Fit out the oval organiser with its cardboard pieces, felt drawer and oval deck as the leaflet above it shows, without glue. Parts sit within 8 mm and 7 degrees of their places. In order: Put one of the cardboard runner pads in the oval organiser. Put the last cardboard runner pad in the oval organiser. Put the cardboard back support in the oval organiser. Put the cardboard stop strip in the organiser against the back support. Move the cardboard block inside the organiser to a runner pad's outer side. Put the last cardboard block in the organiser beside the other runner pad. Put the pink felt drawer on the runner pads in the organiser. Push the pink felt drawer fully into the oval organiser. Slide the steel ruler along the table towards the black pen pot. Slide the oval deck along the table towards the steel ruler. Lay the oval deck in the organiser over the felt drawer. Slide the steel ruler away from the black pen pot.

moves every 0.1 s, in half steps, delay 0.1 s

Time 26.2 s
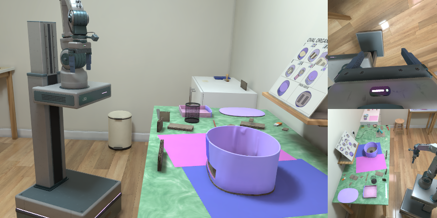C515 R401549601500600499464500407110e366447669

hold
R500494500
R500480500e498482501
R500466500e500464500
R500460500e503454498
R500466500e503460498
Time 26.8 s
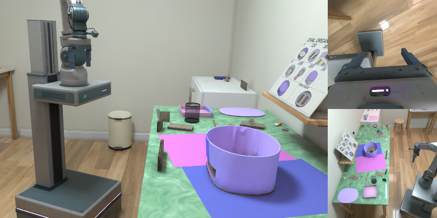C515 R401544601500600499464500407110e366443669

R500480500e502476499
hold
hold
hold
R500498500
R500498500500500500476
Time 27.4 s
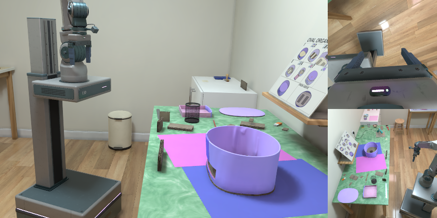C515 R401540601500600499464500407110e366438669

R507504500
R517510502
R536522505
R555532507500498500500
R574544510
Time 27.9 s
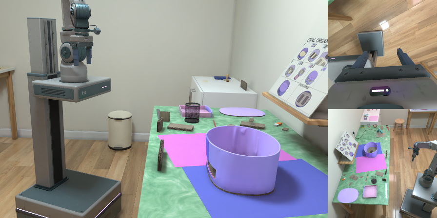C515 R405542601500600500464500407086e369438668

R587550510500496500500
R596554511
R596556511
R596556511500498500500
R596556511500496500500
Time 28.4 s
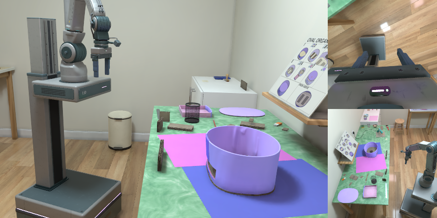C515 R427555604500600500466500406086e391440660

R596556511
R596556511499498498500
R594554513499498498500
R594554513500496497500
R596556511
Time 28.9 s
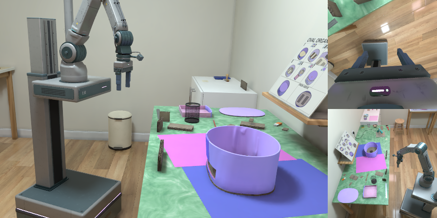C515 R452570607499600500468499405086e414449655

R594556510500498500500
R596556511500496500500
R596556511
R594554510499498498500
R594554510499498498500
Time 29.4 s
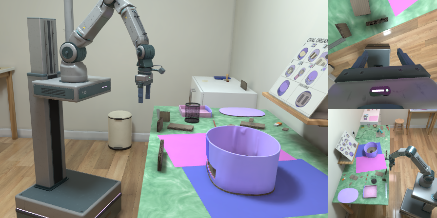C515 R477585609499600500471500404086e434463652

R594556513499496498500
R594556513e561576505
R596556511502496499500e558582504
R596556511
R587552510
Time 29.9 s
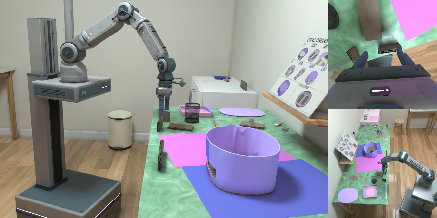C515 R503599612500600500474500404086e451483653

R576544508499498498500
R556532506
R535520504
R518510501
hold
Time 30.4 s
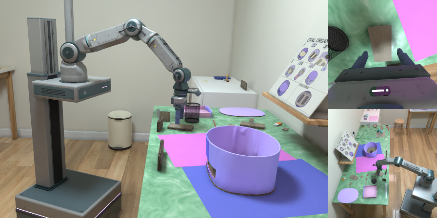C515 R520610614500600500475500403086e460501652

hold
hold
hold
R502508499
R506516498
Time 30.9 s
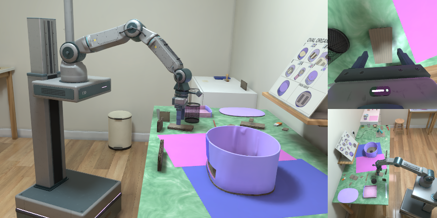C515 R521610614500600500475500403086e460501652

R506528498
R503534498
R502530499
R500522500
hold
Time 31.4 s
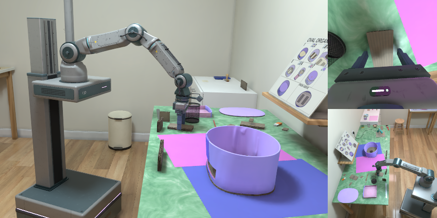C515 R522617614500600500475500403086e461507651

R498504501
R500500500500500500475
R500500500
R500500500
hold
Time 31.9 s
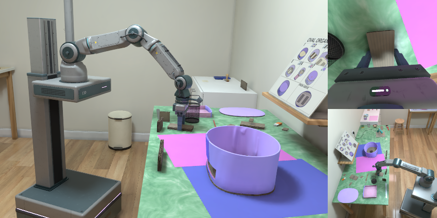C515 R522618614500600500475500403065e462508651

hold
R500500500500500500496
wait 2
R500492500500500500504
R500480500
R500458500
R500440500
R500420500
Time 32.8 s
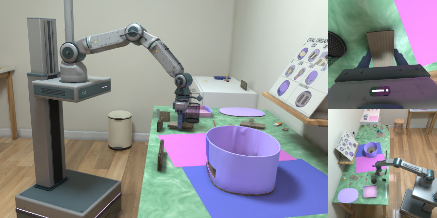C515 R522614614500600500475500403064e461505651

R500408500
R500402500
R500404500
R502414499
R502430499
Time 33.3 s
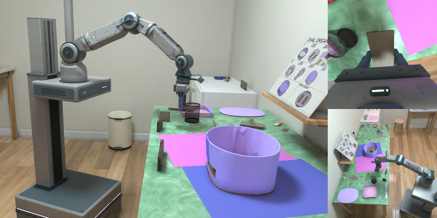C515 R522591614500600500475500403064e456491654

R500452500
R500472500
R500488500
R500496500
hold
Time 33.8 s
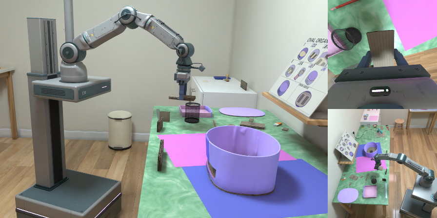C515 R522579614500600500475500403064e453485654

hold
hold
B505500497
B513500493
B523500487
B533499481
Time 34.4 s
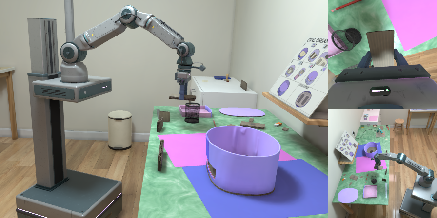C515 R523579612500600500474500403064e455485653

B542499476
R502502496 B549499473
B556499471
B562498466
R499500498 B566498463
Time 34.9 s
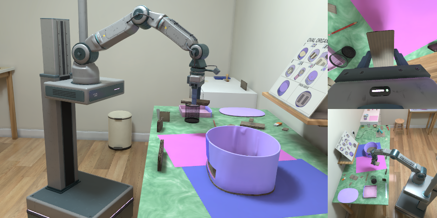C515 R538579589500600500466500406064e473485636

B569497462
B571497463
B572497462
B571498464
B568498464
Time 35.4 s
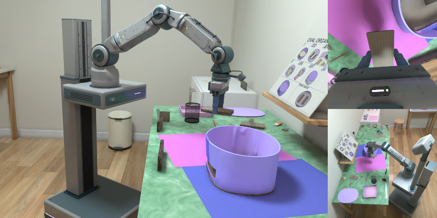C515 R557579549500600500453500412064e498485605

B564498465
B560498467
B554498472
B547499476
B538499480
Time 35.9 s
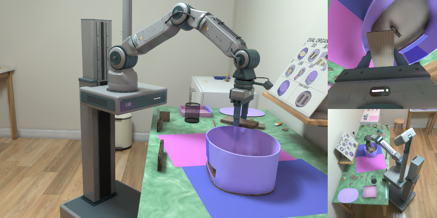C515 R569580512500600500443500418064e518485574

B529499485
R501498502 B520499489
B510500495
hold
hold
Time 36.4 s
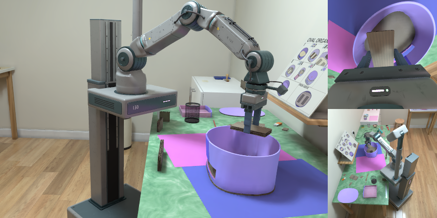C515 R574579496500600500439500421064e526485561

hold
R500502500
hold
hold
hold
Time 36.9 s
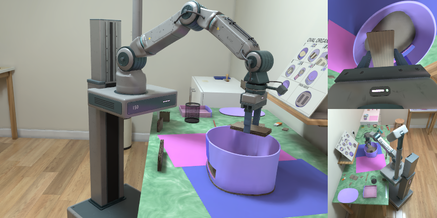C515 R573579496500600500439500421064e526485561

hold
R498500497500496500500
R497500492500492500500
R492502486500484500500
R490502480500478500500
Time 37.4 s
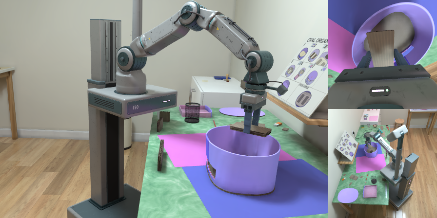C515 R573579495500600500442500419064e525486560

R487502472500472500500
R485502469500466500500
R483502468500464500500
R485500466500462500500
R486502468500462500500
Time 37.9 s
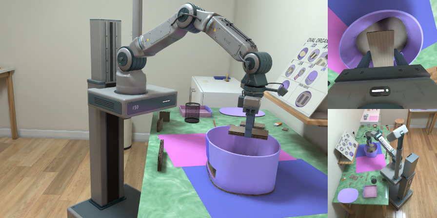C515 R569580488500600500467500406064e522488555

R483504468500464500500
R486502471502468499500
R488500477500474500500
R492500483499482498500
R496502491499488498500
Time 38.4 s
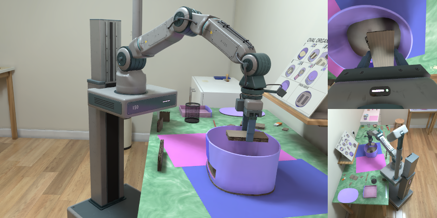C515 R566581481500600500496500400064e519491548

R496500495500494500500
R499500498
R500500500
R499500498
hold
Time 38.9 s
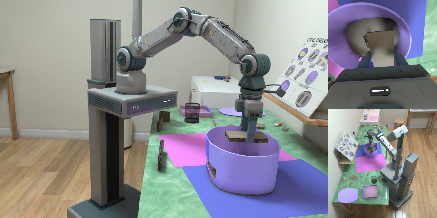C515 R565581480500600500499500400064e518492547

hold
hold
R500512500
R499526498
R496552495
R495572494
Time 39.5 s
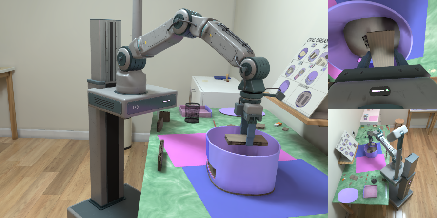C515 R565584479500600500499500400064e518493547

R494590492500498500500
R496592491
R496584495
R498574497
R499560498
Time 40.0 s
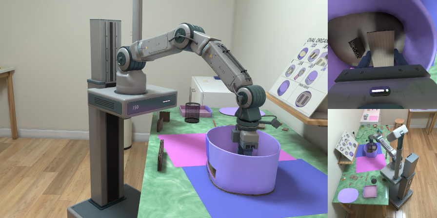C515 R564607477500600500500500400064e520506542

R499548498
R499534498
R499524498500500500512
R500512500
hold
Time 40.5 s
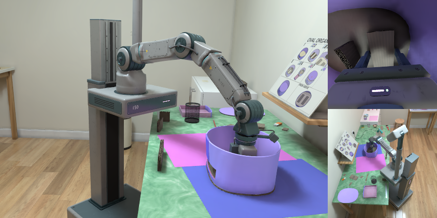C515 R564617477500600500500500400076e521514540

hold
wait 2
R500488500
R500472500
R500446500
R500422500e496448515
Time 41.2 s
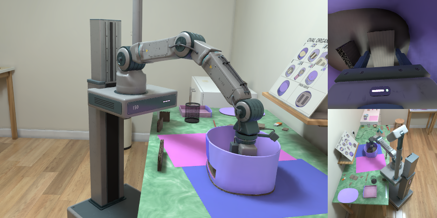C515 R564615477500600500500500400076e521513540

R500400497e494440519
R501390502
R501392514
R499404536500502500509
R498434568500504500500
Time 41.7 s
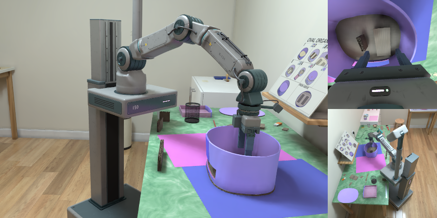C515 R564590478500600500500500400076e519496545

R495466598501506502500
R497484614501506502500
R497486617500506503500
R499486616500508503500
R499488613501508502500
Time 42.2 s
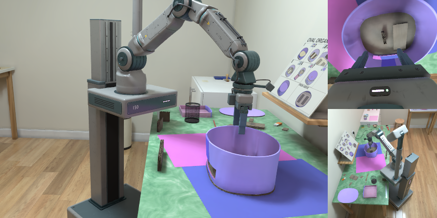C515 R563580502499600500495500400085e517475561

R502490613501506502500
R505494614501506502500
R511500616501508502500e504470569
R515506614501508502500
R518514611501506502500
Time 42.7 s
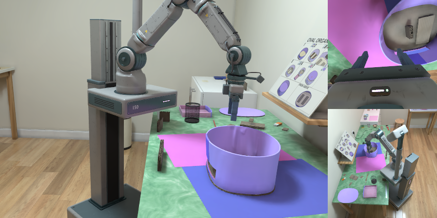C515 R565578532499600500489500401085e517464579

R521522609501506502500
R525528608501508502500
R530532607501508502500
R533534605501506502500
R536536603500506500500
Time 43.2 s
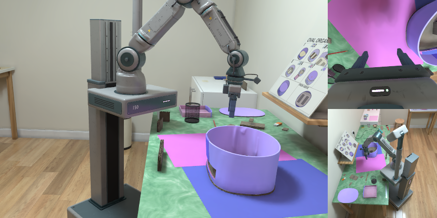C515 R571584561497600501482500402085e521462593

R541536602500506500500
R542534601500506500500
R544534599501506502500
R545534598501508502500e534536562
R548534599500508500500
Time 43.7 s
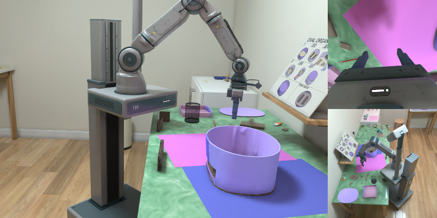C515 R582593588497600501477500403085e530469607

R551534599500506500500
R554534597500506500500
R556534593500506500500
R561534592500506500500
R560532590501506502500
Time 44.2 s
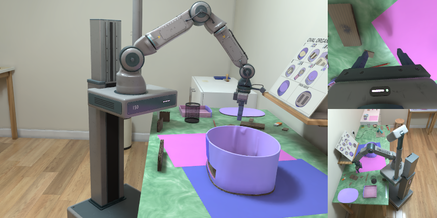C515 R596602613496600501470500404085e538481623

R555530581501506502500
R547526570500506500500
R534518549
R521512532502502499500
R510504513
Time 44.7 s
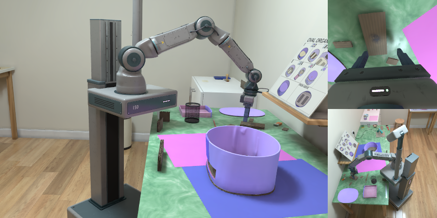C515 R610609633494600501466499406085e544496633

hold
R500498500
hold
hold
R500508503
R501516504500498500500
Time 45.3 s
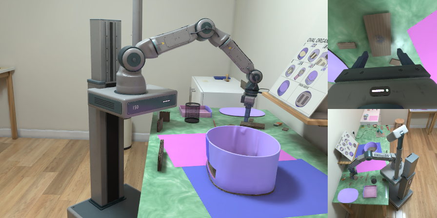C515 R611610635495600502465500406085e545498633

R501528504
R500534503
R498530501
R500520500
R500510500
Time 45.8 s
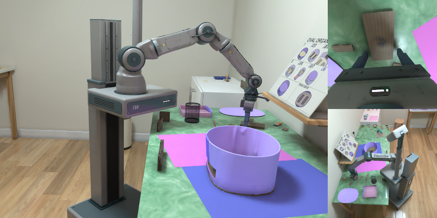C515 R611617636495600502466500406085e546502634

hold
R500500500
R500500500500500500475
hold
hold
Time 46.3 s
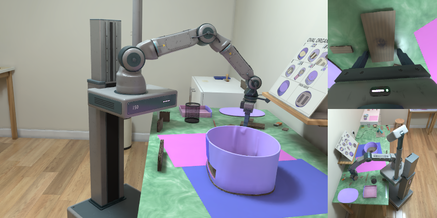C515 R611618636495600502466500406071e547504634

hold
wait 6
R498488501500500500504
R497472500
R489452488500498500500
R474444472
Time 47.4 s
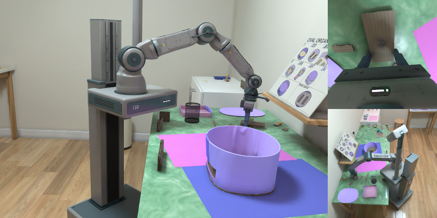C515 R611616636495600502466500406064e546501634

R452448449500496500500
R433460430500494500500e467424472
R425468419500492500500
R425470416500492500500
R428470414498492501500
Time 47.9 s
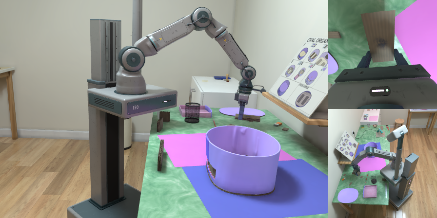C515 R598604622495600502470500404064e539483627

R432470411498492501500
R436470410500492500500
R439468408501492502500
R443468406501492502500
R446470403498492501500
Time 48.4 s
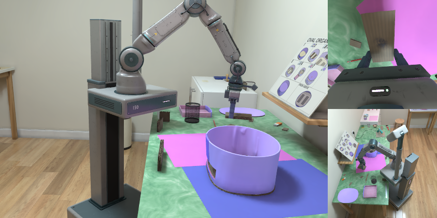C515 R580596599495600501478500403064e530469613

R450470403498492501500
R455468402500492500500
R459468398500492500500e471478451
R461470394500494500500e474484455
R467470395500494500500
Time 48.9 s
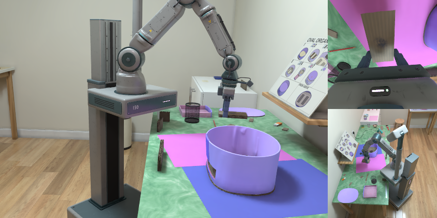C515 R567588573495600501485500401064e521461599

R470470393500492500500
R473468393500492500500
R475470392500492500500
R479474391498492501500
R485480389498492501500
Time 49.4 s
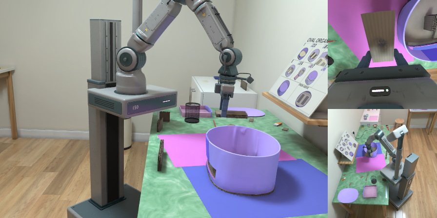C515 R558580545495600501492500400064e514459585

R491490387500492500500
R494500388500494500500
R498510397500494500500
R501514414499494498500
R503514440499496498500
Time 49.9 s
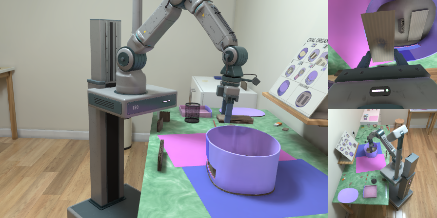C515 R556578516494600501498501400064e514467570

R503510463
R501506484
R502502496
hold
R500500500500498500500
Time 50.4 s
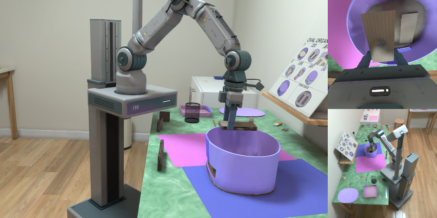C515 R556580507495600500500500400064e515471564

hold
R497500500500500500500
hold
R500500500
hold
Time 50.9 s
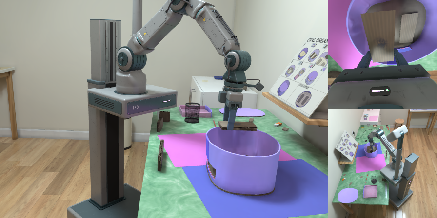C515 R556580507495600500500500400064e515471564

hold
hold
R503500500
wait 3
R498510501
R498526501
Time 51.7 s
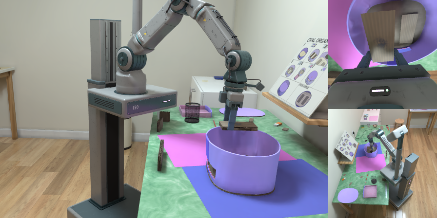C515 R556581507495600500500500400064e516471564

R498554504500498500500
R498574504e525536487
R496588505500498500500
R498590507
R498584504
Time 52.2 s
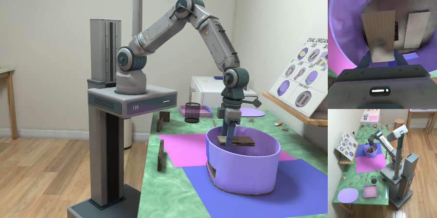C515 R556598508494600500502500400064e520479561

R498572501
R500560500
R500548500
R499534498
R499524498500500500512
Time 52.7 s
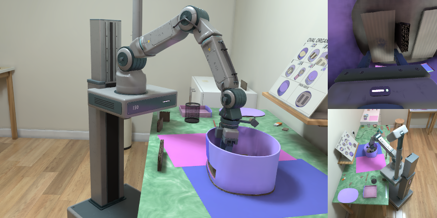C515 R556615509495600500502500400064e525490556

R499512498
hold
hold
R500500500
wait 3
R500490500
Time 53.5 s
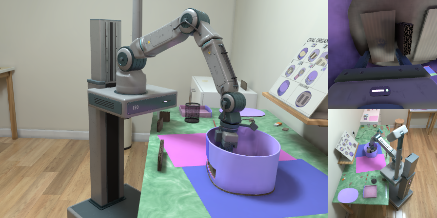C515 R556617508495600500502500400076e525492555

R500478500
R500458500
R500442500
R500422500
R500408500
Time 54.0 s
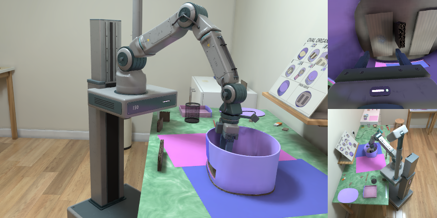C515 R556607508495600500502500400076e523487557

R500400500
R500404500e478448531
R502416499
R502430499
R500452500
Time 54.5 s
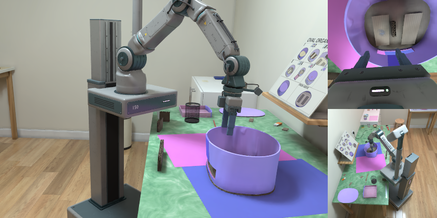C515 R556583508495600500502500400076e517473564

R499470498
R500486500
hold
hold
hold
B497500504
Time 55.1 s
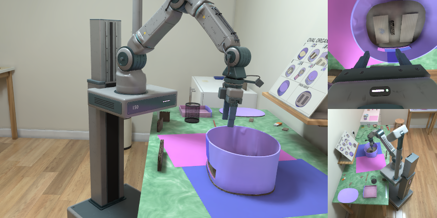C515 R555577508495600500502500400076e515469566

B489500513
B476499528
B463498544
R499498506499498498500 B453497557
R501498504 B445497565
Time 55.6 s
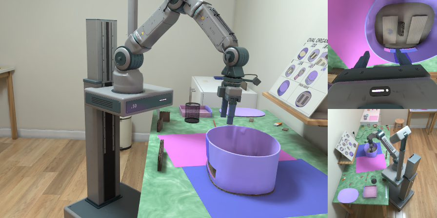C515 R557578522494600500509500400076e512469576

B439496571
B435495575
R500500503 B434495577
B436495573
B441496567
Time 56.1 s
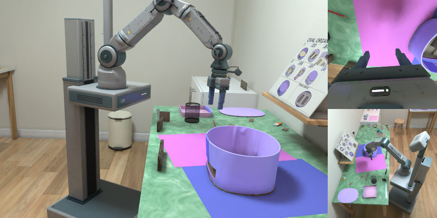C515 R553578573495600498535500406076e496469614

R500500497 B448497559
R500500497 B456498548
B467498537
R500500497 B480499523
R502502496
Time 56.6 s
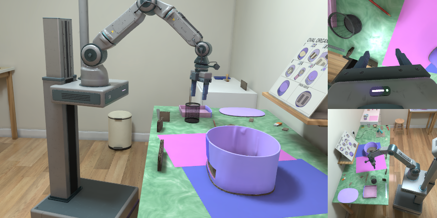C515 R540577612496600497553500415076e476469640

R502504493
hold
hold
hold
hold
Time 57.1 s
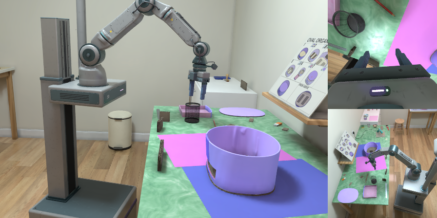C515 R539578613496600497554500416076e474469641

hold
hold
hold
hold
R500500500500500500528
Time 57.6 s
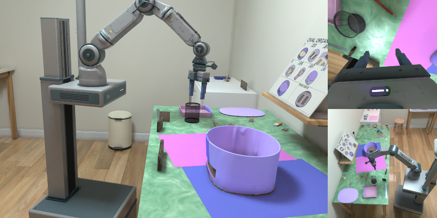C515 R539578613496600497555500416076e474469641

R493504500502504499500
R483508498502508496500
R468516497502516493500
R453522497504524492500
R439528495506530488500
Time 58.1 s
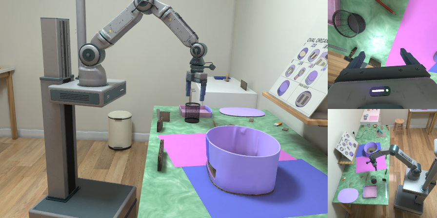C515 R536580613498600499549500413104e473467640

R432532493506534485500
R428534491506536485500
R430534492505536486500
R430536492502536486500
R430536492501536484500
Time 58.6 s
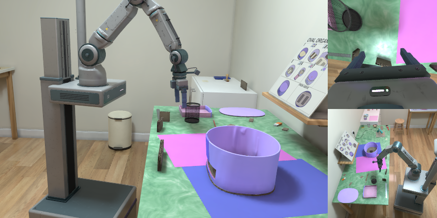C515 R519588612511599502521500402104e465461635

R428536491501536484500
R430534490501536484500
R436530490500532487500
R446526491499526488500
R461518494498520491500
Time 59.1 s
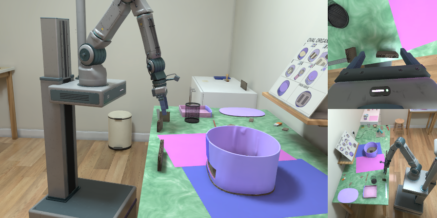C515 R501597610524597497489500401104e456459620

R478510497501512494500
R492504499500506497500
R497502500
hold
hold
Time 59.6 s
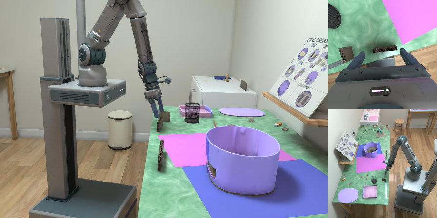C515 R495600609529596493478500402104e452461610

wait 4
R500500497
hold
hold
hold
R499508496500496500500
R497520490500494500500
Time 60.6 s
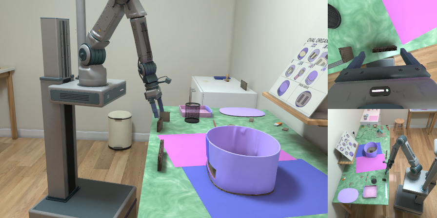C515 R495600608529596494479500402104e452461610

R497534490500494500500
R498544494
R499540498
R500528500e507528470
R500512500e501514482
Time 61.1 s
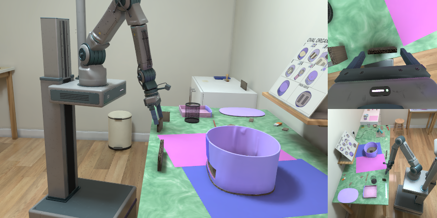C515 R494609607529596495482500402104e455468601

Re498504491
hold
R500500500500500500477
hold
hold
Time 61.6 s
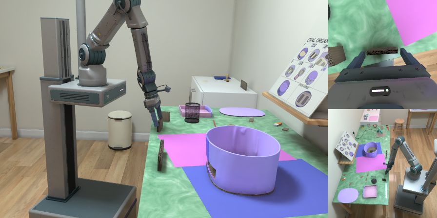C515 R494610607529596495482500402103e455470599

hold
hold
R500500500500500500497
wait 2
R500492500500500500495
R500478500
R500458500500500500504
R500442500
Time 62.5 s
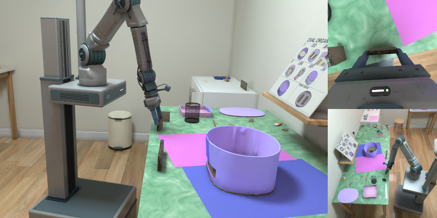C515 R494608606529596495482500402083e454468600

R500432500
R498434501
R500450500
R500470500
R502486499
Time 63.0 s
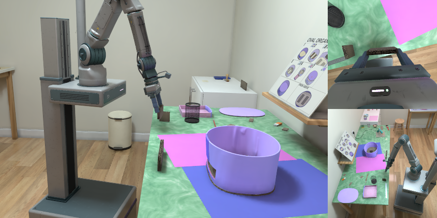C515 R494593607529596495482500402083e447455615

hold
hold
hold
B498500498
B490500494
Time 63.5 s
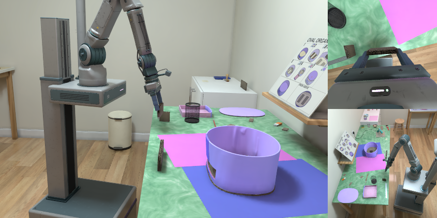C515 R494591606529596495482500402083e446454617

B479500486
B467501475
B457502463
B448503456
R497500500 B441504454
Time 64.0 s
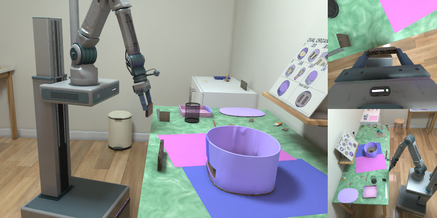C515 R477591605528596493477500403083e432454618

B435504452
B432505452
B431505453
B431505454
B434505459
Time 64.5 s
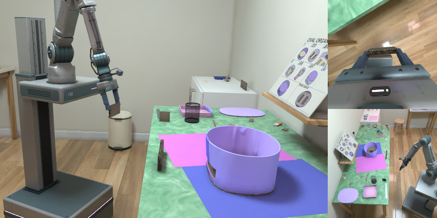C515 R435591601527596489462500408083e394454620

B438504462
B445504468
B453503475
B463503480
B473502488
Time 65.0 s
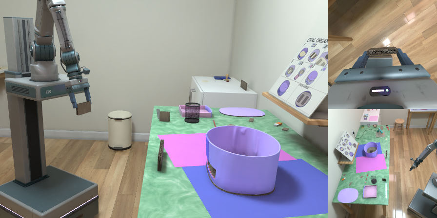C515 R399591603525596485450500413083e359454628

R503500500 B484502494
B495502500
B505502499
B514502496
B521502490
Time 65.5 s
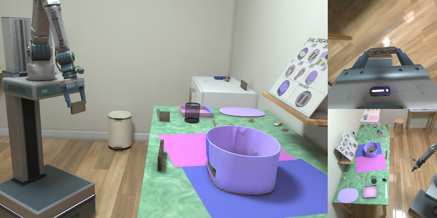C515 R395591605525596485449500414083e352454632

B528501484
B535501480
B541500477
B547500477
B553499474
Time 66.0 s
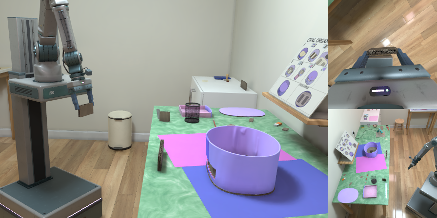C515 R408591594525596484447500415083e365454623

B559499474
B563498473
R499500498 B567497474
R499500498 B570497474
B573497475
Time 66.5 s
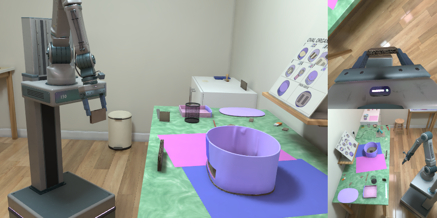C515 R427591569524596483441500419083e386454602

B574497477
B575496477
B575496478
B574497480
B572497484
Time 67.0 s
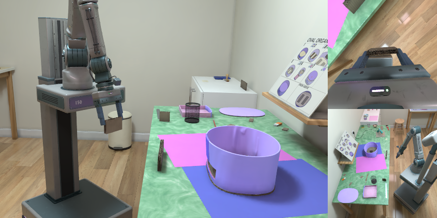C515 R449591537522596481435500424083e411454574

R501500502 B570497485
B567497485
B563498487
B558498489
B553498489
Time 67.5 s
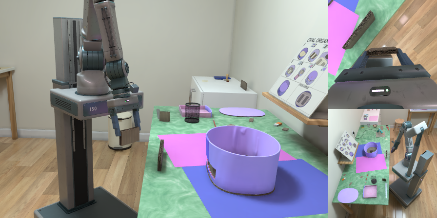C515 R469591508521596480430500428083e432454546

B547498490
B541498492
B534499494
B528499497
B520499499
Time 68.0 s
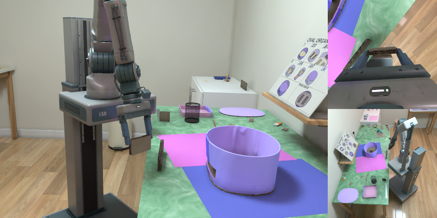C515 R479591489520596479427500432083e446454527

B513499500
hold
hold
hold
hold
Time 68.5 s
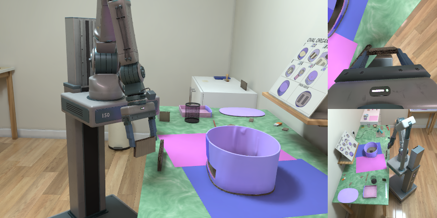C515 R483591486520596479427500431083e450454523

hold
hold
hold
hold
hold
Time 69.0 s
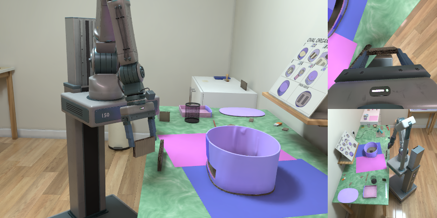C515 R482591486520596479427500432083e449454523

hold
R510496500500498500500
R524490502500494500500
R547480503500488500500
R566472506500484500500
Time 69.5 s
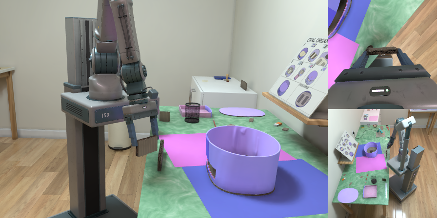C515 R485590486520596479429500430083e451453524

R586462506500480500500
R598458507500478500500
R603456508500476500500
R603456508500474500500
R605456507500474500500
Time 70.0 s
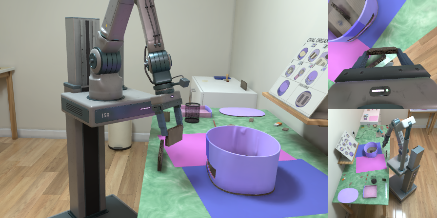C515 R509580488524596484444500417083e466451536

R605458507500476500500
R606462509499476498500
R608468507499474498500
R610480508500472500500
R610492508500474500500
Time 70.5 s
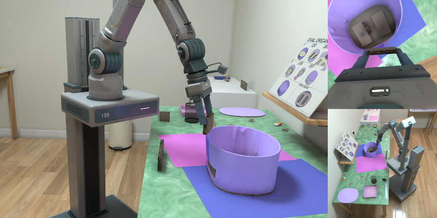C515 R537570489527596489465500406083e476453542

R612504509502474499500
R612508509500474497500
R613510508500472497500
R610510508499472498500e562558489
R598510507499476498500e558556492
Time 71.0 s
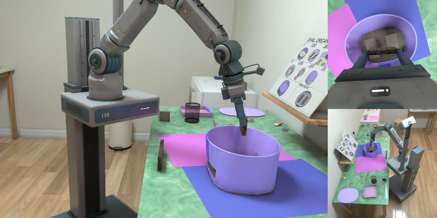C515 R567571491529596497489500401083e490464538

R583510508500480500500e547552490
R558506504500486500500
R537504503499492498500
R517500502
hold
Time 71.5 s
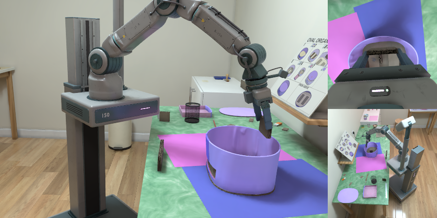C515 R583573493529596500503499400083e501476536

hold
hold
hold
R499512498
R500526497
R502552496503502500500
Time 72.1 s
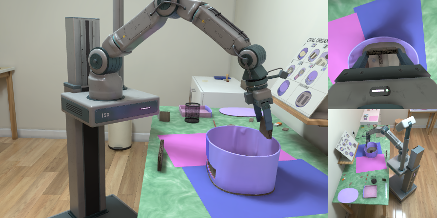C515 R583574492529596500502499400083e502477536

R505572494502504499500
R505586494
R504584495500502500500
R505576496
R506570498
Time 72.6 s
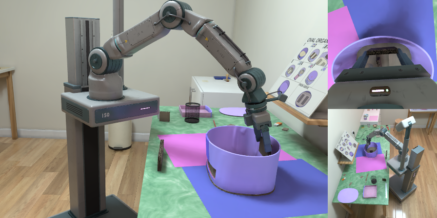C515 R585594491529596501500501400083e507487531

R506560498
R504550499
R503534500
R501524502500500500513
R500512500
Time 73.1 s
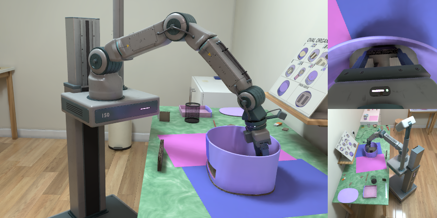C515 R586607491529596501500500400083e510497528

R500506500
hold
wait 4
R498498501
hold
hold
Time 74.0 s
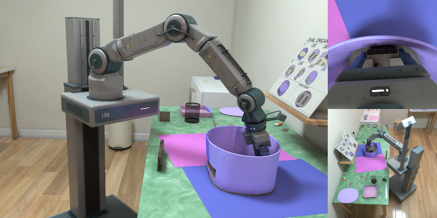C515 R586608491529596501500500400096e511498528

hold
R497488500
R493472500
R484448499
R477428499
R468406501500502500500
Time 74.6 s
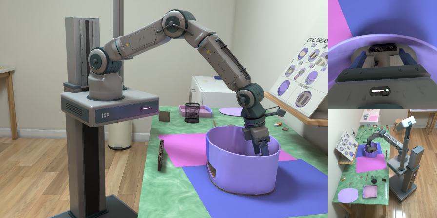C515 R585602491529596500500500400096e509493528

R460400503498506501500e464418532
R446422508498518504500
R436454518500532507460
R428476521502538509460
R428484521503540508460
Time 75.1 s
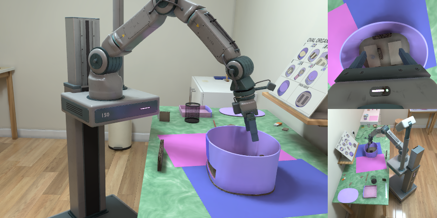C515 R572582493527596496487500401096e500473537

R429488522503540508474
R429490522502540509500
R431490521502540509500
R431490521503540508500
R429492522505538506500
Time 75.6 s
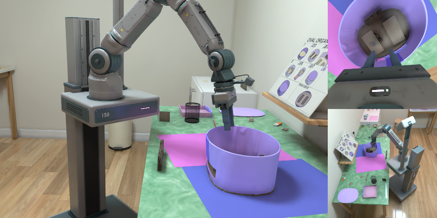C515 R554579499518598490453500412040e495463549

R431494524505538506500
R431496524505540506500
R431498524505540506500
R429504522505540506500
R431510524506540505500
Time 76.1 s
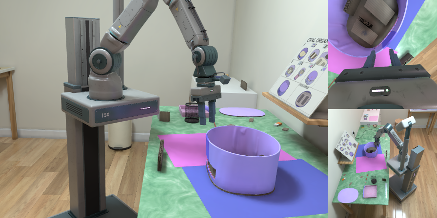C515 R536578505510599489425500434040e490456557

R431522524506540505500
R431532524506538505500
R431542524506538505500
R431548524507540502500e508510491
R429554525507540502500
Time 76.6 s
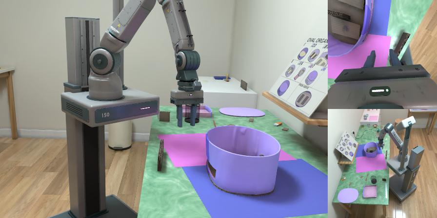C515 R518584512502600493406500465040e488455559

R432554526507538502500
R438550524506536501500
R447544519506532501500
R461532514506522501500
R477520509503512500500
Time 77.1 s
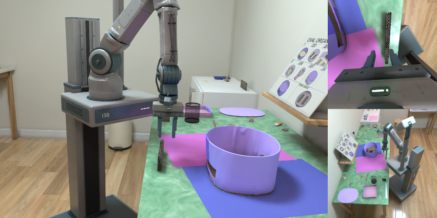C515 R501598518500600498400500498040e490458551

R489508506502506499500
hold
R500500500500500500500
hold
hold
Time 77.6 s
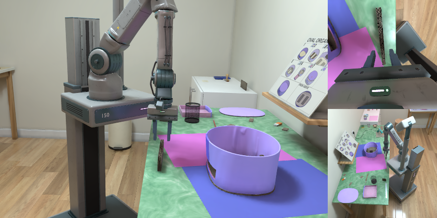C515 R498600520500600500400500504040e489459547

hold
R500502507
R500506517
R501512532
R500518540
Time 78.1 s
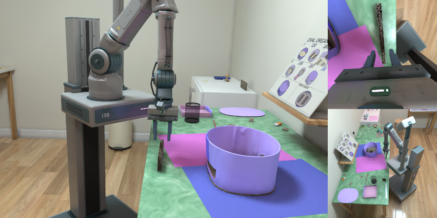C515 R498601522500600500400500504040e489459548

R499526533
R500530520
R499526508
R500518503
R500510500
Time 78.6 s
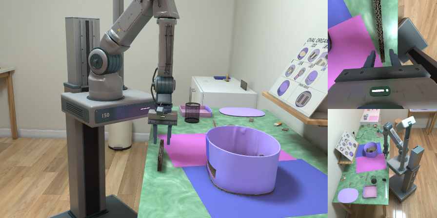C515 R498608528500600500400500504040e491462542

hold
R500500500
R500498500500500500468
R500500500
hold
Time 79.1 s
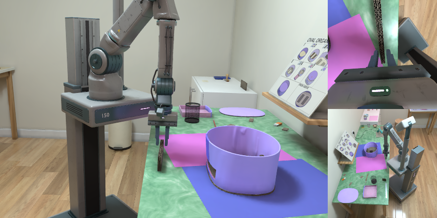C515 R498608528500600500400500504013e491463540

hold
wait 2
R500490500
R502474499
R510450497
R522432493
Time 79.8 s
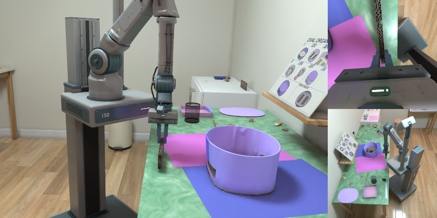C515 R498605528500600500400500504012e490461544

R546422488
R569422482
R579422479500498500500
R583424478
R582424479
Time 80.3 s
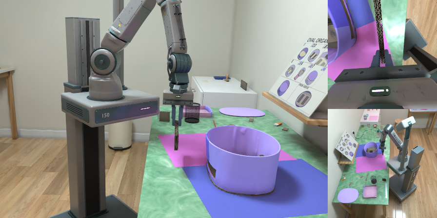C515 R513585524500600500400500503012e488454566

R583426478
R586430478500498500500
R589438476
R600462473500498500500e544532502
R606486471e562548494
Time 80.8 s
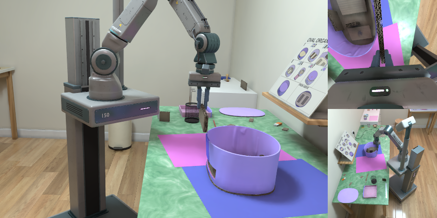C515 R536566518500600500400500503012e489454571

R611506472500498500500
R610512471
R609516472499498498500
R609516472
R598516475500498497500
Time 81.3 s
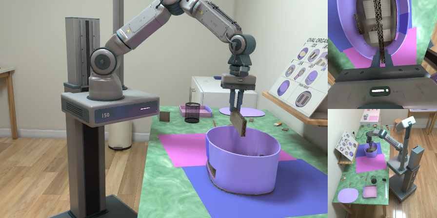C515 R565568510499600500400499501012e507470566

R583514478
R560508483
R537504490
R516502495
hold
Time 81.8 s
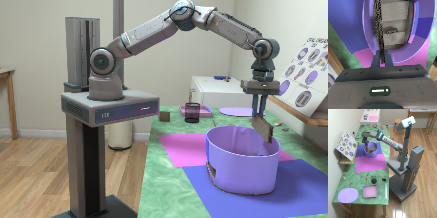C515 R581570506500600500400500500012e516485559

hold
R500498500
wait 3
R500512500
R503528500
R504554499
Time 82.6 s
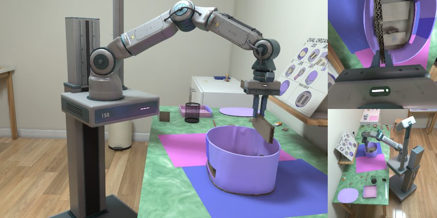C515 R582571506500600500400500500012e517486558

R507574500
R507588500e524550499
R508590501
R507584502
R504574499499502498500
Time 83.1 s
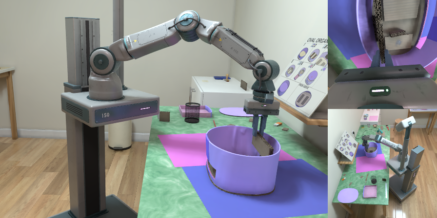C515 R584590506500600500400500500012e522497557

R503560500
R503548500
R503534500
R500524500500500500510
R501512502500500500507
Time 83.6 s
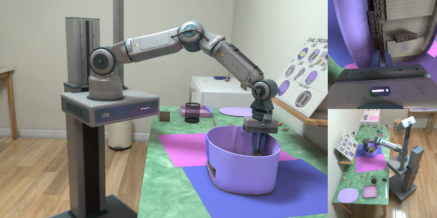C515 R585605506500600500400500501012e525506555

hold
hold
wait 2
R500490500
R500478500
R500458500
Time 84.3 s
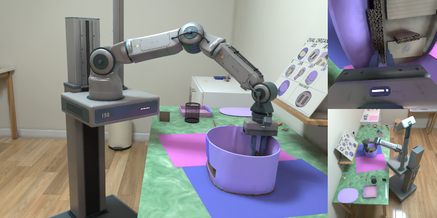C515 R585606506500600500400500501019e525506555

R500440500
R500420500
R498410497498498501500
R483410490493496500500
R467422482484494499540
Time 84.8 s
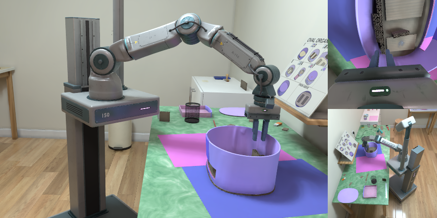C515 R585589506500600499400500501019e522497557

R451452474474490499540e477442549
R443482470470488500540
R444502472473488500523
R454506475477490499500
R467506482484494499500
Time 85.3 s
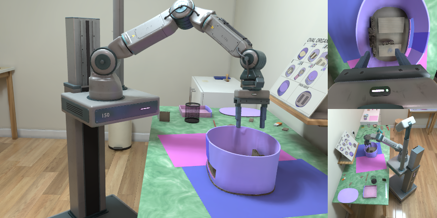C515 R573579500502598479400500492075e516483567

R482506489489496498500
hold
R496500498
hold
hold
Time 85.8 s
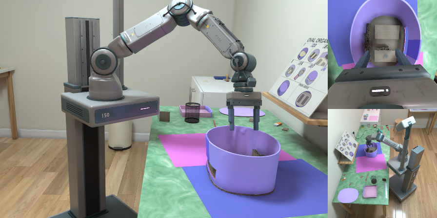C515 R568580497504596471401500489075e515480570

hold
R500510500
R500524500
R500548503
R498568504
R495586504
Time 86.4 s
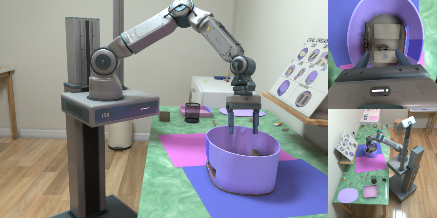C515 R568585497504596471401500489075e516483570

R497592502500498500500
R497580502
R500562503
R500540500
R500528500
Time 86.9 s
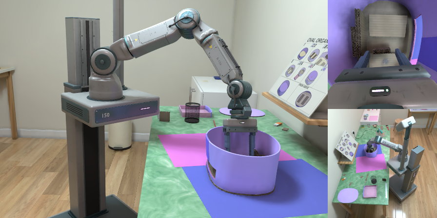C515 R567606498503596471401500488075e522494567

R500512500
hold
hold
R499500498500500500475
hold
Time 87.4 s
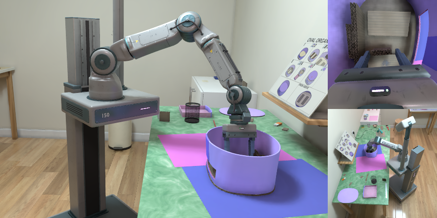C515 R567609498504596471401500488075e523496566

hold
hold
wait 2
R500490500500500500504
R500480497
R499470478500502500500
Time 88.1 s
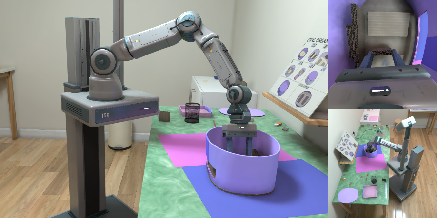C515 R567608498504596471401500488054e523495566

R497470455503504500500
R497480432506506501500
R498492420506506501500
R496500414504506499500e501530437
R496502414504506499500
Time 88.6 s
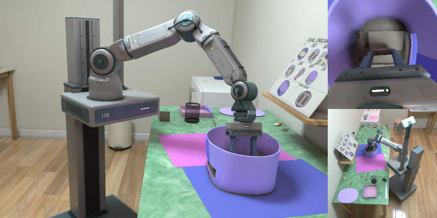C515 R567603483502597474400500492054e521496557

R495502416504506499500
R494504422504506499500
R498516447
R499526476502502499500
R501528494
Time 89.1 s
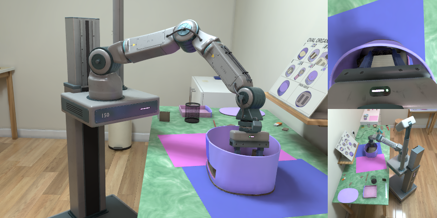C515 R565606465501597477400500496054e520505541

R500520497500500500512
R499512498
hold
hold
hold
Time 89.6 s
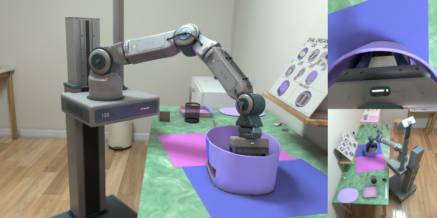C515 R565609464501597478400500497066e520508539

hold
hold
R500488503
R500474507
R500448513
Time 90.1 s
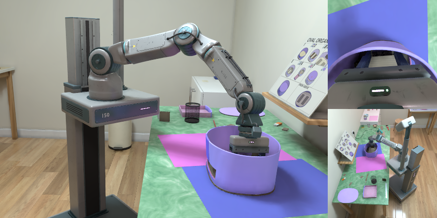C515 R565608465501597478400500497066e520507539

R499428516
R498406521
R500398530500496500500
R501416554500484500500
R502444576500472500509
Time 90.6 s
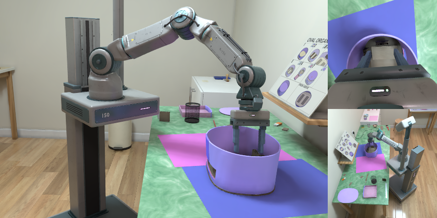C515 R565586471502597477400501494066e517493546

R501468589498464501500
R501480592498462501500
R501488592500460500500
R502488593500460500500e473454545
R502488593500460500500e473458545
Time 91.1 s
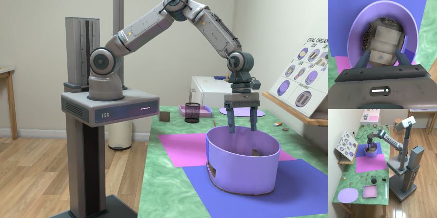C515 R566580494509597478408500462075e510476559

R502486593500460500500
R501486592500460500500
R498488591500460500500
R494494592500460500500
R490500590500460500500
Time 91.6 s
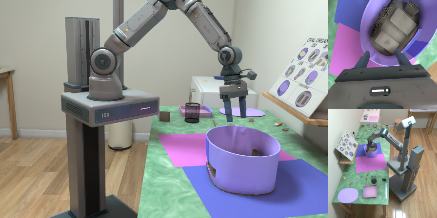C515 R566576519517597482428500431075e502465569

R484504586500462500500
R484506586500462500500
R482508586500460500500
R482512586500460500500
R479514585502460499500
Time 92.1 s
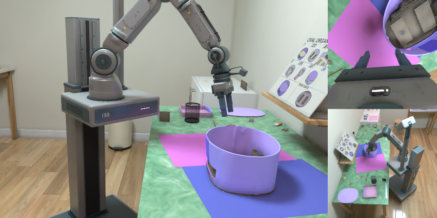C515 R562578542522597489457500410075e495458573

R476516585502460499500
R472516583500460500500
R469516583500460500500
R466516582502460499500
R464518579502460499500
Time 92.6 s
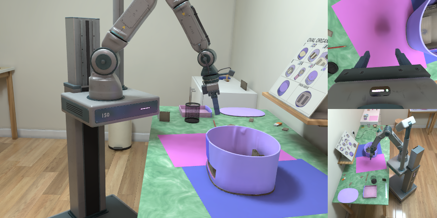C515 R556582564526597498492500400075e490455575

R461516579502460499500
R461516581502460499500
R460516580502460499500
R458518578500460500500
R456518578500460500500
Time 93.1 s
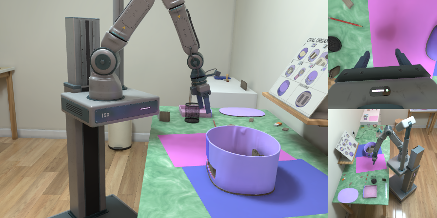C515 R546587585526596508528500404075e488454575

R454518579502460499500
R452516576502460499500
R450516574500460500500
R449516575500462500500
R446518575503460500500
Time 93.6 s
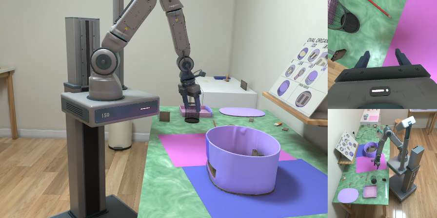C515 R533591605522596516561499421075e489455579

R444518572503460500500
R442518570502460499500
R439516572502460499500
R436516572501460502500
R437518569501460502500
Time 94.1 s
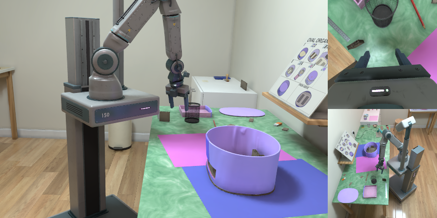C515 R518596625515596524585500448075e492457586

R438518568502462499500
R441516561502464499500
R449512553500468500500
R463508537501478502500
R478506524501486502500
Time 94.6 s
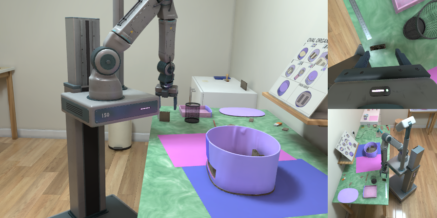C515 R504600641507596528597500477075e492460598

R490502510
hold
hold
hold
hold
R500512503502496499500
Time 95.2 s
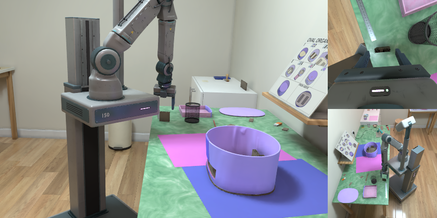C515 R502601643505596529598501481075e492461600

R500524503502494499500
R500538503500496500500
R500544503
R498540501500498500500
R499528498
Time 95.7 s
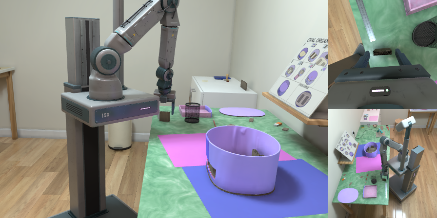C515 R502609644504596529599500484075e497467604

R499514498
hold
hold
R500500500500500500475
hold
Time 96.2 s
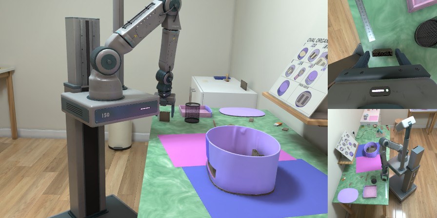C515 R502612644504596529599500485070e500470606

hold
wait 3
R500488500499500498504
R502474499
R510454487500500500500
R523444471
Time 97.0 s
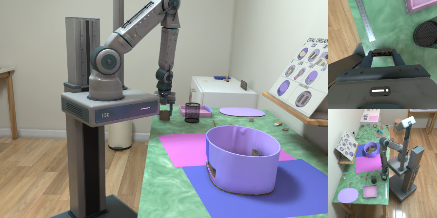C515 R502609644505596529599500485054e498468605

R545450447501498502500
R561464428
R572472416500496500500
R573474414500496500500
R568474414500496500500e500498393
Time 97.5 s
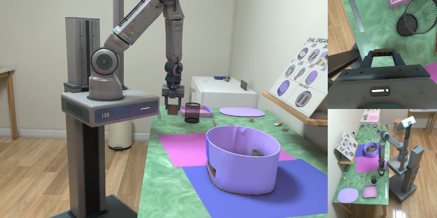C515 R514598629504596529599500486054e497461582

R566474411e492500399
R565472410502498499500e486502404
R563472406502496499500
R560474406
R557474406500496500500
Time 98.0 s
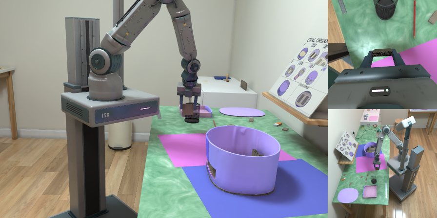C515 R531591605503596529599500490054e495461555

R556474404
R555472402500496500500
R552474402
R550474403500496500500
R546474401
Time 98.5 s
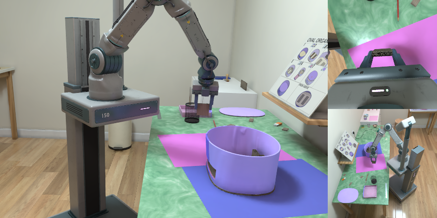C515 R545584579502596529600500493054e489464536

R544474398500498500500
R541474397500496500500
R540474396
R537474395499496498500
R533474393
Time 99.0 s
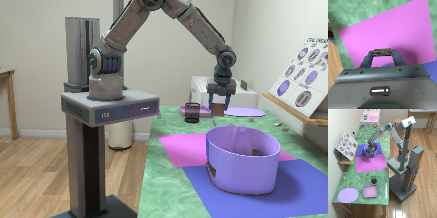C515 R556577552501596529600500496054e486469524

R530474393500498500500
R529478394500496500500
R525492402
R517506415500498500500
R510512440
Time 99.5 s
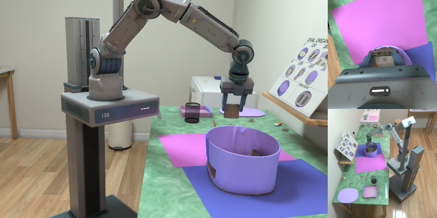C515 R564571525500596529600500499054e485477515

R507512465
R504506485
hold
hold
hold
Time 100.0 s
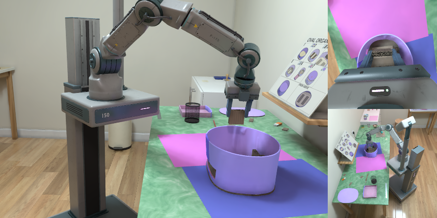C515 R565573516500596529600500499054e486482512

hold
R500512503
R500526507497500500500
R501552512
R501572514494500499500
R499588516494500499500
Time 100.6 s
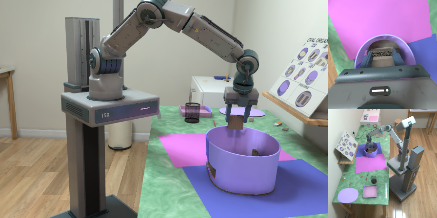C515 R565581517500596528600500499054e488484512

R500592517494500499500
R501586514
R499574508
R499560506
R498548504
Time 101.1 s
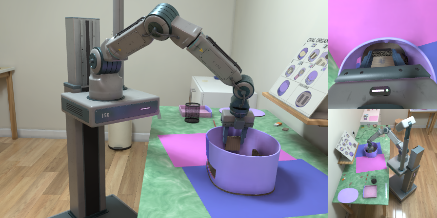C515 R566602521500597525600500500054e494493511

R500534503
R500524503500500500512
R500512500
hold
hold
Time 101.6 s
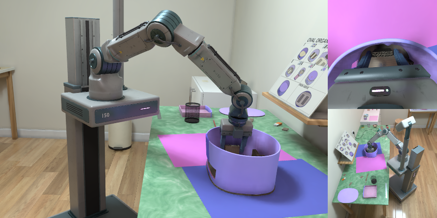C515 R566609521500597525600500500066e497499510

hold
R500500500
hold
hold
hold
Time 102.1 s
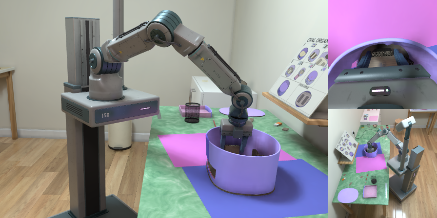C515 R566609521500597525600500500066e497499510

hold
R500488497
R500474493
R499450488
R500430483
R501408477
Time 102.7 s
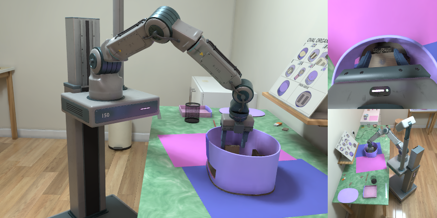C515 R566602519500597525600500500066e495496510

R501400477498502501500
R502410503496514501500
R503430535493528500468
R503454558491534502500
R503472565492538503500
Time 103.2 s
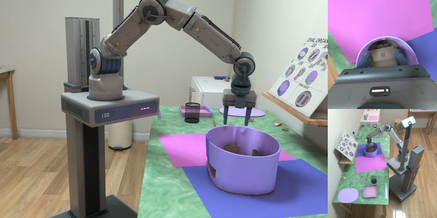C515 R566580521503598521599500486052e489481515

R503488568492538503500
R503496568491538504500
R503504568491538504500
R503512568491538504500
R500514567491538504500
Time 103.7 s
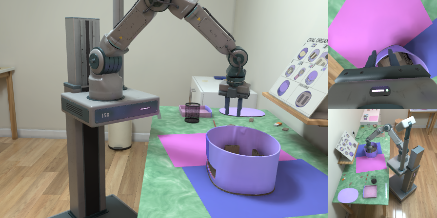C515 R567579539506599512588500453034e492470530

R500514567492538506500
R500514567492538506500
R502514566493538508500
R500512567493538508500
R500514567495538506500
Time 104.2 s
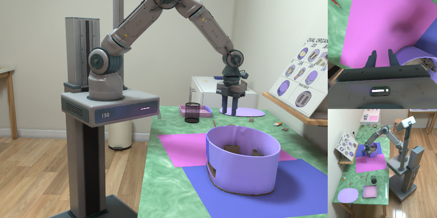C515 R568582556503600503567500426034e499467547

R500514570495538506500
R500514570494538509500
R500514570494538509500
R498514568496540508500
R500514567496538508500
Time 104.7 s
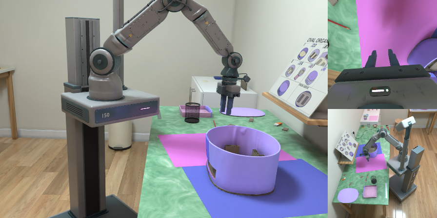C515 R568586575497600499538500407034e505469563

R498514568497538510500
R500514570499538508500
R500514570499538508500
R500512570500538510500
R499514573500538510500
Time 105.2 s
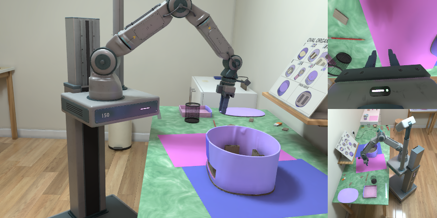C515 R568590593488599499503500400034e510474576

R500514570500538510500
R498514571502538509500
R501514572503538508500
R499514573503538508500
R501514572503538508500
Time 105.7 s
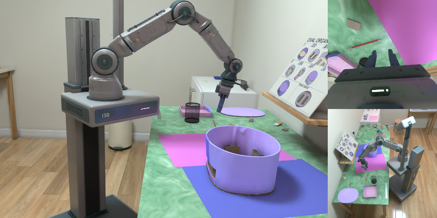C515 R568594612481598506469500405034e514481586

R502512573504538509500
R501512572504538509500
R502514573505538506500
R500514574505538506500
R502512573508538507500
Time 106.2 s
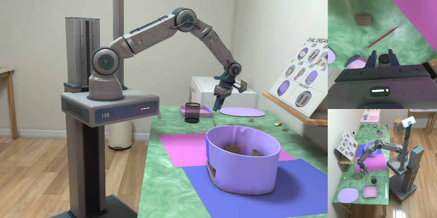C515 R569597631478596517438500421034e517488594

R502514573508538507500
R504512572506538505500
R502512573506538505500
R505512574508538504500
R505514574510538503500
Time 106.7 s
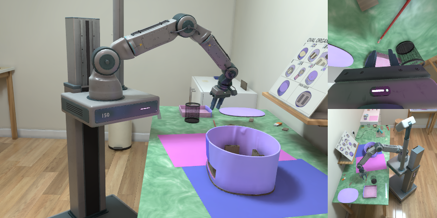C515 R570601651480593530415499447034e518494601

R505514574510540503500
R504512572510540503500
R505512571510538503500
R503512565508534501500
R503510555506528501500
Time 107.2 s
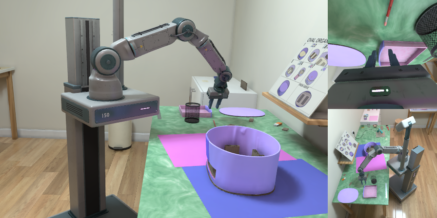C515 R571604670491590543402500480034e517498608

R504506539504520499500
R503504525504514499500
hold
hold
R500498500500500500500
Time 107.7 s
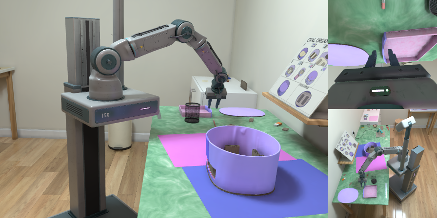C515 R572605677497588547400500494034e516500612

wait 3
R498504511
R496508525
R494516549
R495522564
R494534556
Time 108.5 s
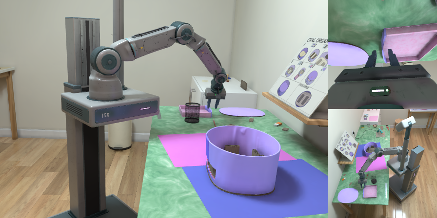C515 R572607683497588547400500494034e516503615

R498542534
R500538513
R499526506
R498514501
hold
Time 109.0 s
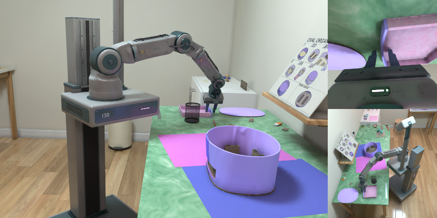C515 R571616691497588547400500493034e516513622

R502500499
R502500499500500500466
hold
hold
hold
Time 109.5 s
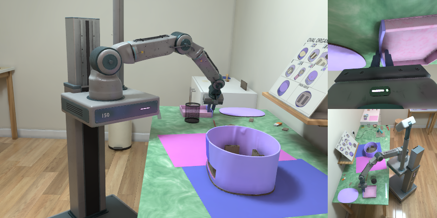C515 R571617691497588547400500493004e516514621

hold
hold
R500488500
R497472500
R495444496
R488422491
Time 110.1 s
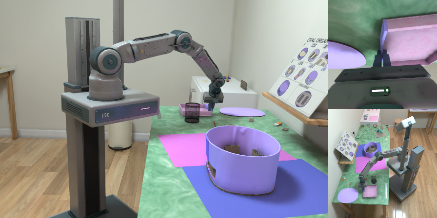C515 R571613691497588547400500493004e515512621

R475404483
R463400477
R457408472
R457426472
R466462478
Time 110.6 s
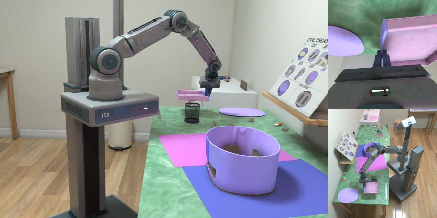C515 R563590686498588547400501494004e509489616

R475494483
R487510492
R496504498
hold
hold
B499500501
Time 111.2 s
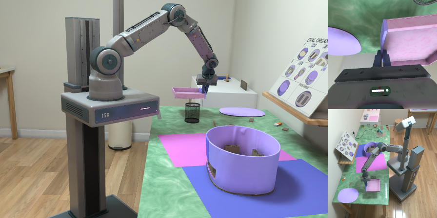C515 R559588683497588547400500493004e506482613

B490500508
B475500520
B459499530
B450499532
R497498500 B447499534
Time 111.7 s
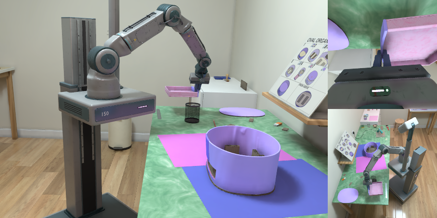C515 R545588699493588547401500486004e498482625

B452500531
B463501523
B480501512
R507500492
hold
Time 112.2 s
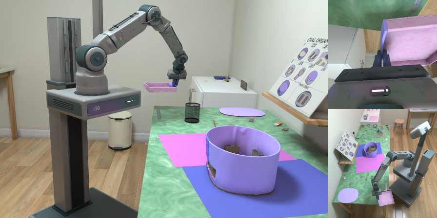C515 R516588727489589545403500476004e477482648

hold
R497498502
hold
hold
hold
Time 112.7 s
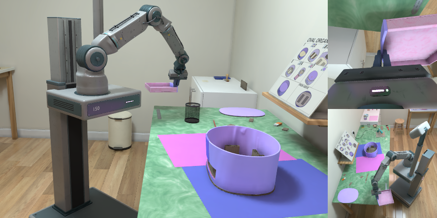C515 R518588726489588546403500476004e478482647

hold
hold
hold
R502498489499496498500 B500500500
R503498473498492497500
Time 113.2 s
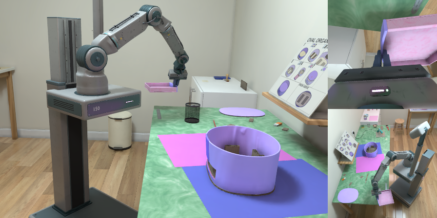C515 R518588726489588546403500476004e478482648

R508496447495484494500
R511494424492476493500
R514492405490468490500
R516492394490466487500
R517492388492464486500
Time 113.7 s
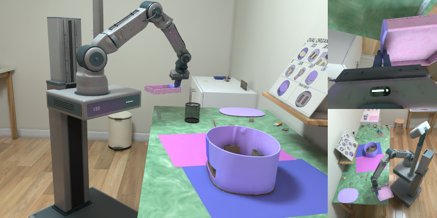C515 R520587711487591539409504459004e479477641

R518492387492464486500
R518492387492464486500
R517492388494464485500
R515492386494462485500
R513490386492462486500
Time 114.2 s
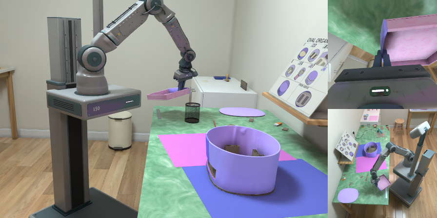C515 R524585681489595529428512432004e480469626

R508492390492464489500
R503492390491464492500
R499494388491462494500
R497492388489460496500
R493494390489462496500
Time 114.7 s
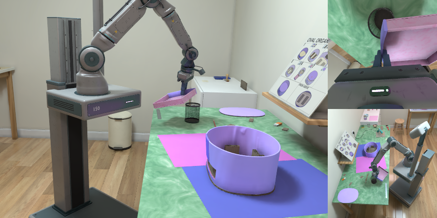C515 R526583652491598518457513411004e477462612

R492492392489462496500
R492494392490462497500
R492494392490462497500
R489494391490460497500
R489492391490460497500
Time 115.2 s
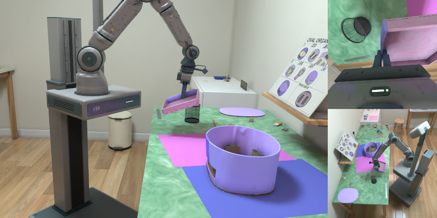C515 R523581623490599506491505401004e474458601

R487492392492462499500
R485494392490462500500
R480494393491460502500
R479494394491460502500
R479492394491462502500
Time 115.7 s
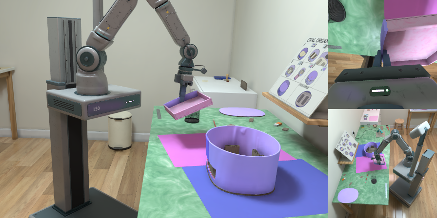C515 R519580595491599495527497404004e469454591

R476492393490462503500
R476492393488462504500
R475492392488462504500
R473492393490462503500
R470494393490462503500
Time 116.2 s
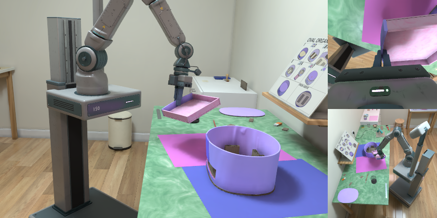C515 R513578566492598483559491420004e463452582

R469494394489462506500
R467492395489462506500
R464492395490462507500
R460492395489462508500
R460492395487462510500
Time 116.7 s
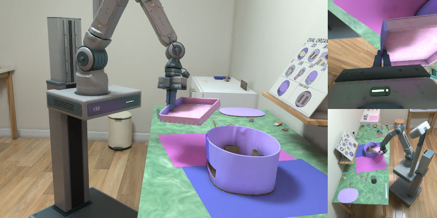C515 R504576539495596472583488446004e457450574

R460494395486464508500
R457498395487464510500
R456508401487464510500
R460538413487470510500
R466566431490476510500
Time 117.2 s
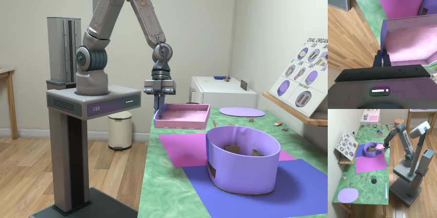C515 R493576511498592460597492478004e453451566

R478570454493484508500
R487558472495490504500
R491550482496494501500
R491550482497494502500
R490552483498494504500e543542488
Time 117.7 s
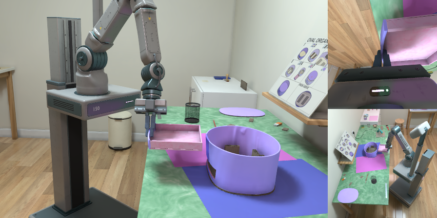C515 R486591499499589455600497492004e469462563

R488552484498494504500
R489554478498494501500
R501552482497494500500
R520546490
R532536496498496501500
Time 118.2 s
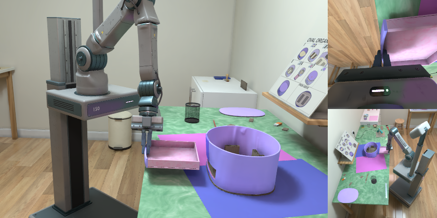C515 R484606494499588453600500498004e472472551

R533524498500498500500
R526514498
R512504499
R506500501
hold
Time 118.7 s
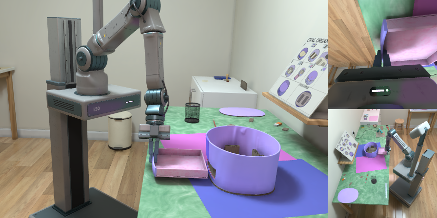C515 R491612494500588453600500499004e477478550

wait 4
R499500498
hold
hold
hold
R507500500500502500500
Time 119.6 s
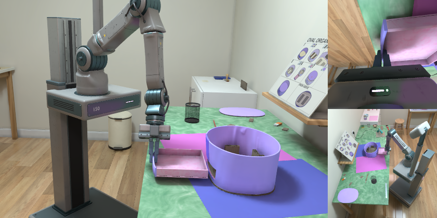C515 R491612494500588453600500499004e477478550

R514500499498502501500
R517498500
R518496501
R523496498
R529498499e519508519
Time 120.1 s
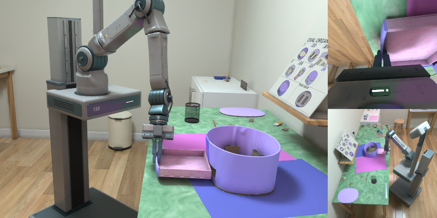C515 R494611493499588452600500498004e482480554

R527500500e507504502
R521500502e496502491
R511500502e494500492
Re498500497
R502498499
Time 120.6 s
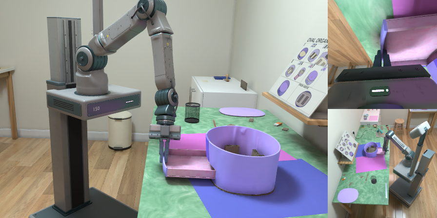C515 R500611494499588452600501498004e483481555

hold
hold
R512500499
R527500500
R550500500
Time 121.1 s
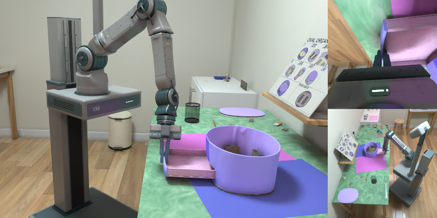C515 R501611493499588452600500498004e483481555

R567500500
R573500501
R567500500
R550500500
R533502501500500500512
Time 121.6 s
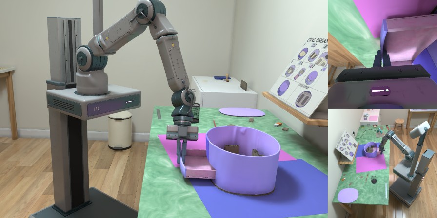C515 R517611493498588452600501498004e483485550

R517502500
hold
hold
hold
hold
R500488500
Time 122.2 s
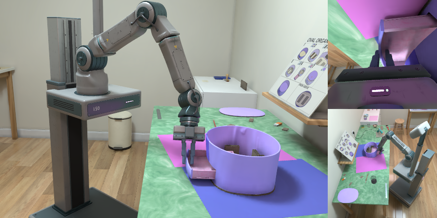C515 R521612493498588452600501498016e483487549

R498474501502502499500
R496458501504506499500
R494450499507514500500
R493464500510524500500
R491486502514532499500
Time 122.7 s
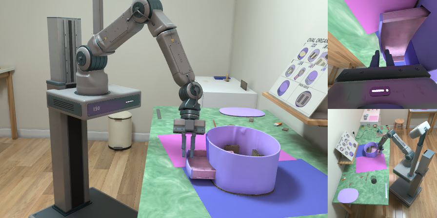C515 R520604493496589455600500493016e478481547

R490500503516536498500
R488500501516536495500
R491498502515536494500
R491498502515538494500
R494498502515538494500
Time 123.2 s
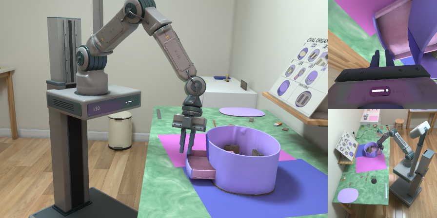C515 R518602494488595470593500463016e473482540

R492498503514536492500
R494498502513536490500
R494498502513536490500
R496498501513538488500
R494498502513536488500
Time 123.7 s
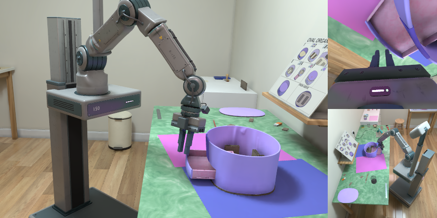C515 R516601494488598486575500434016e468484535

R494496499510536487500
R494496499510536487540
R496496501509536486540
R496498501509538486540
R497498500506538485540
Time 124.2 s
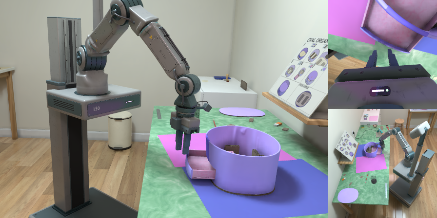C515 R515601494498600499550500413046e462483530

R499496498506536485540
R498496497505536484540
R496496495504536485511
R498498497504536485500
R499506498501534484500
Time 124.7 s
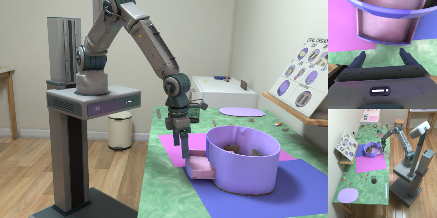C515 R514600494512599502518500402100e456480528

R500530497502524489500
R506552498500514493500
R519554499500506490500
R531540502500502483500
R544520499500500473500
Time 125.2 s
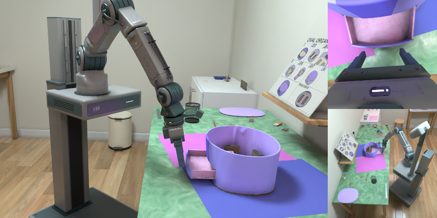C515 R516608493523597500499500400100e456485525

R557510500499500466500
R560502500501500464500
R556500501501500467500
R547498500499500476500
R537500500498500484500
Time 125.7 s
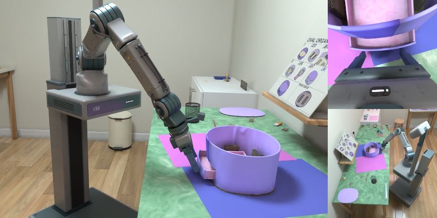C515 R529612493548588500499501400100e447495515

R530500500
R523500501500500497500
R513500500
hold
hold
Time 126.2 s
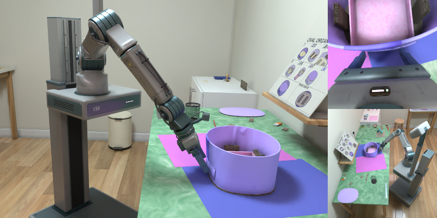C515 R536612493554584500499500400100e448499514

hold
R493492500
R480480500
R460460500
R447450509
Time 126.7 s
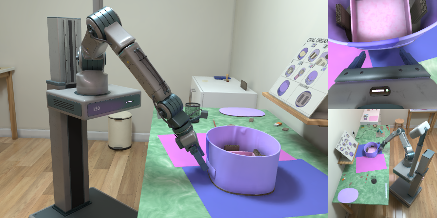C515 R534609493554584499499500400100e446497514

R459456543500500503500
R480472580500498507504
R501490606500498510500
R515502614500498510500
R519508616500498510500
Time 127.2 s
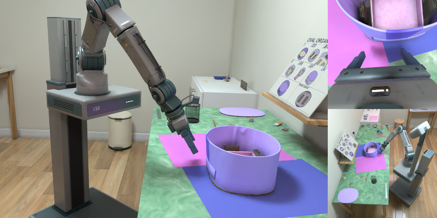C515 R528601510550586499500500400104e444482521

R517510614500498510500
R513508615500500510500
R510508617501500512500
R507508617501498512500
R503508615500498510500
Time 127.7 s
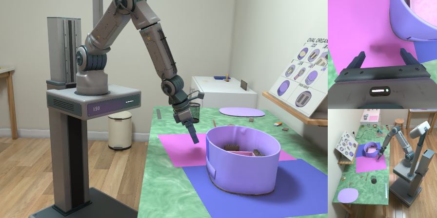C515 R532603541542591500500500400104e464473541

R500508614498498511500
R497508617498498511500
R495508618500498510500
R490508614500500510500
R487508614498500511500
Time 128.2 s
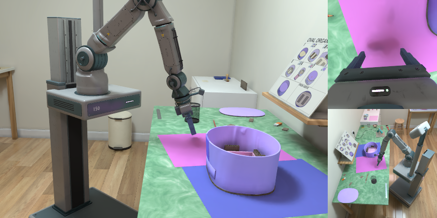C515 R532606571534594501502500400104e479469567

R486508615498498511500
R481506616500498510500
R477506614500498510500
R476508615500498510500
R473508615500498510500
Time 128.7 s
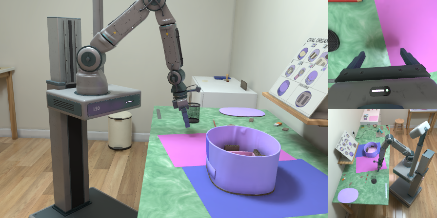C515 R528607601525597501503500400104e485468596

R466508612498498511500
R462508610498498511500
R461508611500498510500
R458508608500500510500
R454506606500500510500
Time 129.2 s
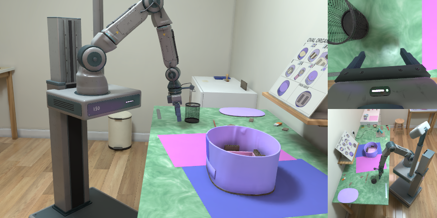C515 R519610631516599501504500400104e480469626

R450506607500498510500
R449506605500498510500e445516591
R447508604499498508500
R445508603499498508500
R442508600500498510500
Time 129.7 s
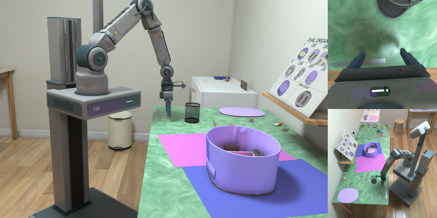C515 R506612659507600500505500400104e467473650

R448506591500500510500
R454504579500500507500
R467504557501498504500
R481502534
R492500516501500502500
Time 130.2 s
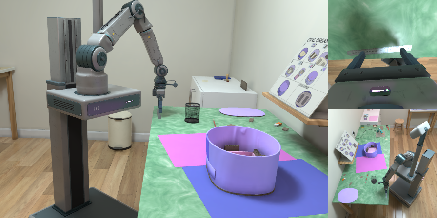C515 R494613680501600500506500400104e455477664

hold
hold
hold
hold
R498508501
R500518503
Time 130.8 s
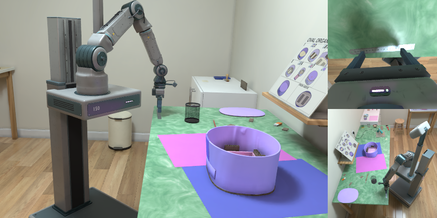C515 R494613681500600500506500400104e454478664

R501526504
R501528504
R498526504500498500500
R497520500
R500512490
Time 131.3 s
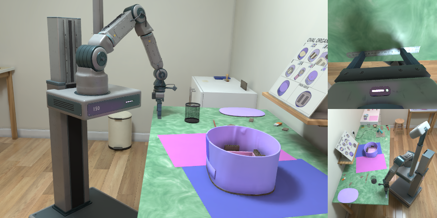C515 R494619682500600500506500400104e457482666

R501512477
R503512458
R503512443
R504512438
R504512435
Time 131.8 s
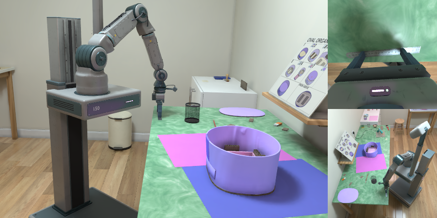C515 R494619675501600501507501400104e460480663

R504512435
R502512436
R502512436
R504512435
R505512436
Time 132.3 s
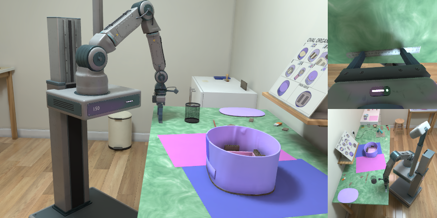C515 R495619660501600501507501400104e469477653

R504512438
R502512436
R502512436
R502512436
R505512439
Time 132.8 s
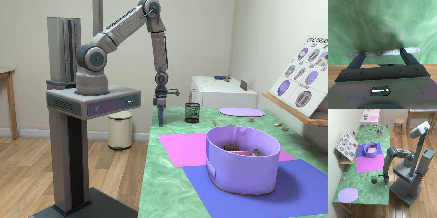C515 R496619645501600500507500400104e478475640

R503512450
R503512463
R499512478
hold
hold
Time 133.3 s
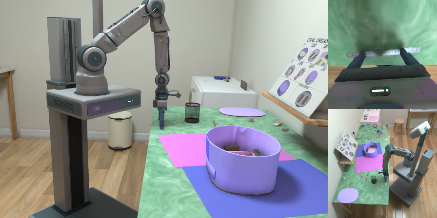C515 R497619635501600500507500400104e482474632

hold
R499500496
R499484496
R500452497
R500422500e431440511
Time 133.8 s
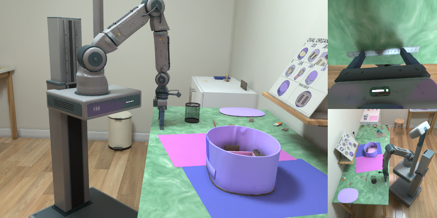C515 R497617634500600500507500400104e481473631

R500402500
R500394500
R500396500
R500410500
R500438500
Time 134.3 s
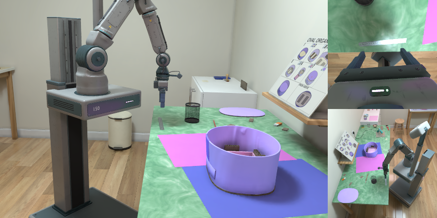C515 R497591634501600501507501400104e459456632

R500462500
R500482500
hold
hold
hold
hold
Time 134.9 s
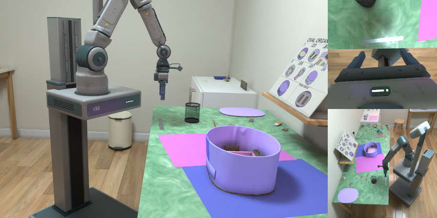C515 R497584634500600500506500400104e451451629

hold
B504500506
B512500516
B521501529
B529501541
B536502550
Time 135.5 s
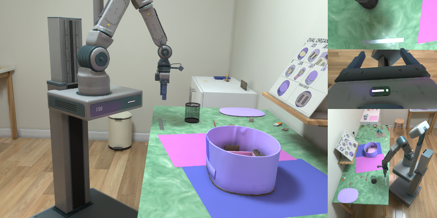C515 R499584635500600500511500401104e454451629

B543502559
R500500500 B549503567
B554504573
B557504577
B558504579
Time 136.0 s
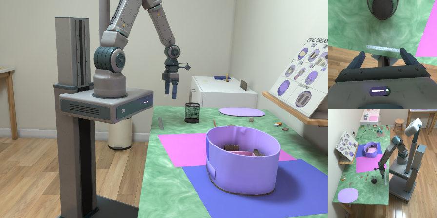C515 R510584643500600500532500405104e467451626

B559504580
B559505581
B557504578
B553504572
B549504565
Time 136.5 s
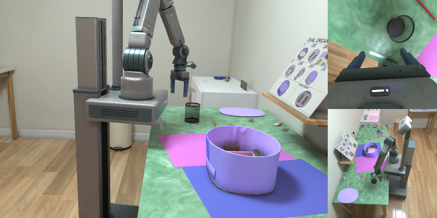C515 R521584657500600500558500419104e484451628

B544503559
B537502549
R500500500 B530502539
B522501530
B513501517
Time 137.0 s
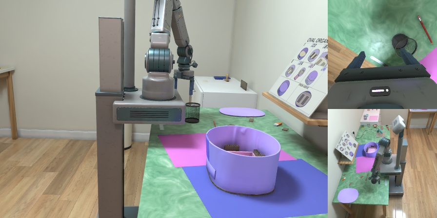C515 R526584668500600500574500433104e497451632

R502500499 B505501506
hold
hold
hold
hold
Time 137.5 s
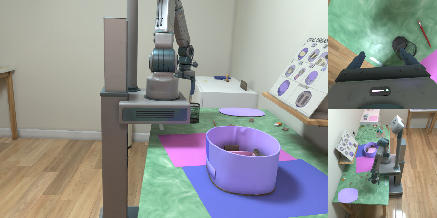C515 R527584669500600500576500435104e499451633

R510502503500502500500 B500500500
R523506508500506500500
R546514515500512500500
R565520524500516500500
R584524530500520500500
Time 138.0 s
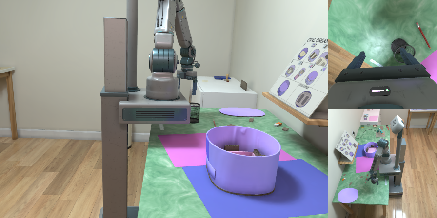C515 R532586671500600500573500432104e501453636

R595526534500524500500
R602528537500526500500
R602530537500526500500
R601530535500526500500e549556546
R601528535502526499500e547558543
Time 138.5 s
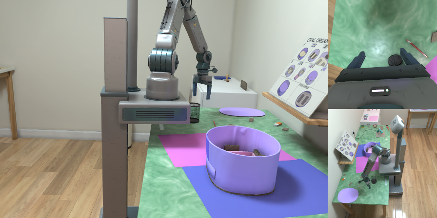C515 R557593680500600500557500418104e515464648

R602528537502524499500
R603528535502524499500
R602530537500526500500
R599530536500526500500
R601530535502526499500
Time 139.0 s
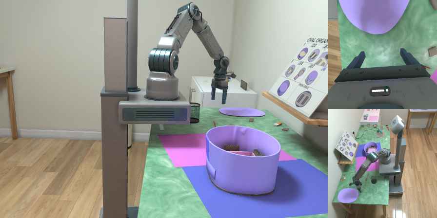C515 R584600689499600500536500407104e529481658

R601528535502524499500
R602528537502524499500
R599528536502524499500e559596509
R591526532502524499500
R576522528502520499500
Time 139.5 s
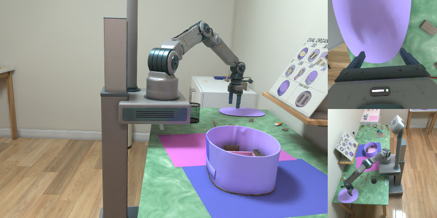C515 R610608698499600500514500401104e545503661

R554514519502514499500
R534508512500508500500
R515504506
R505502504
hold
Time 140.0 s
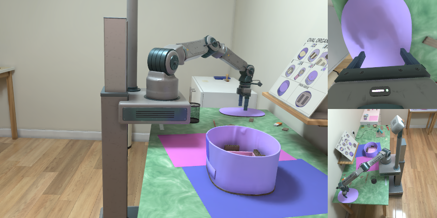C515 R623611702499600500503500400104e554519659

hold
hold
R499508498502498499500
R500516497502496499500
R500524497500496500500
R502528496500496500500
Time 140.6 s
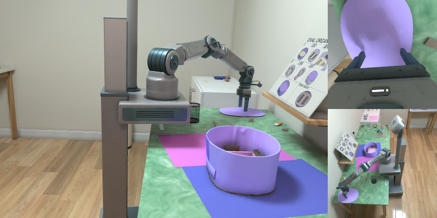C515 R623613702500600500504500400104e554519659

R500528497
R498520497500498500500
R488510501500496500500
R473510500500490500500
R450510500498482501500
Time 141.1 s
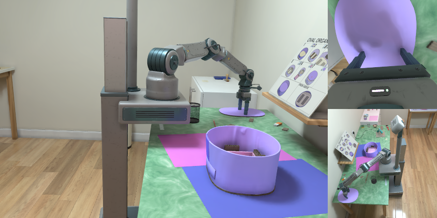C515 R623617702500600500507500400104e555522659

R430510500498476501500
R420510500500474503500
R416510498500472503500
R414510499498472501500e450458517
R416510500498472501500e449462515
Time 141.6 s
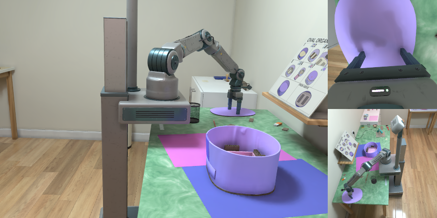C515 R607617702501600500526500403104e545510663

R416510500500470503500e456464511
R414508499500470503500
R414508499498470501500
R416508500498472501500
R416508500500472503500
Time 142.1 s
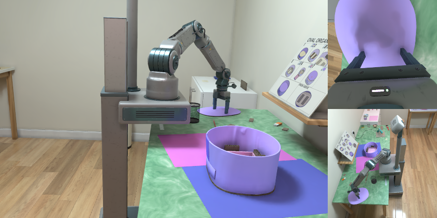C515 R586617702501600501550500413104e533499666

R416508500500470503500
R416508500498470501500
R417508502498470501500
R417508499498470501500
R417508499498468501500
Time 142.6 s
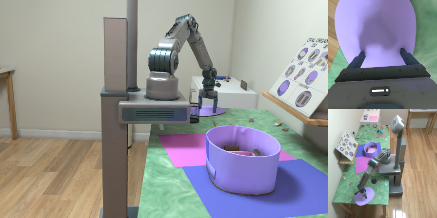C515 R566618703501600501570500428104e524491666

R416508500498468501500
R417508502498470501500e458490504
R416508500498470501500e456490505
R416508500498470501500e458492504
R417508502498470501500
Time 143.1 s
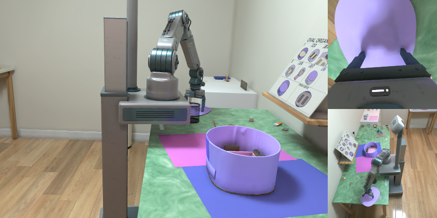C515 R546618704500600501586500449104e514486666

R418508501498470501500
R417508499498470501500
R416506500498470501500
R416506500498470501500
R418506501498470501500
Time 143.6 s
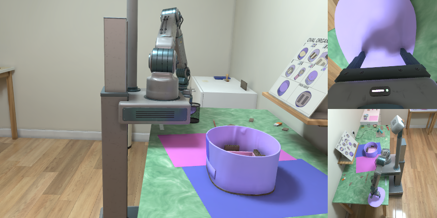C515 R525618705500600500596500473104e504484666

R421506501498472501500
R424506502500472500500
R440506500500478500500
R459506498498486501500
R479506498498492501500
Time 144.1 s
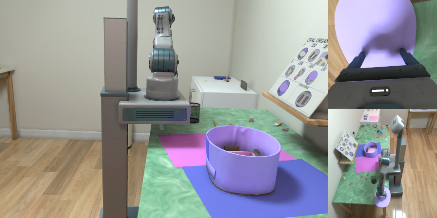C515 R507618706500600501600500496104e494482665

hold
hold
hold
R497496500
R497484500
R500464500
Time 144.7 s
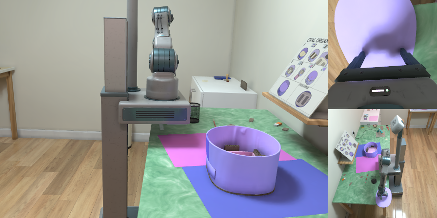C515 R504617706500600500600500499104e492482665

R500448500e487464475
R500454500
R499470498
R502486499
hold
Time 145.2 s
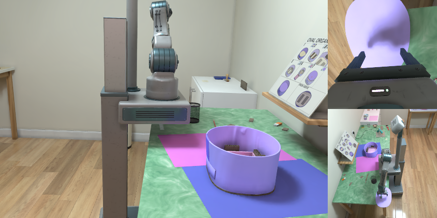C515 R504608706500600500600500500104e490475660

hold
hold
B498500502
B493500510
B486500522
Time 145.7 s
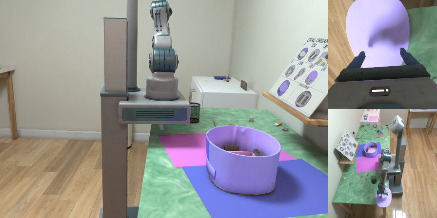C515 R504607706500600500600500500104e490475660

R494498499 B478499536
B471499548
B465498557
R497500500 B460497564
B455497572
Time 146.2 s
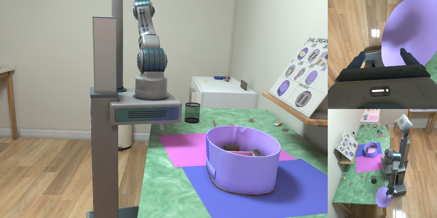C515 R471607705500600500599500515104e468475658

B451496576
B449496579
B448496581
B448496580
B449496579
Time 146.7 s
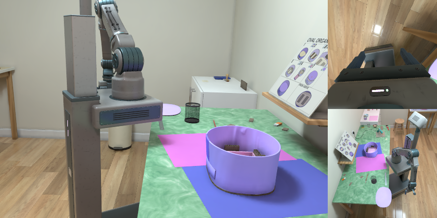C515 R411607691500600500591500542104e423475646

B451496575
B454496569
B459497562
B465498553
B471498543
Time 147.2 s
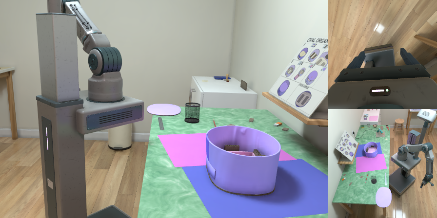C515 R362607663500600500577500564104e384475622

R504500502 B478498533
B485499522
B493499510
R504500502
hold
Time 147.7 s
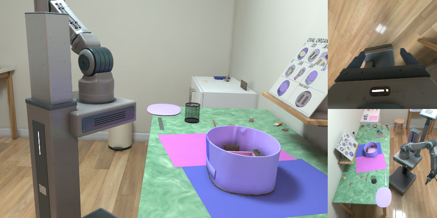C515 R347607651500600500571500571104e370475609

hold
hold
R503500508504500502460 B500500500
R507502520508502504460
R516504538514504509460
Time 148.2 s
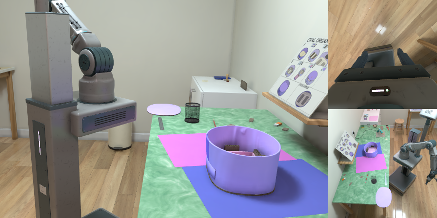C515 R348607652499600502571499571071e371475609

R521506555520506513476
R531506572526508515500
R537506580532510516500
R544504587534510512500
R552502586536512508500
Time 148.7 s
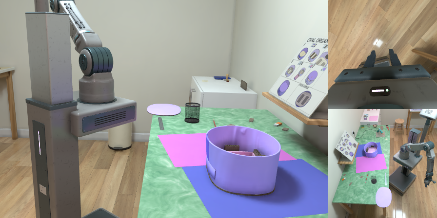C515 R355609669488596524576493565040e379474617

R560500585537514503500
R568500582535516497500
R573500578534516492500
R578498574533518488500
R586496568530520483500
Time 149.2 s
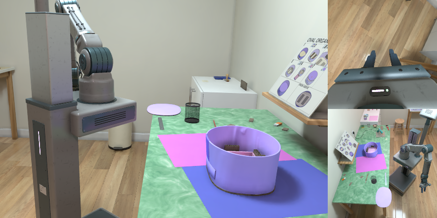C515 R373609691495584554583474549040e382479624

R589494563526522481500e459540498
R592496556523522478500
R596498549519524476500
R594496543515526474500
R596496536511526472500
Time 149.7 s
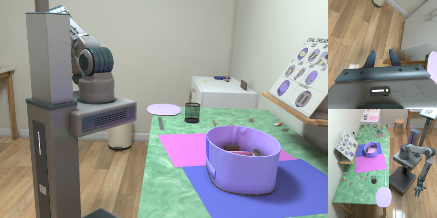C515 R397608706522570568583450524040e371490623

R596498529509526471500
R595500521504528472500
R590500518500528473500
R584498512497528475500e439694448
R582498506494528475500e474682465
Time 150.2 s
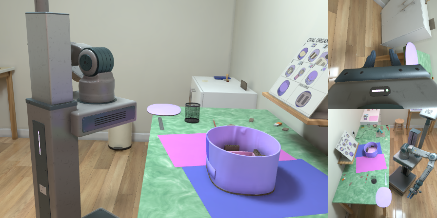C515 R422608712554558561571430504040e352520616

R583500501489530476500e506654488
R579502496488530477500
R577502493485530479500
R573504488482530483500
R572506486481530484500
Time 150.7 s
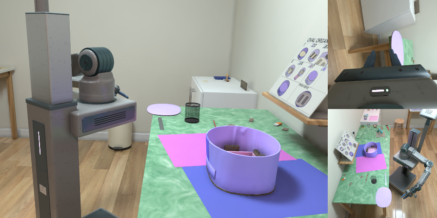C515 R442608711578551536556417496040e353556614

R565506484479528485500e546516548
R561506482478528487500e548498554
R555504484482526489500e546496548
R546504485486522491500e543504541
R532502489490516493500
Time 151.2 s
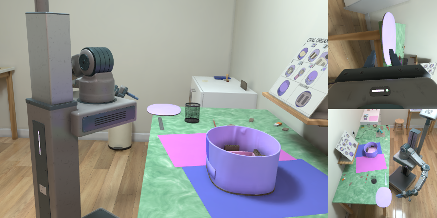C515 R458610707589544507545411498040e365561626

R520502493492510496500
hold
hold
R500500500500500500500
hold
hold
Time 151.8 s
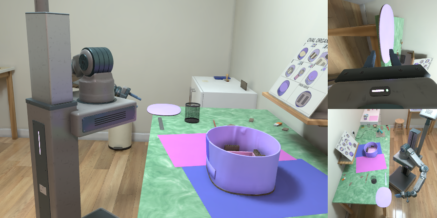C515 R462610706591542499542409500040e370562631

Re499486506
Re499456516
Re503440525
Re509436526
Re513438525
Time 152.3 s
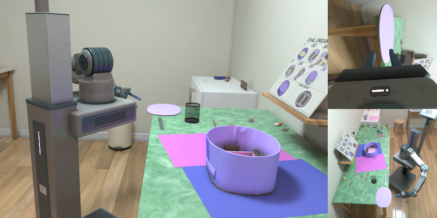C515 R462610706591542499542409500040e370555633

Re518436524
Re522444526
R499500498e527442527
Re529446526
Re535448527
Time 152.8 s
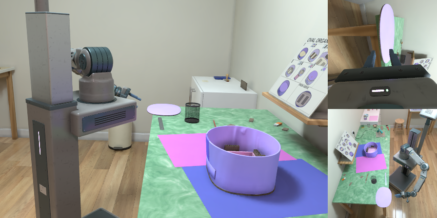C515 R462610706591542499542409500040e375539640

R502502499
hold
hold
R501502502500500497500
R504504499500500493500
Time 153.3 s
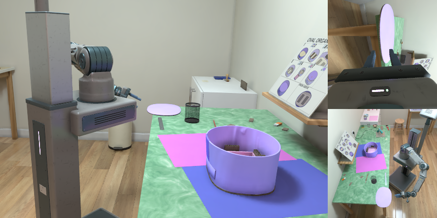C515 R462610706591542499542409500040e380532643

R510510500499500486500
R514516499501500477500
R520524500500500470500e574512540
R523526501499500466500
R527520510502498466500
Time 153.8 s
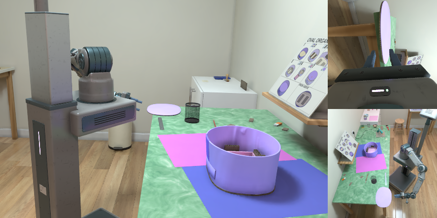C515 R465615705597525498525403500040e383541644

R526524501501500467500
R530516500499500476500e530566500
R542510499500500483500e531540502
R547502500500500490500
R546500498
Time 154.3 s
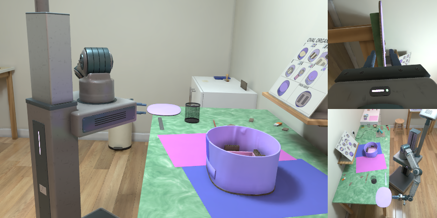C515 R474619706600502498502400500040e395555647

R539498499500498497500
R529500499
R514500499
R506500501
hold
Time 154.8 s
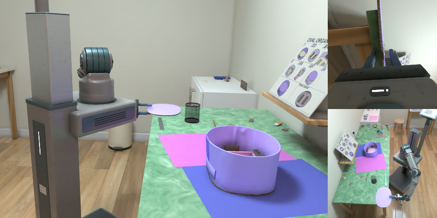C515 R482619706600500499500400500040e399557648

R500500500500500500460
hold
hold
hold
hold
hold
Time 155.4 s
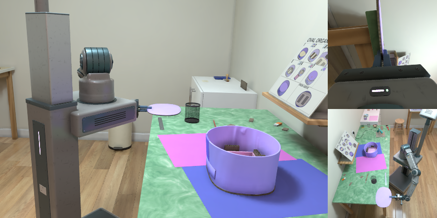C515 R482618706600500499500400500005e399557648

R497490500
R496474498
R498448501501500504500
R510428503500500510500
R538422504499498523500
R565424504499498533500
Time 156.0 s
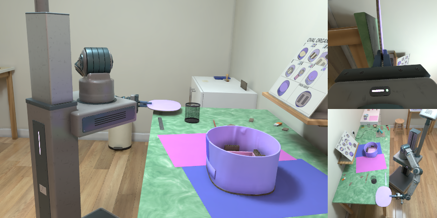C515 R482609706600504499504400500005e395547649

R582428504499498538500
R585432504500496540500
R586432498500496537500
R586434488499496533500
R587438476499496528500
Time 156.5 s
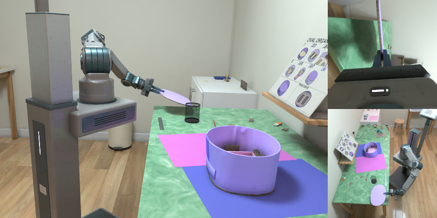C515 R502590707593536502536407501005e406513651

R585442464499496523500
R585446454499496518500
R587450446498496514500
R585452437500496510500
R583456434500496507500
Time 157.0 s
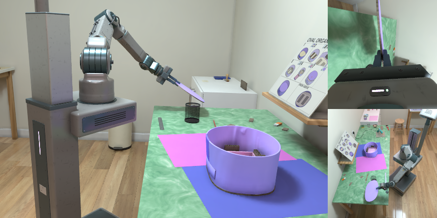C515 R525575696584554505553416504005e425490646

R581460428501496504500
R580462426500496503500
R579464422
R578464420500498500500
R572466416500498500500
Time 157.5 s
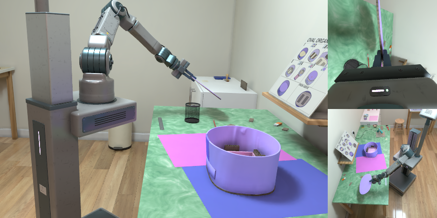C515 R546565677582557508557418506005e434480640

R566466411500498500500
R560470403500498500500
R552474399
R541476395500500497500
R533476391499500496500
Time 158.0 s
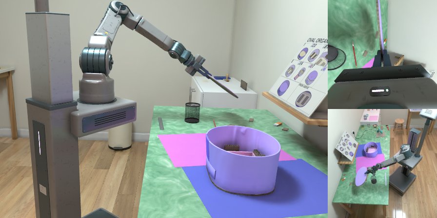C515 R562557653581558510558418507005e437482641

R527480388499500496500e512544523
R519486384499502496500e522536516
R510490383501502494500e527532513
R503492383501502494500e533526508
R499494381499504496500e541520502
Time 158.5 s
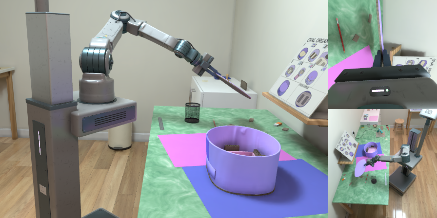C515 R568553623583555510555416506005e441492646

R499494381499504496500e550518497
R497494382501504494500e558514492
R497494382e568512487
R497494382500502497500
R499494381499502496500
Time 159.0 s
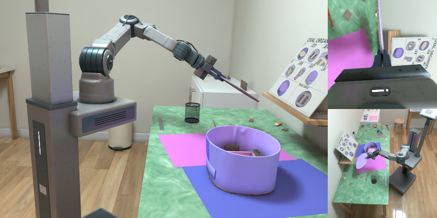C515 R567551592585551508551414505005e455497645

R497496382501504494500e589502459
R496498384501504494500e589504456
R493500383e594504445
R489502381499504496500e594504435
R485506382501504494500e594504428
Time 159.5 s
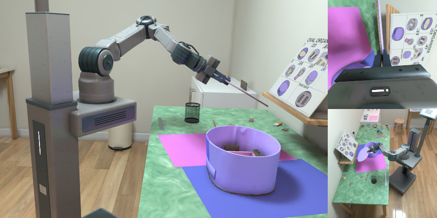C515 R566550561588548506548412504005e478497634

R483508386e592508419
R480512385500502497500e589512412
R477516385499504496500e583514404
R471520387501504494500e579518399
R468522389502504496500e573522394
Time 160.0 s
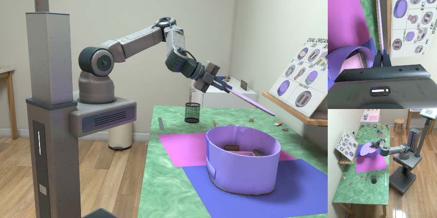C515 R561553531590544504544410502005e501499612

R466524391500504497500e564526388
R466526393499504496500e554528385
R467524402e545528392
R471520414500502497500e533526403
R480514440500502497500
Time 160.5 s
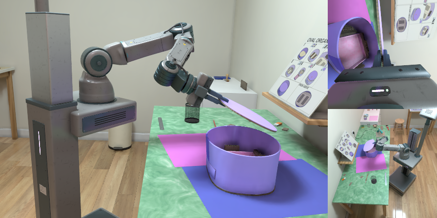C515 R552559503591541501541409500005e517506583

R487510462
R494504485
hold
hold
hold
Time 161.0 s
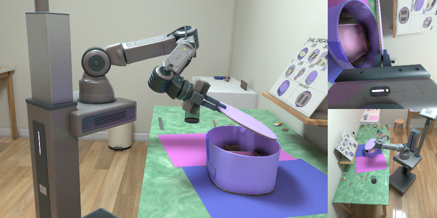C515 R549562494592540501540408500005e520509573

hold
R500510500
R500526500500502500500
R500548500
R500562500
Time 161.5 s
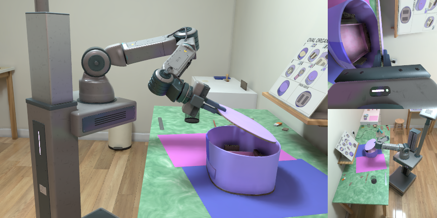C515 R549565494592540500540408500005e520510572

R501566502e511546492
R503562500500502500500
R504554502
R504546499
R502534499
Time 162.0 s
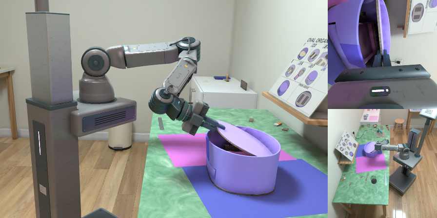C515 R550581494592540499540408499005e522520570

R502524499
R500512500
hold
hold
hold
R500494500500500500510
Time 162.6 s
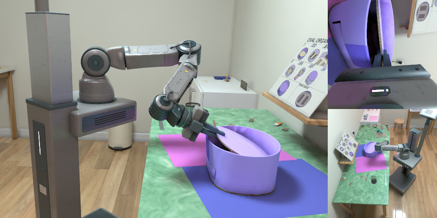C515 R550585494592540499540408499005e523523569

R497490500500500503511
R497492500499500506500
R498496501500500507516
R500498500501500514500
R500500500499500523523
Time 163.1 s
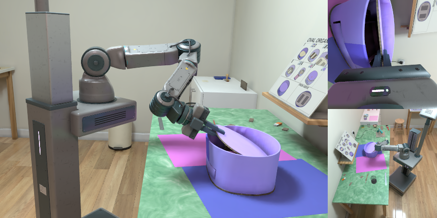C515 R550584494590544499544410499016e523522570

R501500502500498530500
R498500501501500534510e494494532
R500500500500500537500
R501502502500500537511
R503502500499500536500
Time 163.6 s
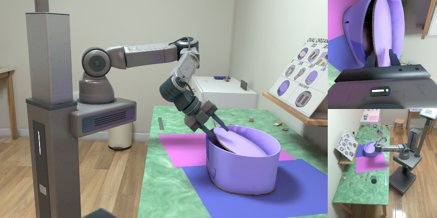C515 R550584494573568500568427499049e521520577

R502504499499500536508
R503506500500500537500
R506510501500500537508e500516510
R506514501500500537500
R503516500499500536503
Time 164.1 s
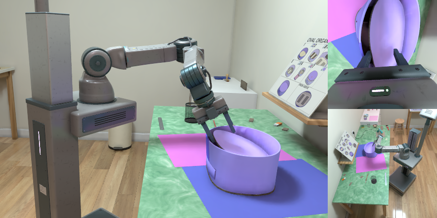C515 R550586494547588500588453499065e521520581

R502518499499500536500
R500522500501500534500
R498524501501500532500
R497522500499500526500
R497514500499500518500
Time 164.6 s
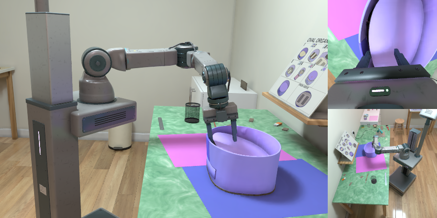C515 R550591494518598500598482499068e521525580

R498506501501500512500
R500496500e500508500
R500490500
R498484501
R498478501
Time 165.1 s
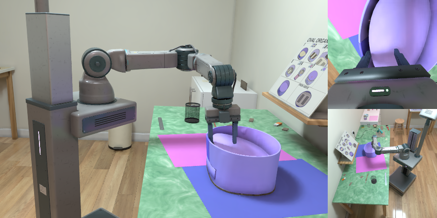C515 R550591494510599500599490499068e522528579

R497472500
R496462501
R493442500
R493422500500500500540e495462504
R490408500500500500540e494458502
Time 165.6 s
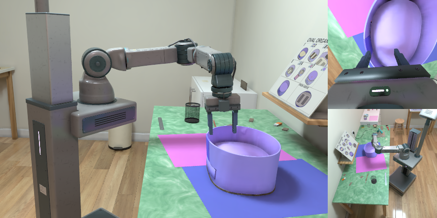C515 R549580494511599500599489499068e521522580

R490404500500500500540e493454498
R490412500
R493426500
R496450501
R497468500
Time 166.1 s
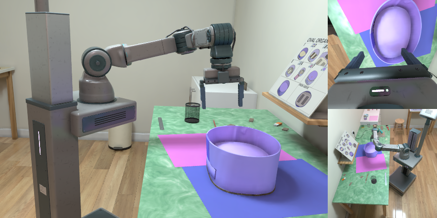C515 R547558494511599500599489499110e519511579

hold
hold
R500500500
hold
R500500503500500500494
R496504511500496500500
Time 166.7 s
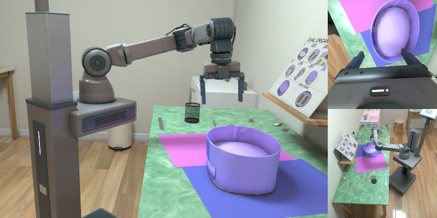C515 R546556494511599500599489499110e519508579

R491510524500492500500
R483518548498484501500e492512546
R475526571500476503500e484516569
R468534588500470503500e476518585
R463540597500468503500e466514595
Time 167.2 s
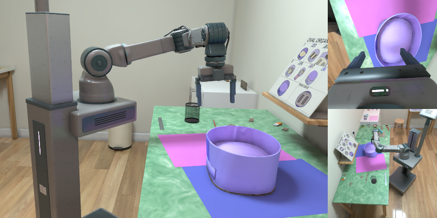C515 R542560506510600501599490513104e517510588

R462540603500466503500e458514598
R461540606500466503500e451514596
R462540603500466503500e446516592
R461542601500466503500e441520588
R461542601500466503500e434522589
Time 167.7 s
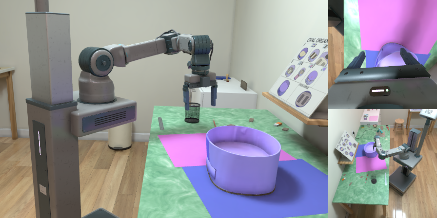C515 R533571533507600503590492542104e505514614

R462540603500464503500e428520584
R463540602500464503500e421520581
R462540603500466503500e414524576
R462540603498466501500e406528572
R462542603498466501500e400528567
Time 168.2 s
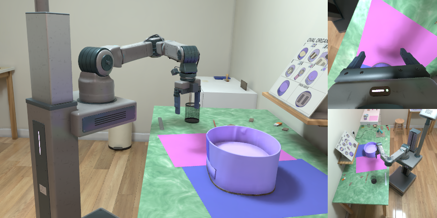C515 R523582560504600504572494569104e486520636

R462542600498466501500e395526560
R462540600500466503500e395522550
R463540602500466503500e394520541
R463540602498466501500e389522535
R463540602498466501500e387524529
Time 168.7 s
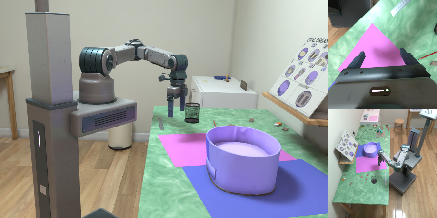C515 R513593587502600503548497588104e458527651

R462540603498464501500e388522521
R462542600498464501500e395524513
R463540602500466500500e403518507
R463542602500466500500
R464542599498466501500
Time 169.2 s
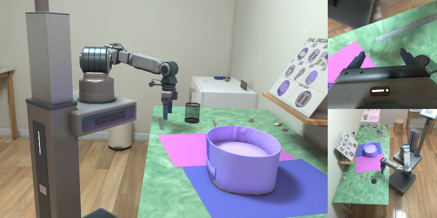C515 R504604614500600502518498598104e430533656

R465536591498468501500e430524492
R471532579500474500500
R480524557500482500500
R489514536500488500500
R495506516
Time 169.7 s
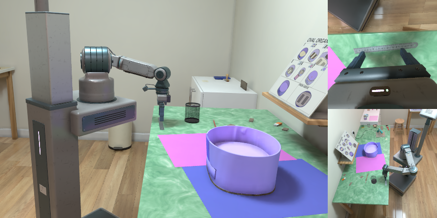C515 R496612634500600500494500600104e413537655

hold
hold
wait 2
R500508500
R502518499
R503528500e504524499
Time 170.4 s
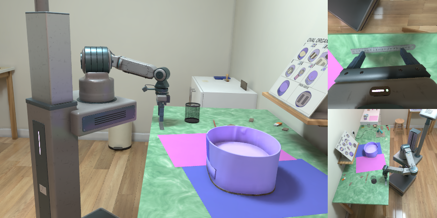C515 R496613635500600500493500600104e412537654

R503530500
R502528499
R500520500
R498512511
R496510525
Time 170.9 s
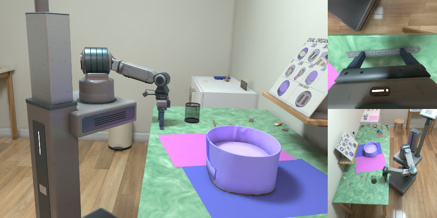C515 R496619635500600500493500600104e412542654

R496510545
R494510559e488506497
R494510566
R494510566
R493510568
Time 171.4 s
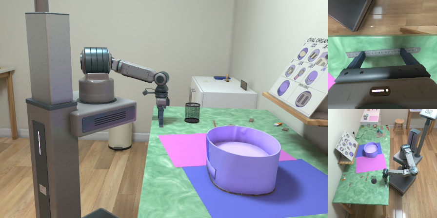C515 R496619646500600500493500600104e410541654

R492510566
R492510566e496510498
R493510568
R493510568
R494510566
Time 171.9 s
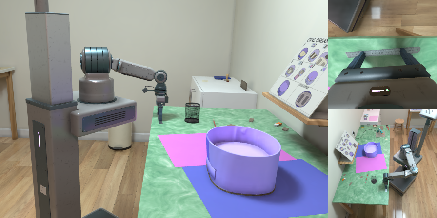C515 R494619663500600500493500600104e409541654

R493510565
R492510563
R494510552
R496510538e508512501
R498510521
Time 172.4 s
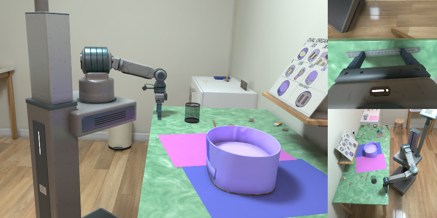C515 R493619678500600500493500600104e411540654

hold
hold
hold
R498502501
R497488502
R491464502
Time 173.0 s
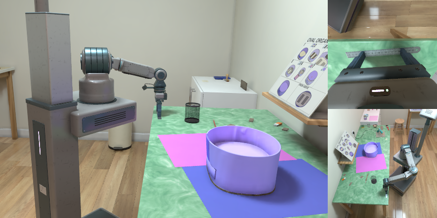C515 R493619681500600500493500600104e411540654

R484438499500500500506
R470422500e464458495
R456416501
R453422500
R462434499e463464487
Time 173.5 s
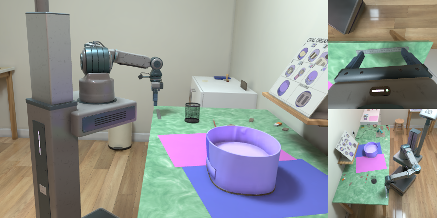C515 R485601681500600500493500600110e404531653

R474456499
R484474499
R493488500
hold
hold
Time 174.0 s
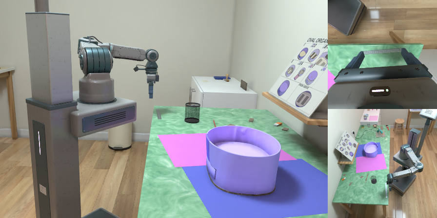C515 R480593681500600500493500600110e398525651

hold
hold
hold
R500500500
hold
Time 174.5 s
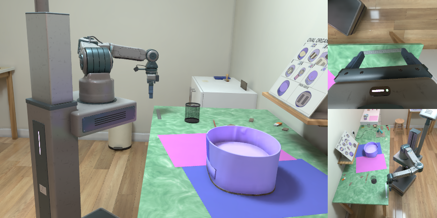C515 R480593681500600500493500600110e398525651

hold
hold
hold
hold
hold
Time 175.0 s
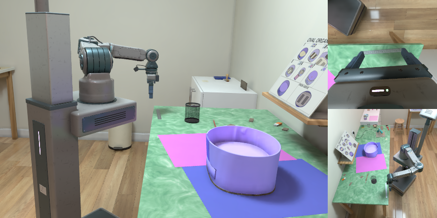C515 R480593681500600500493500600110e398525651

done
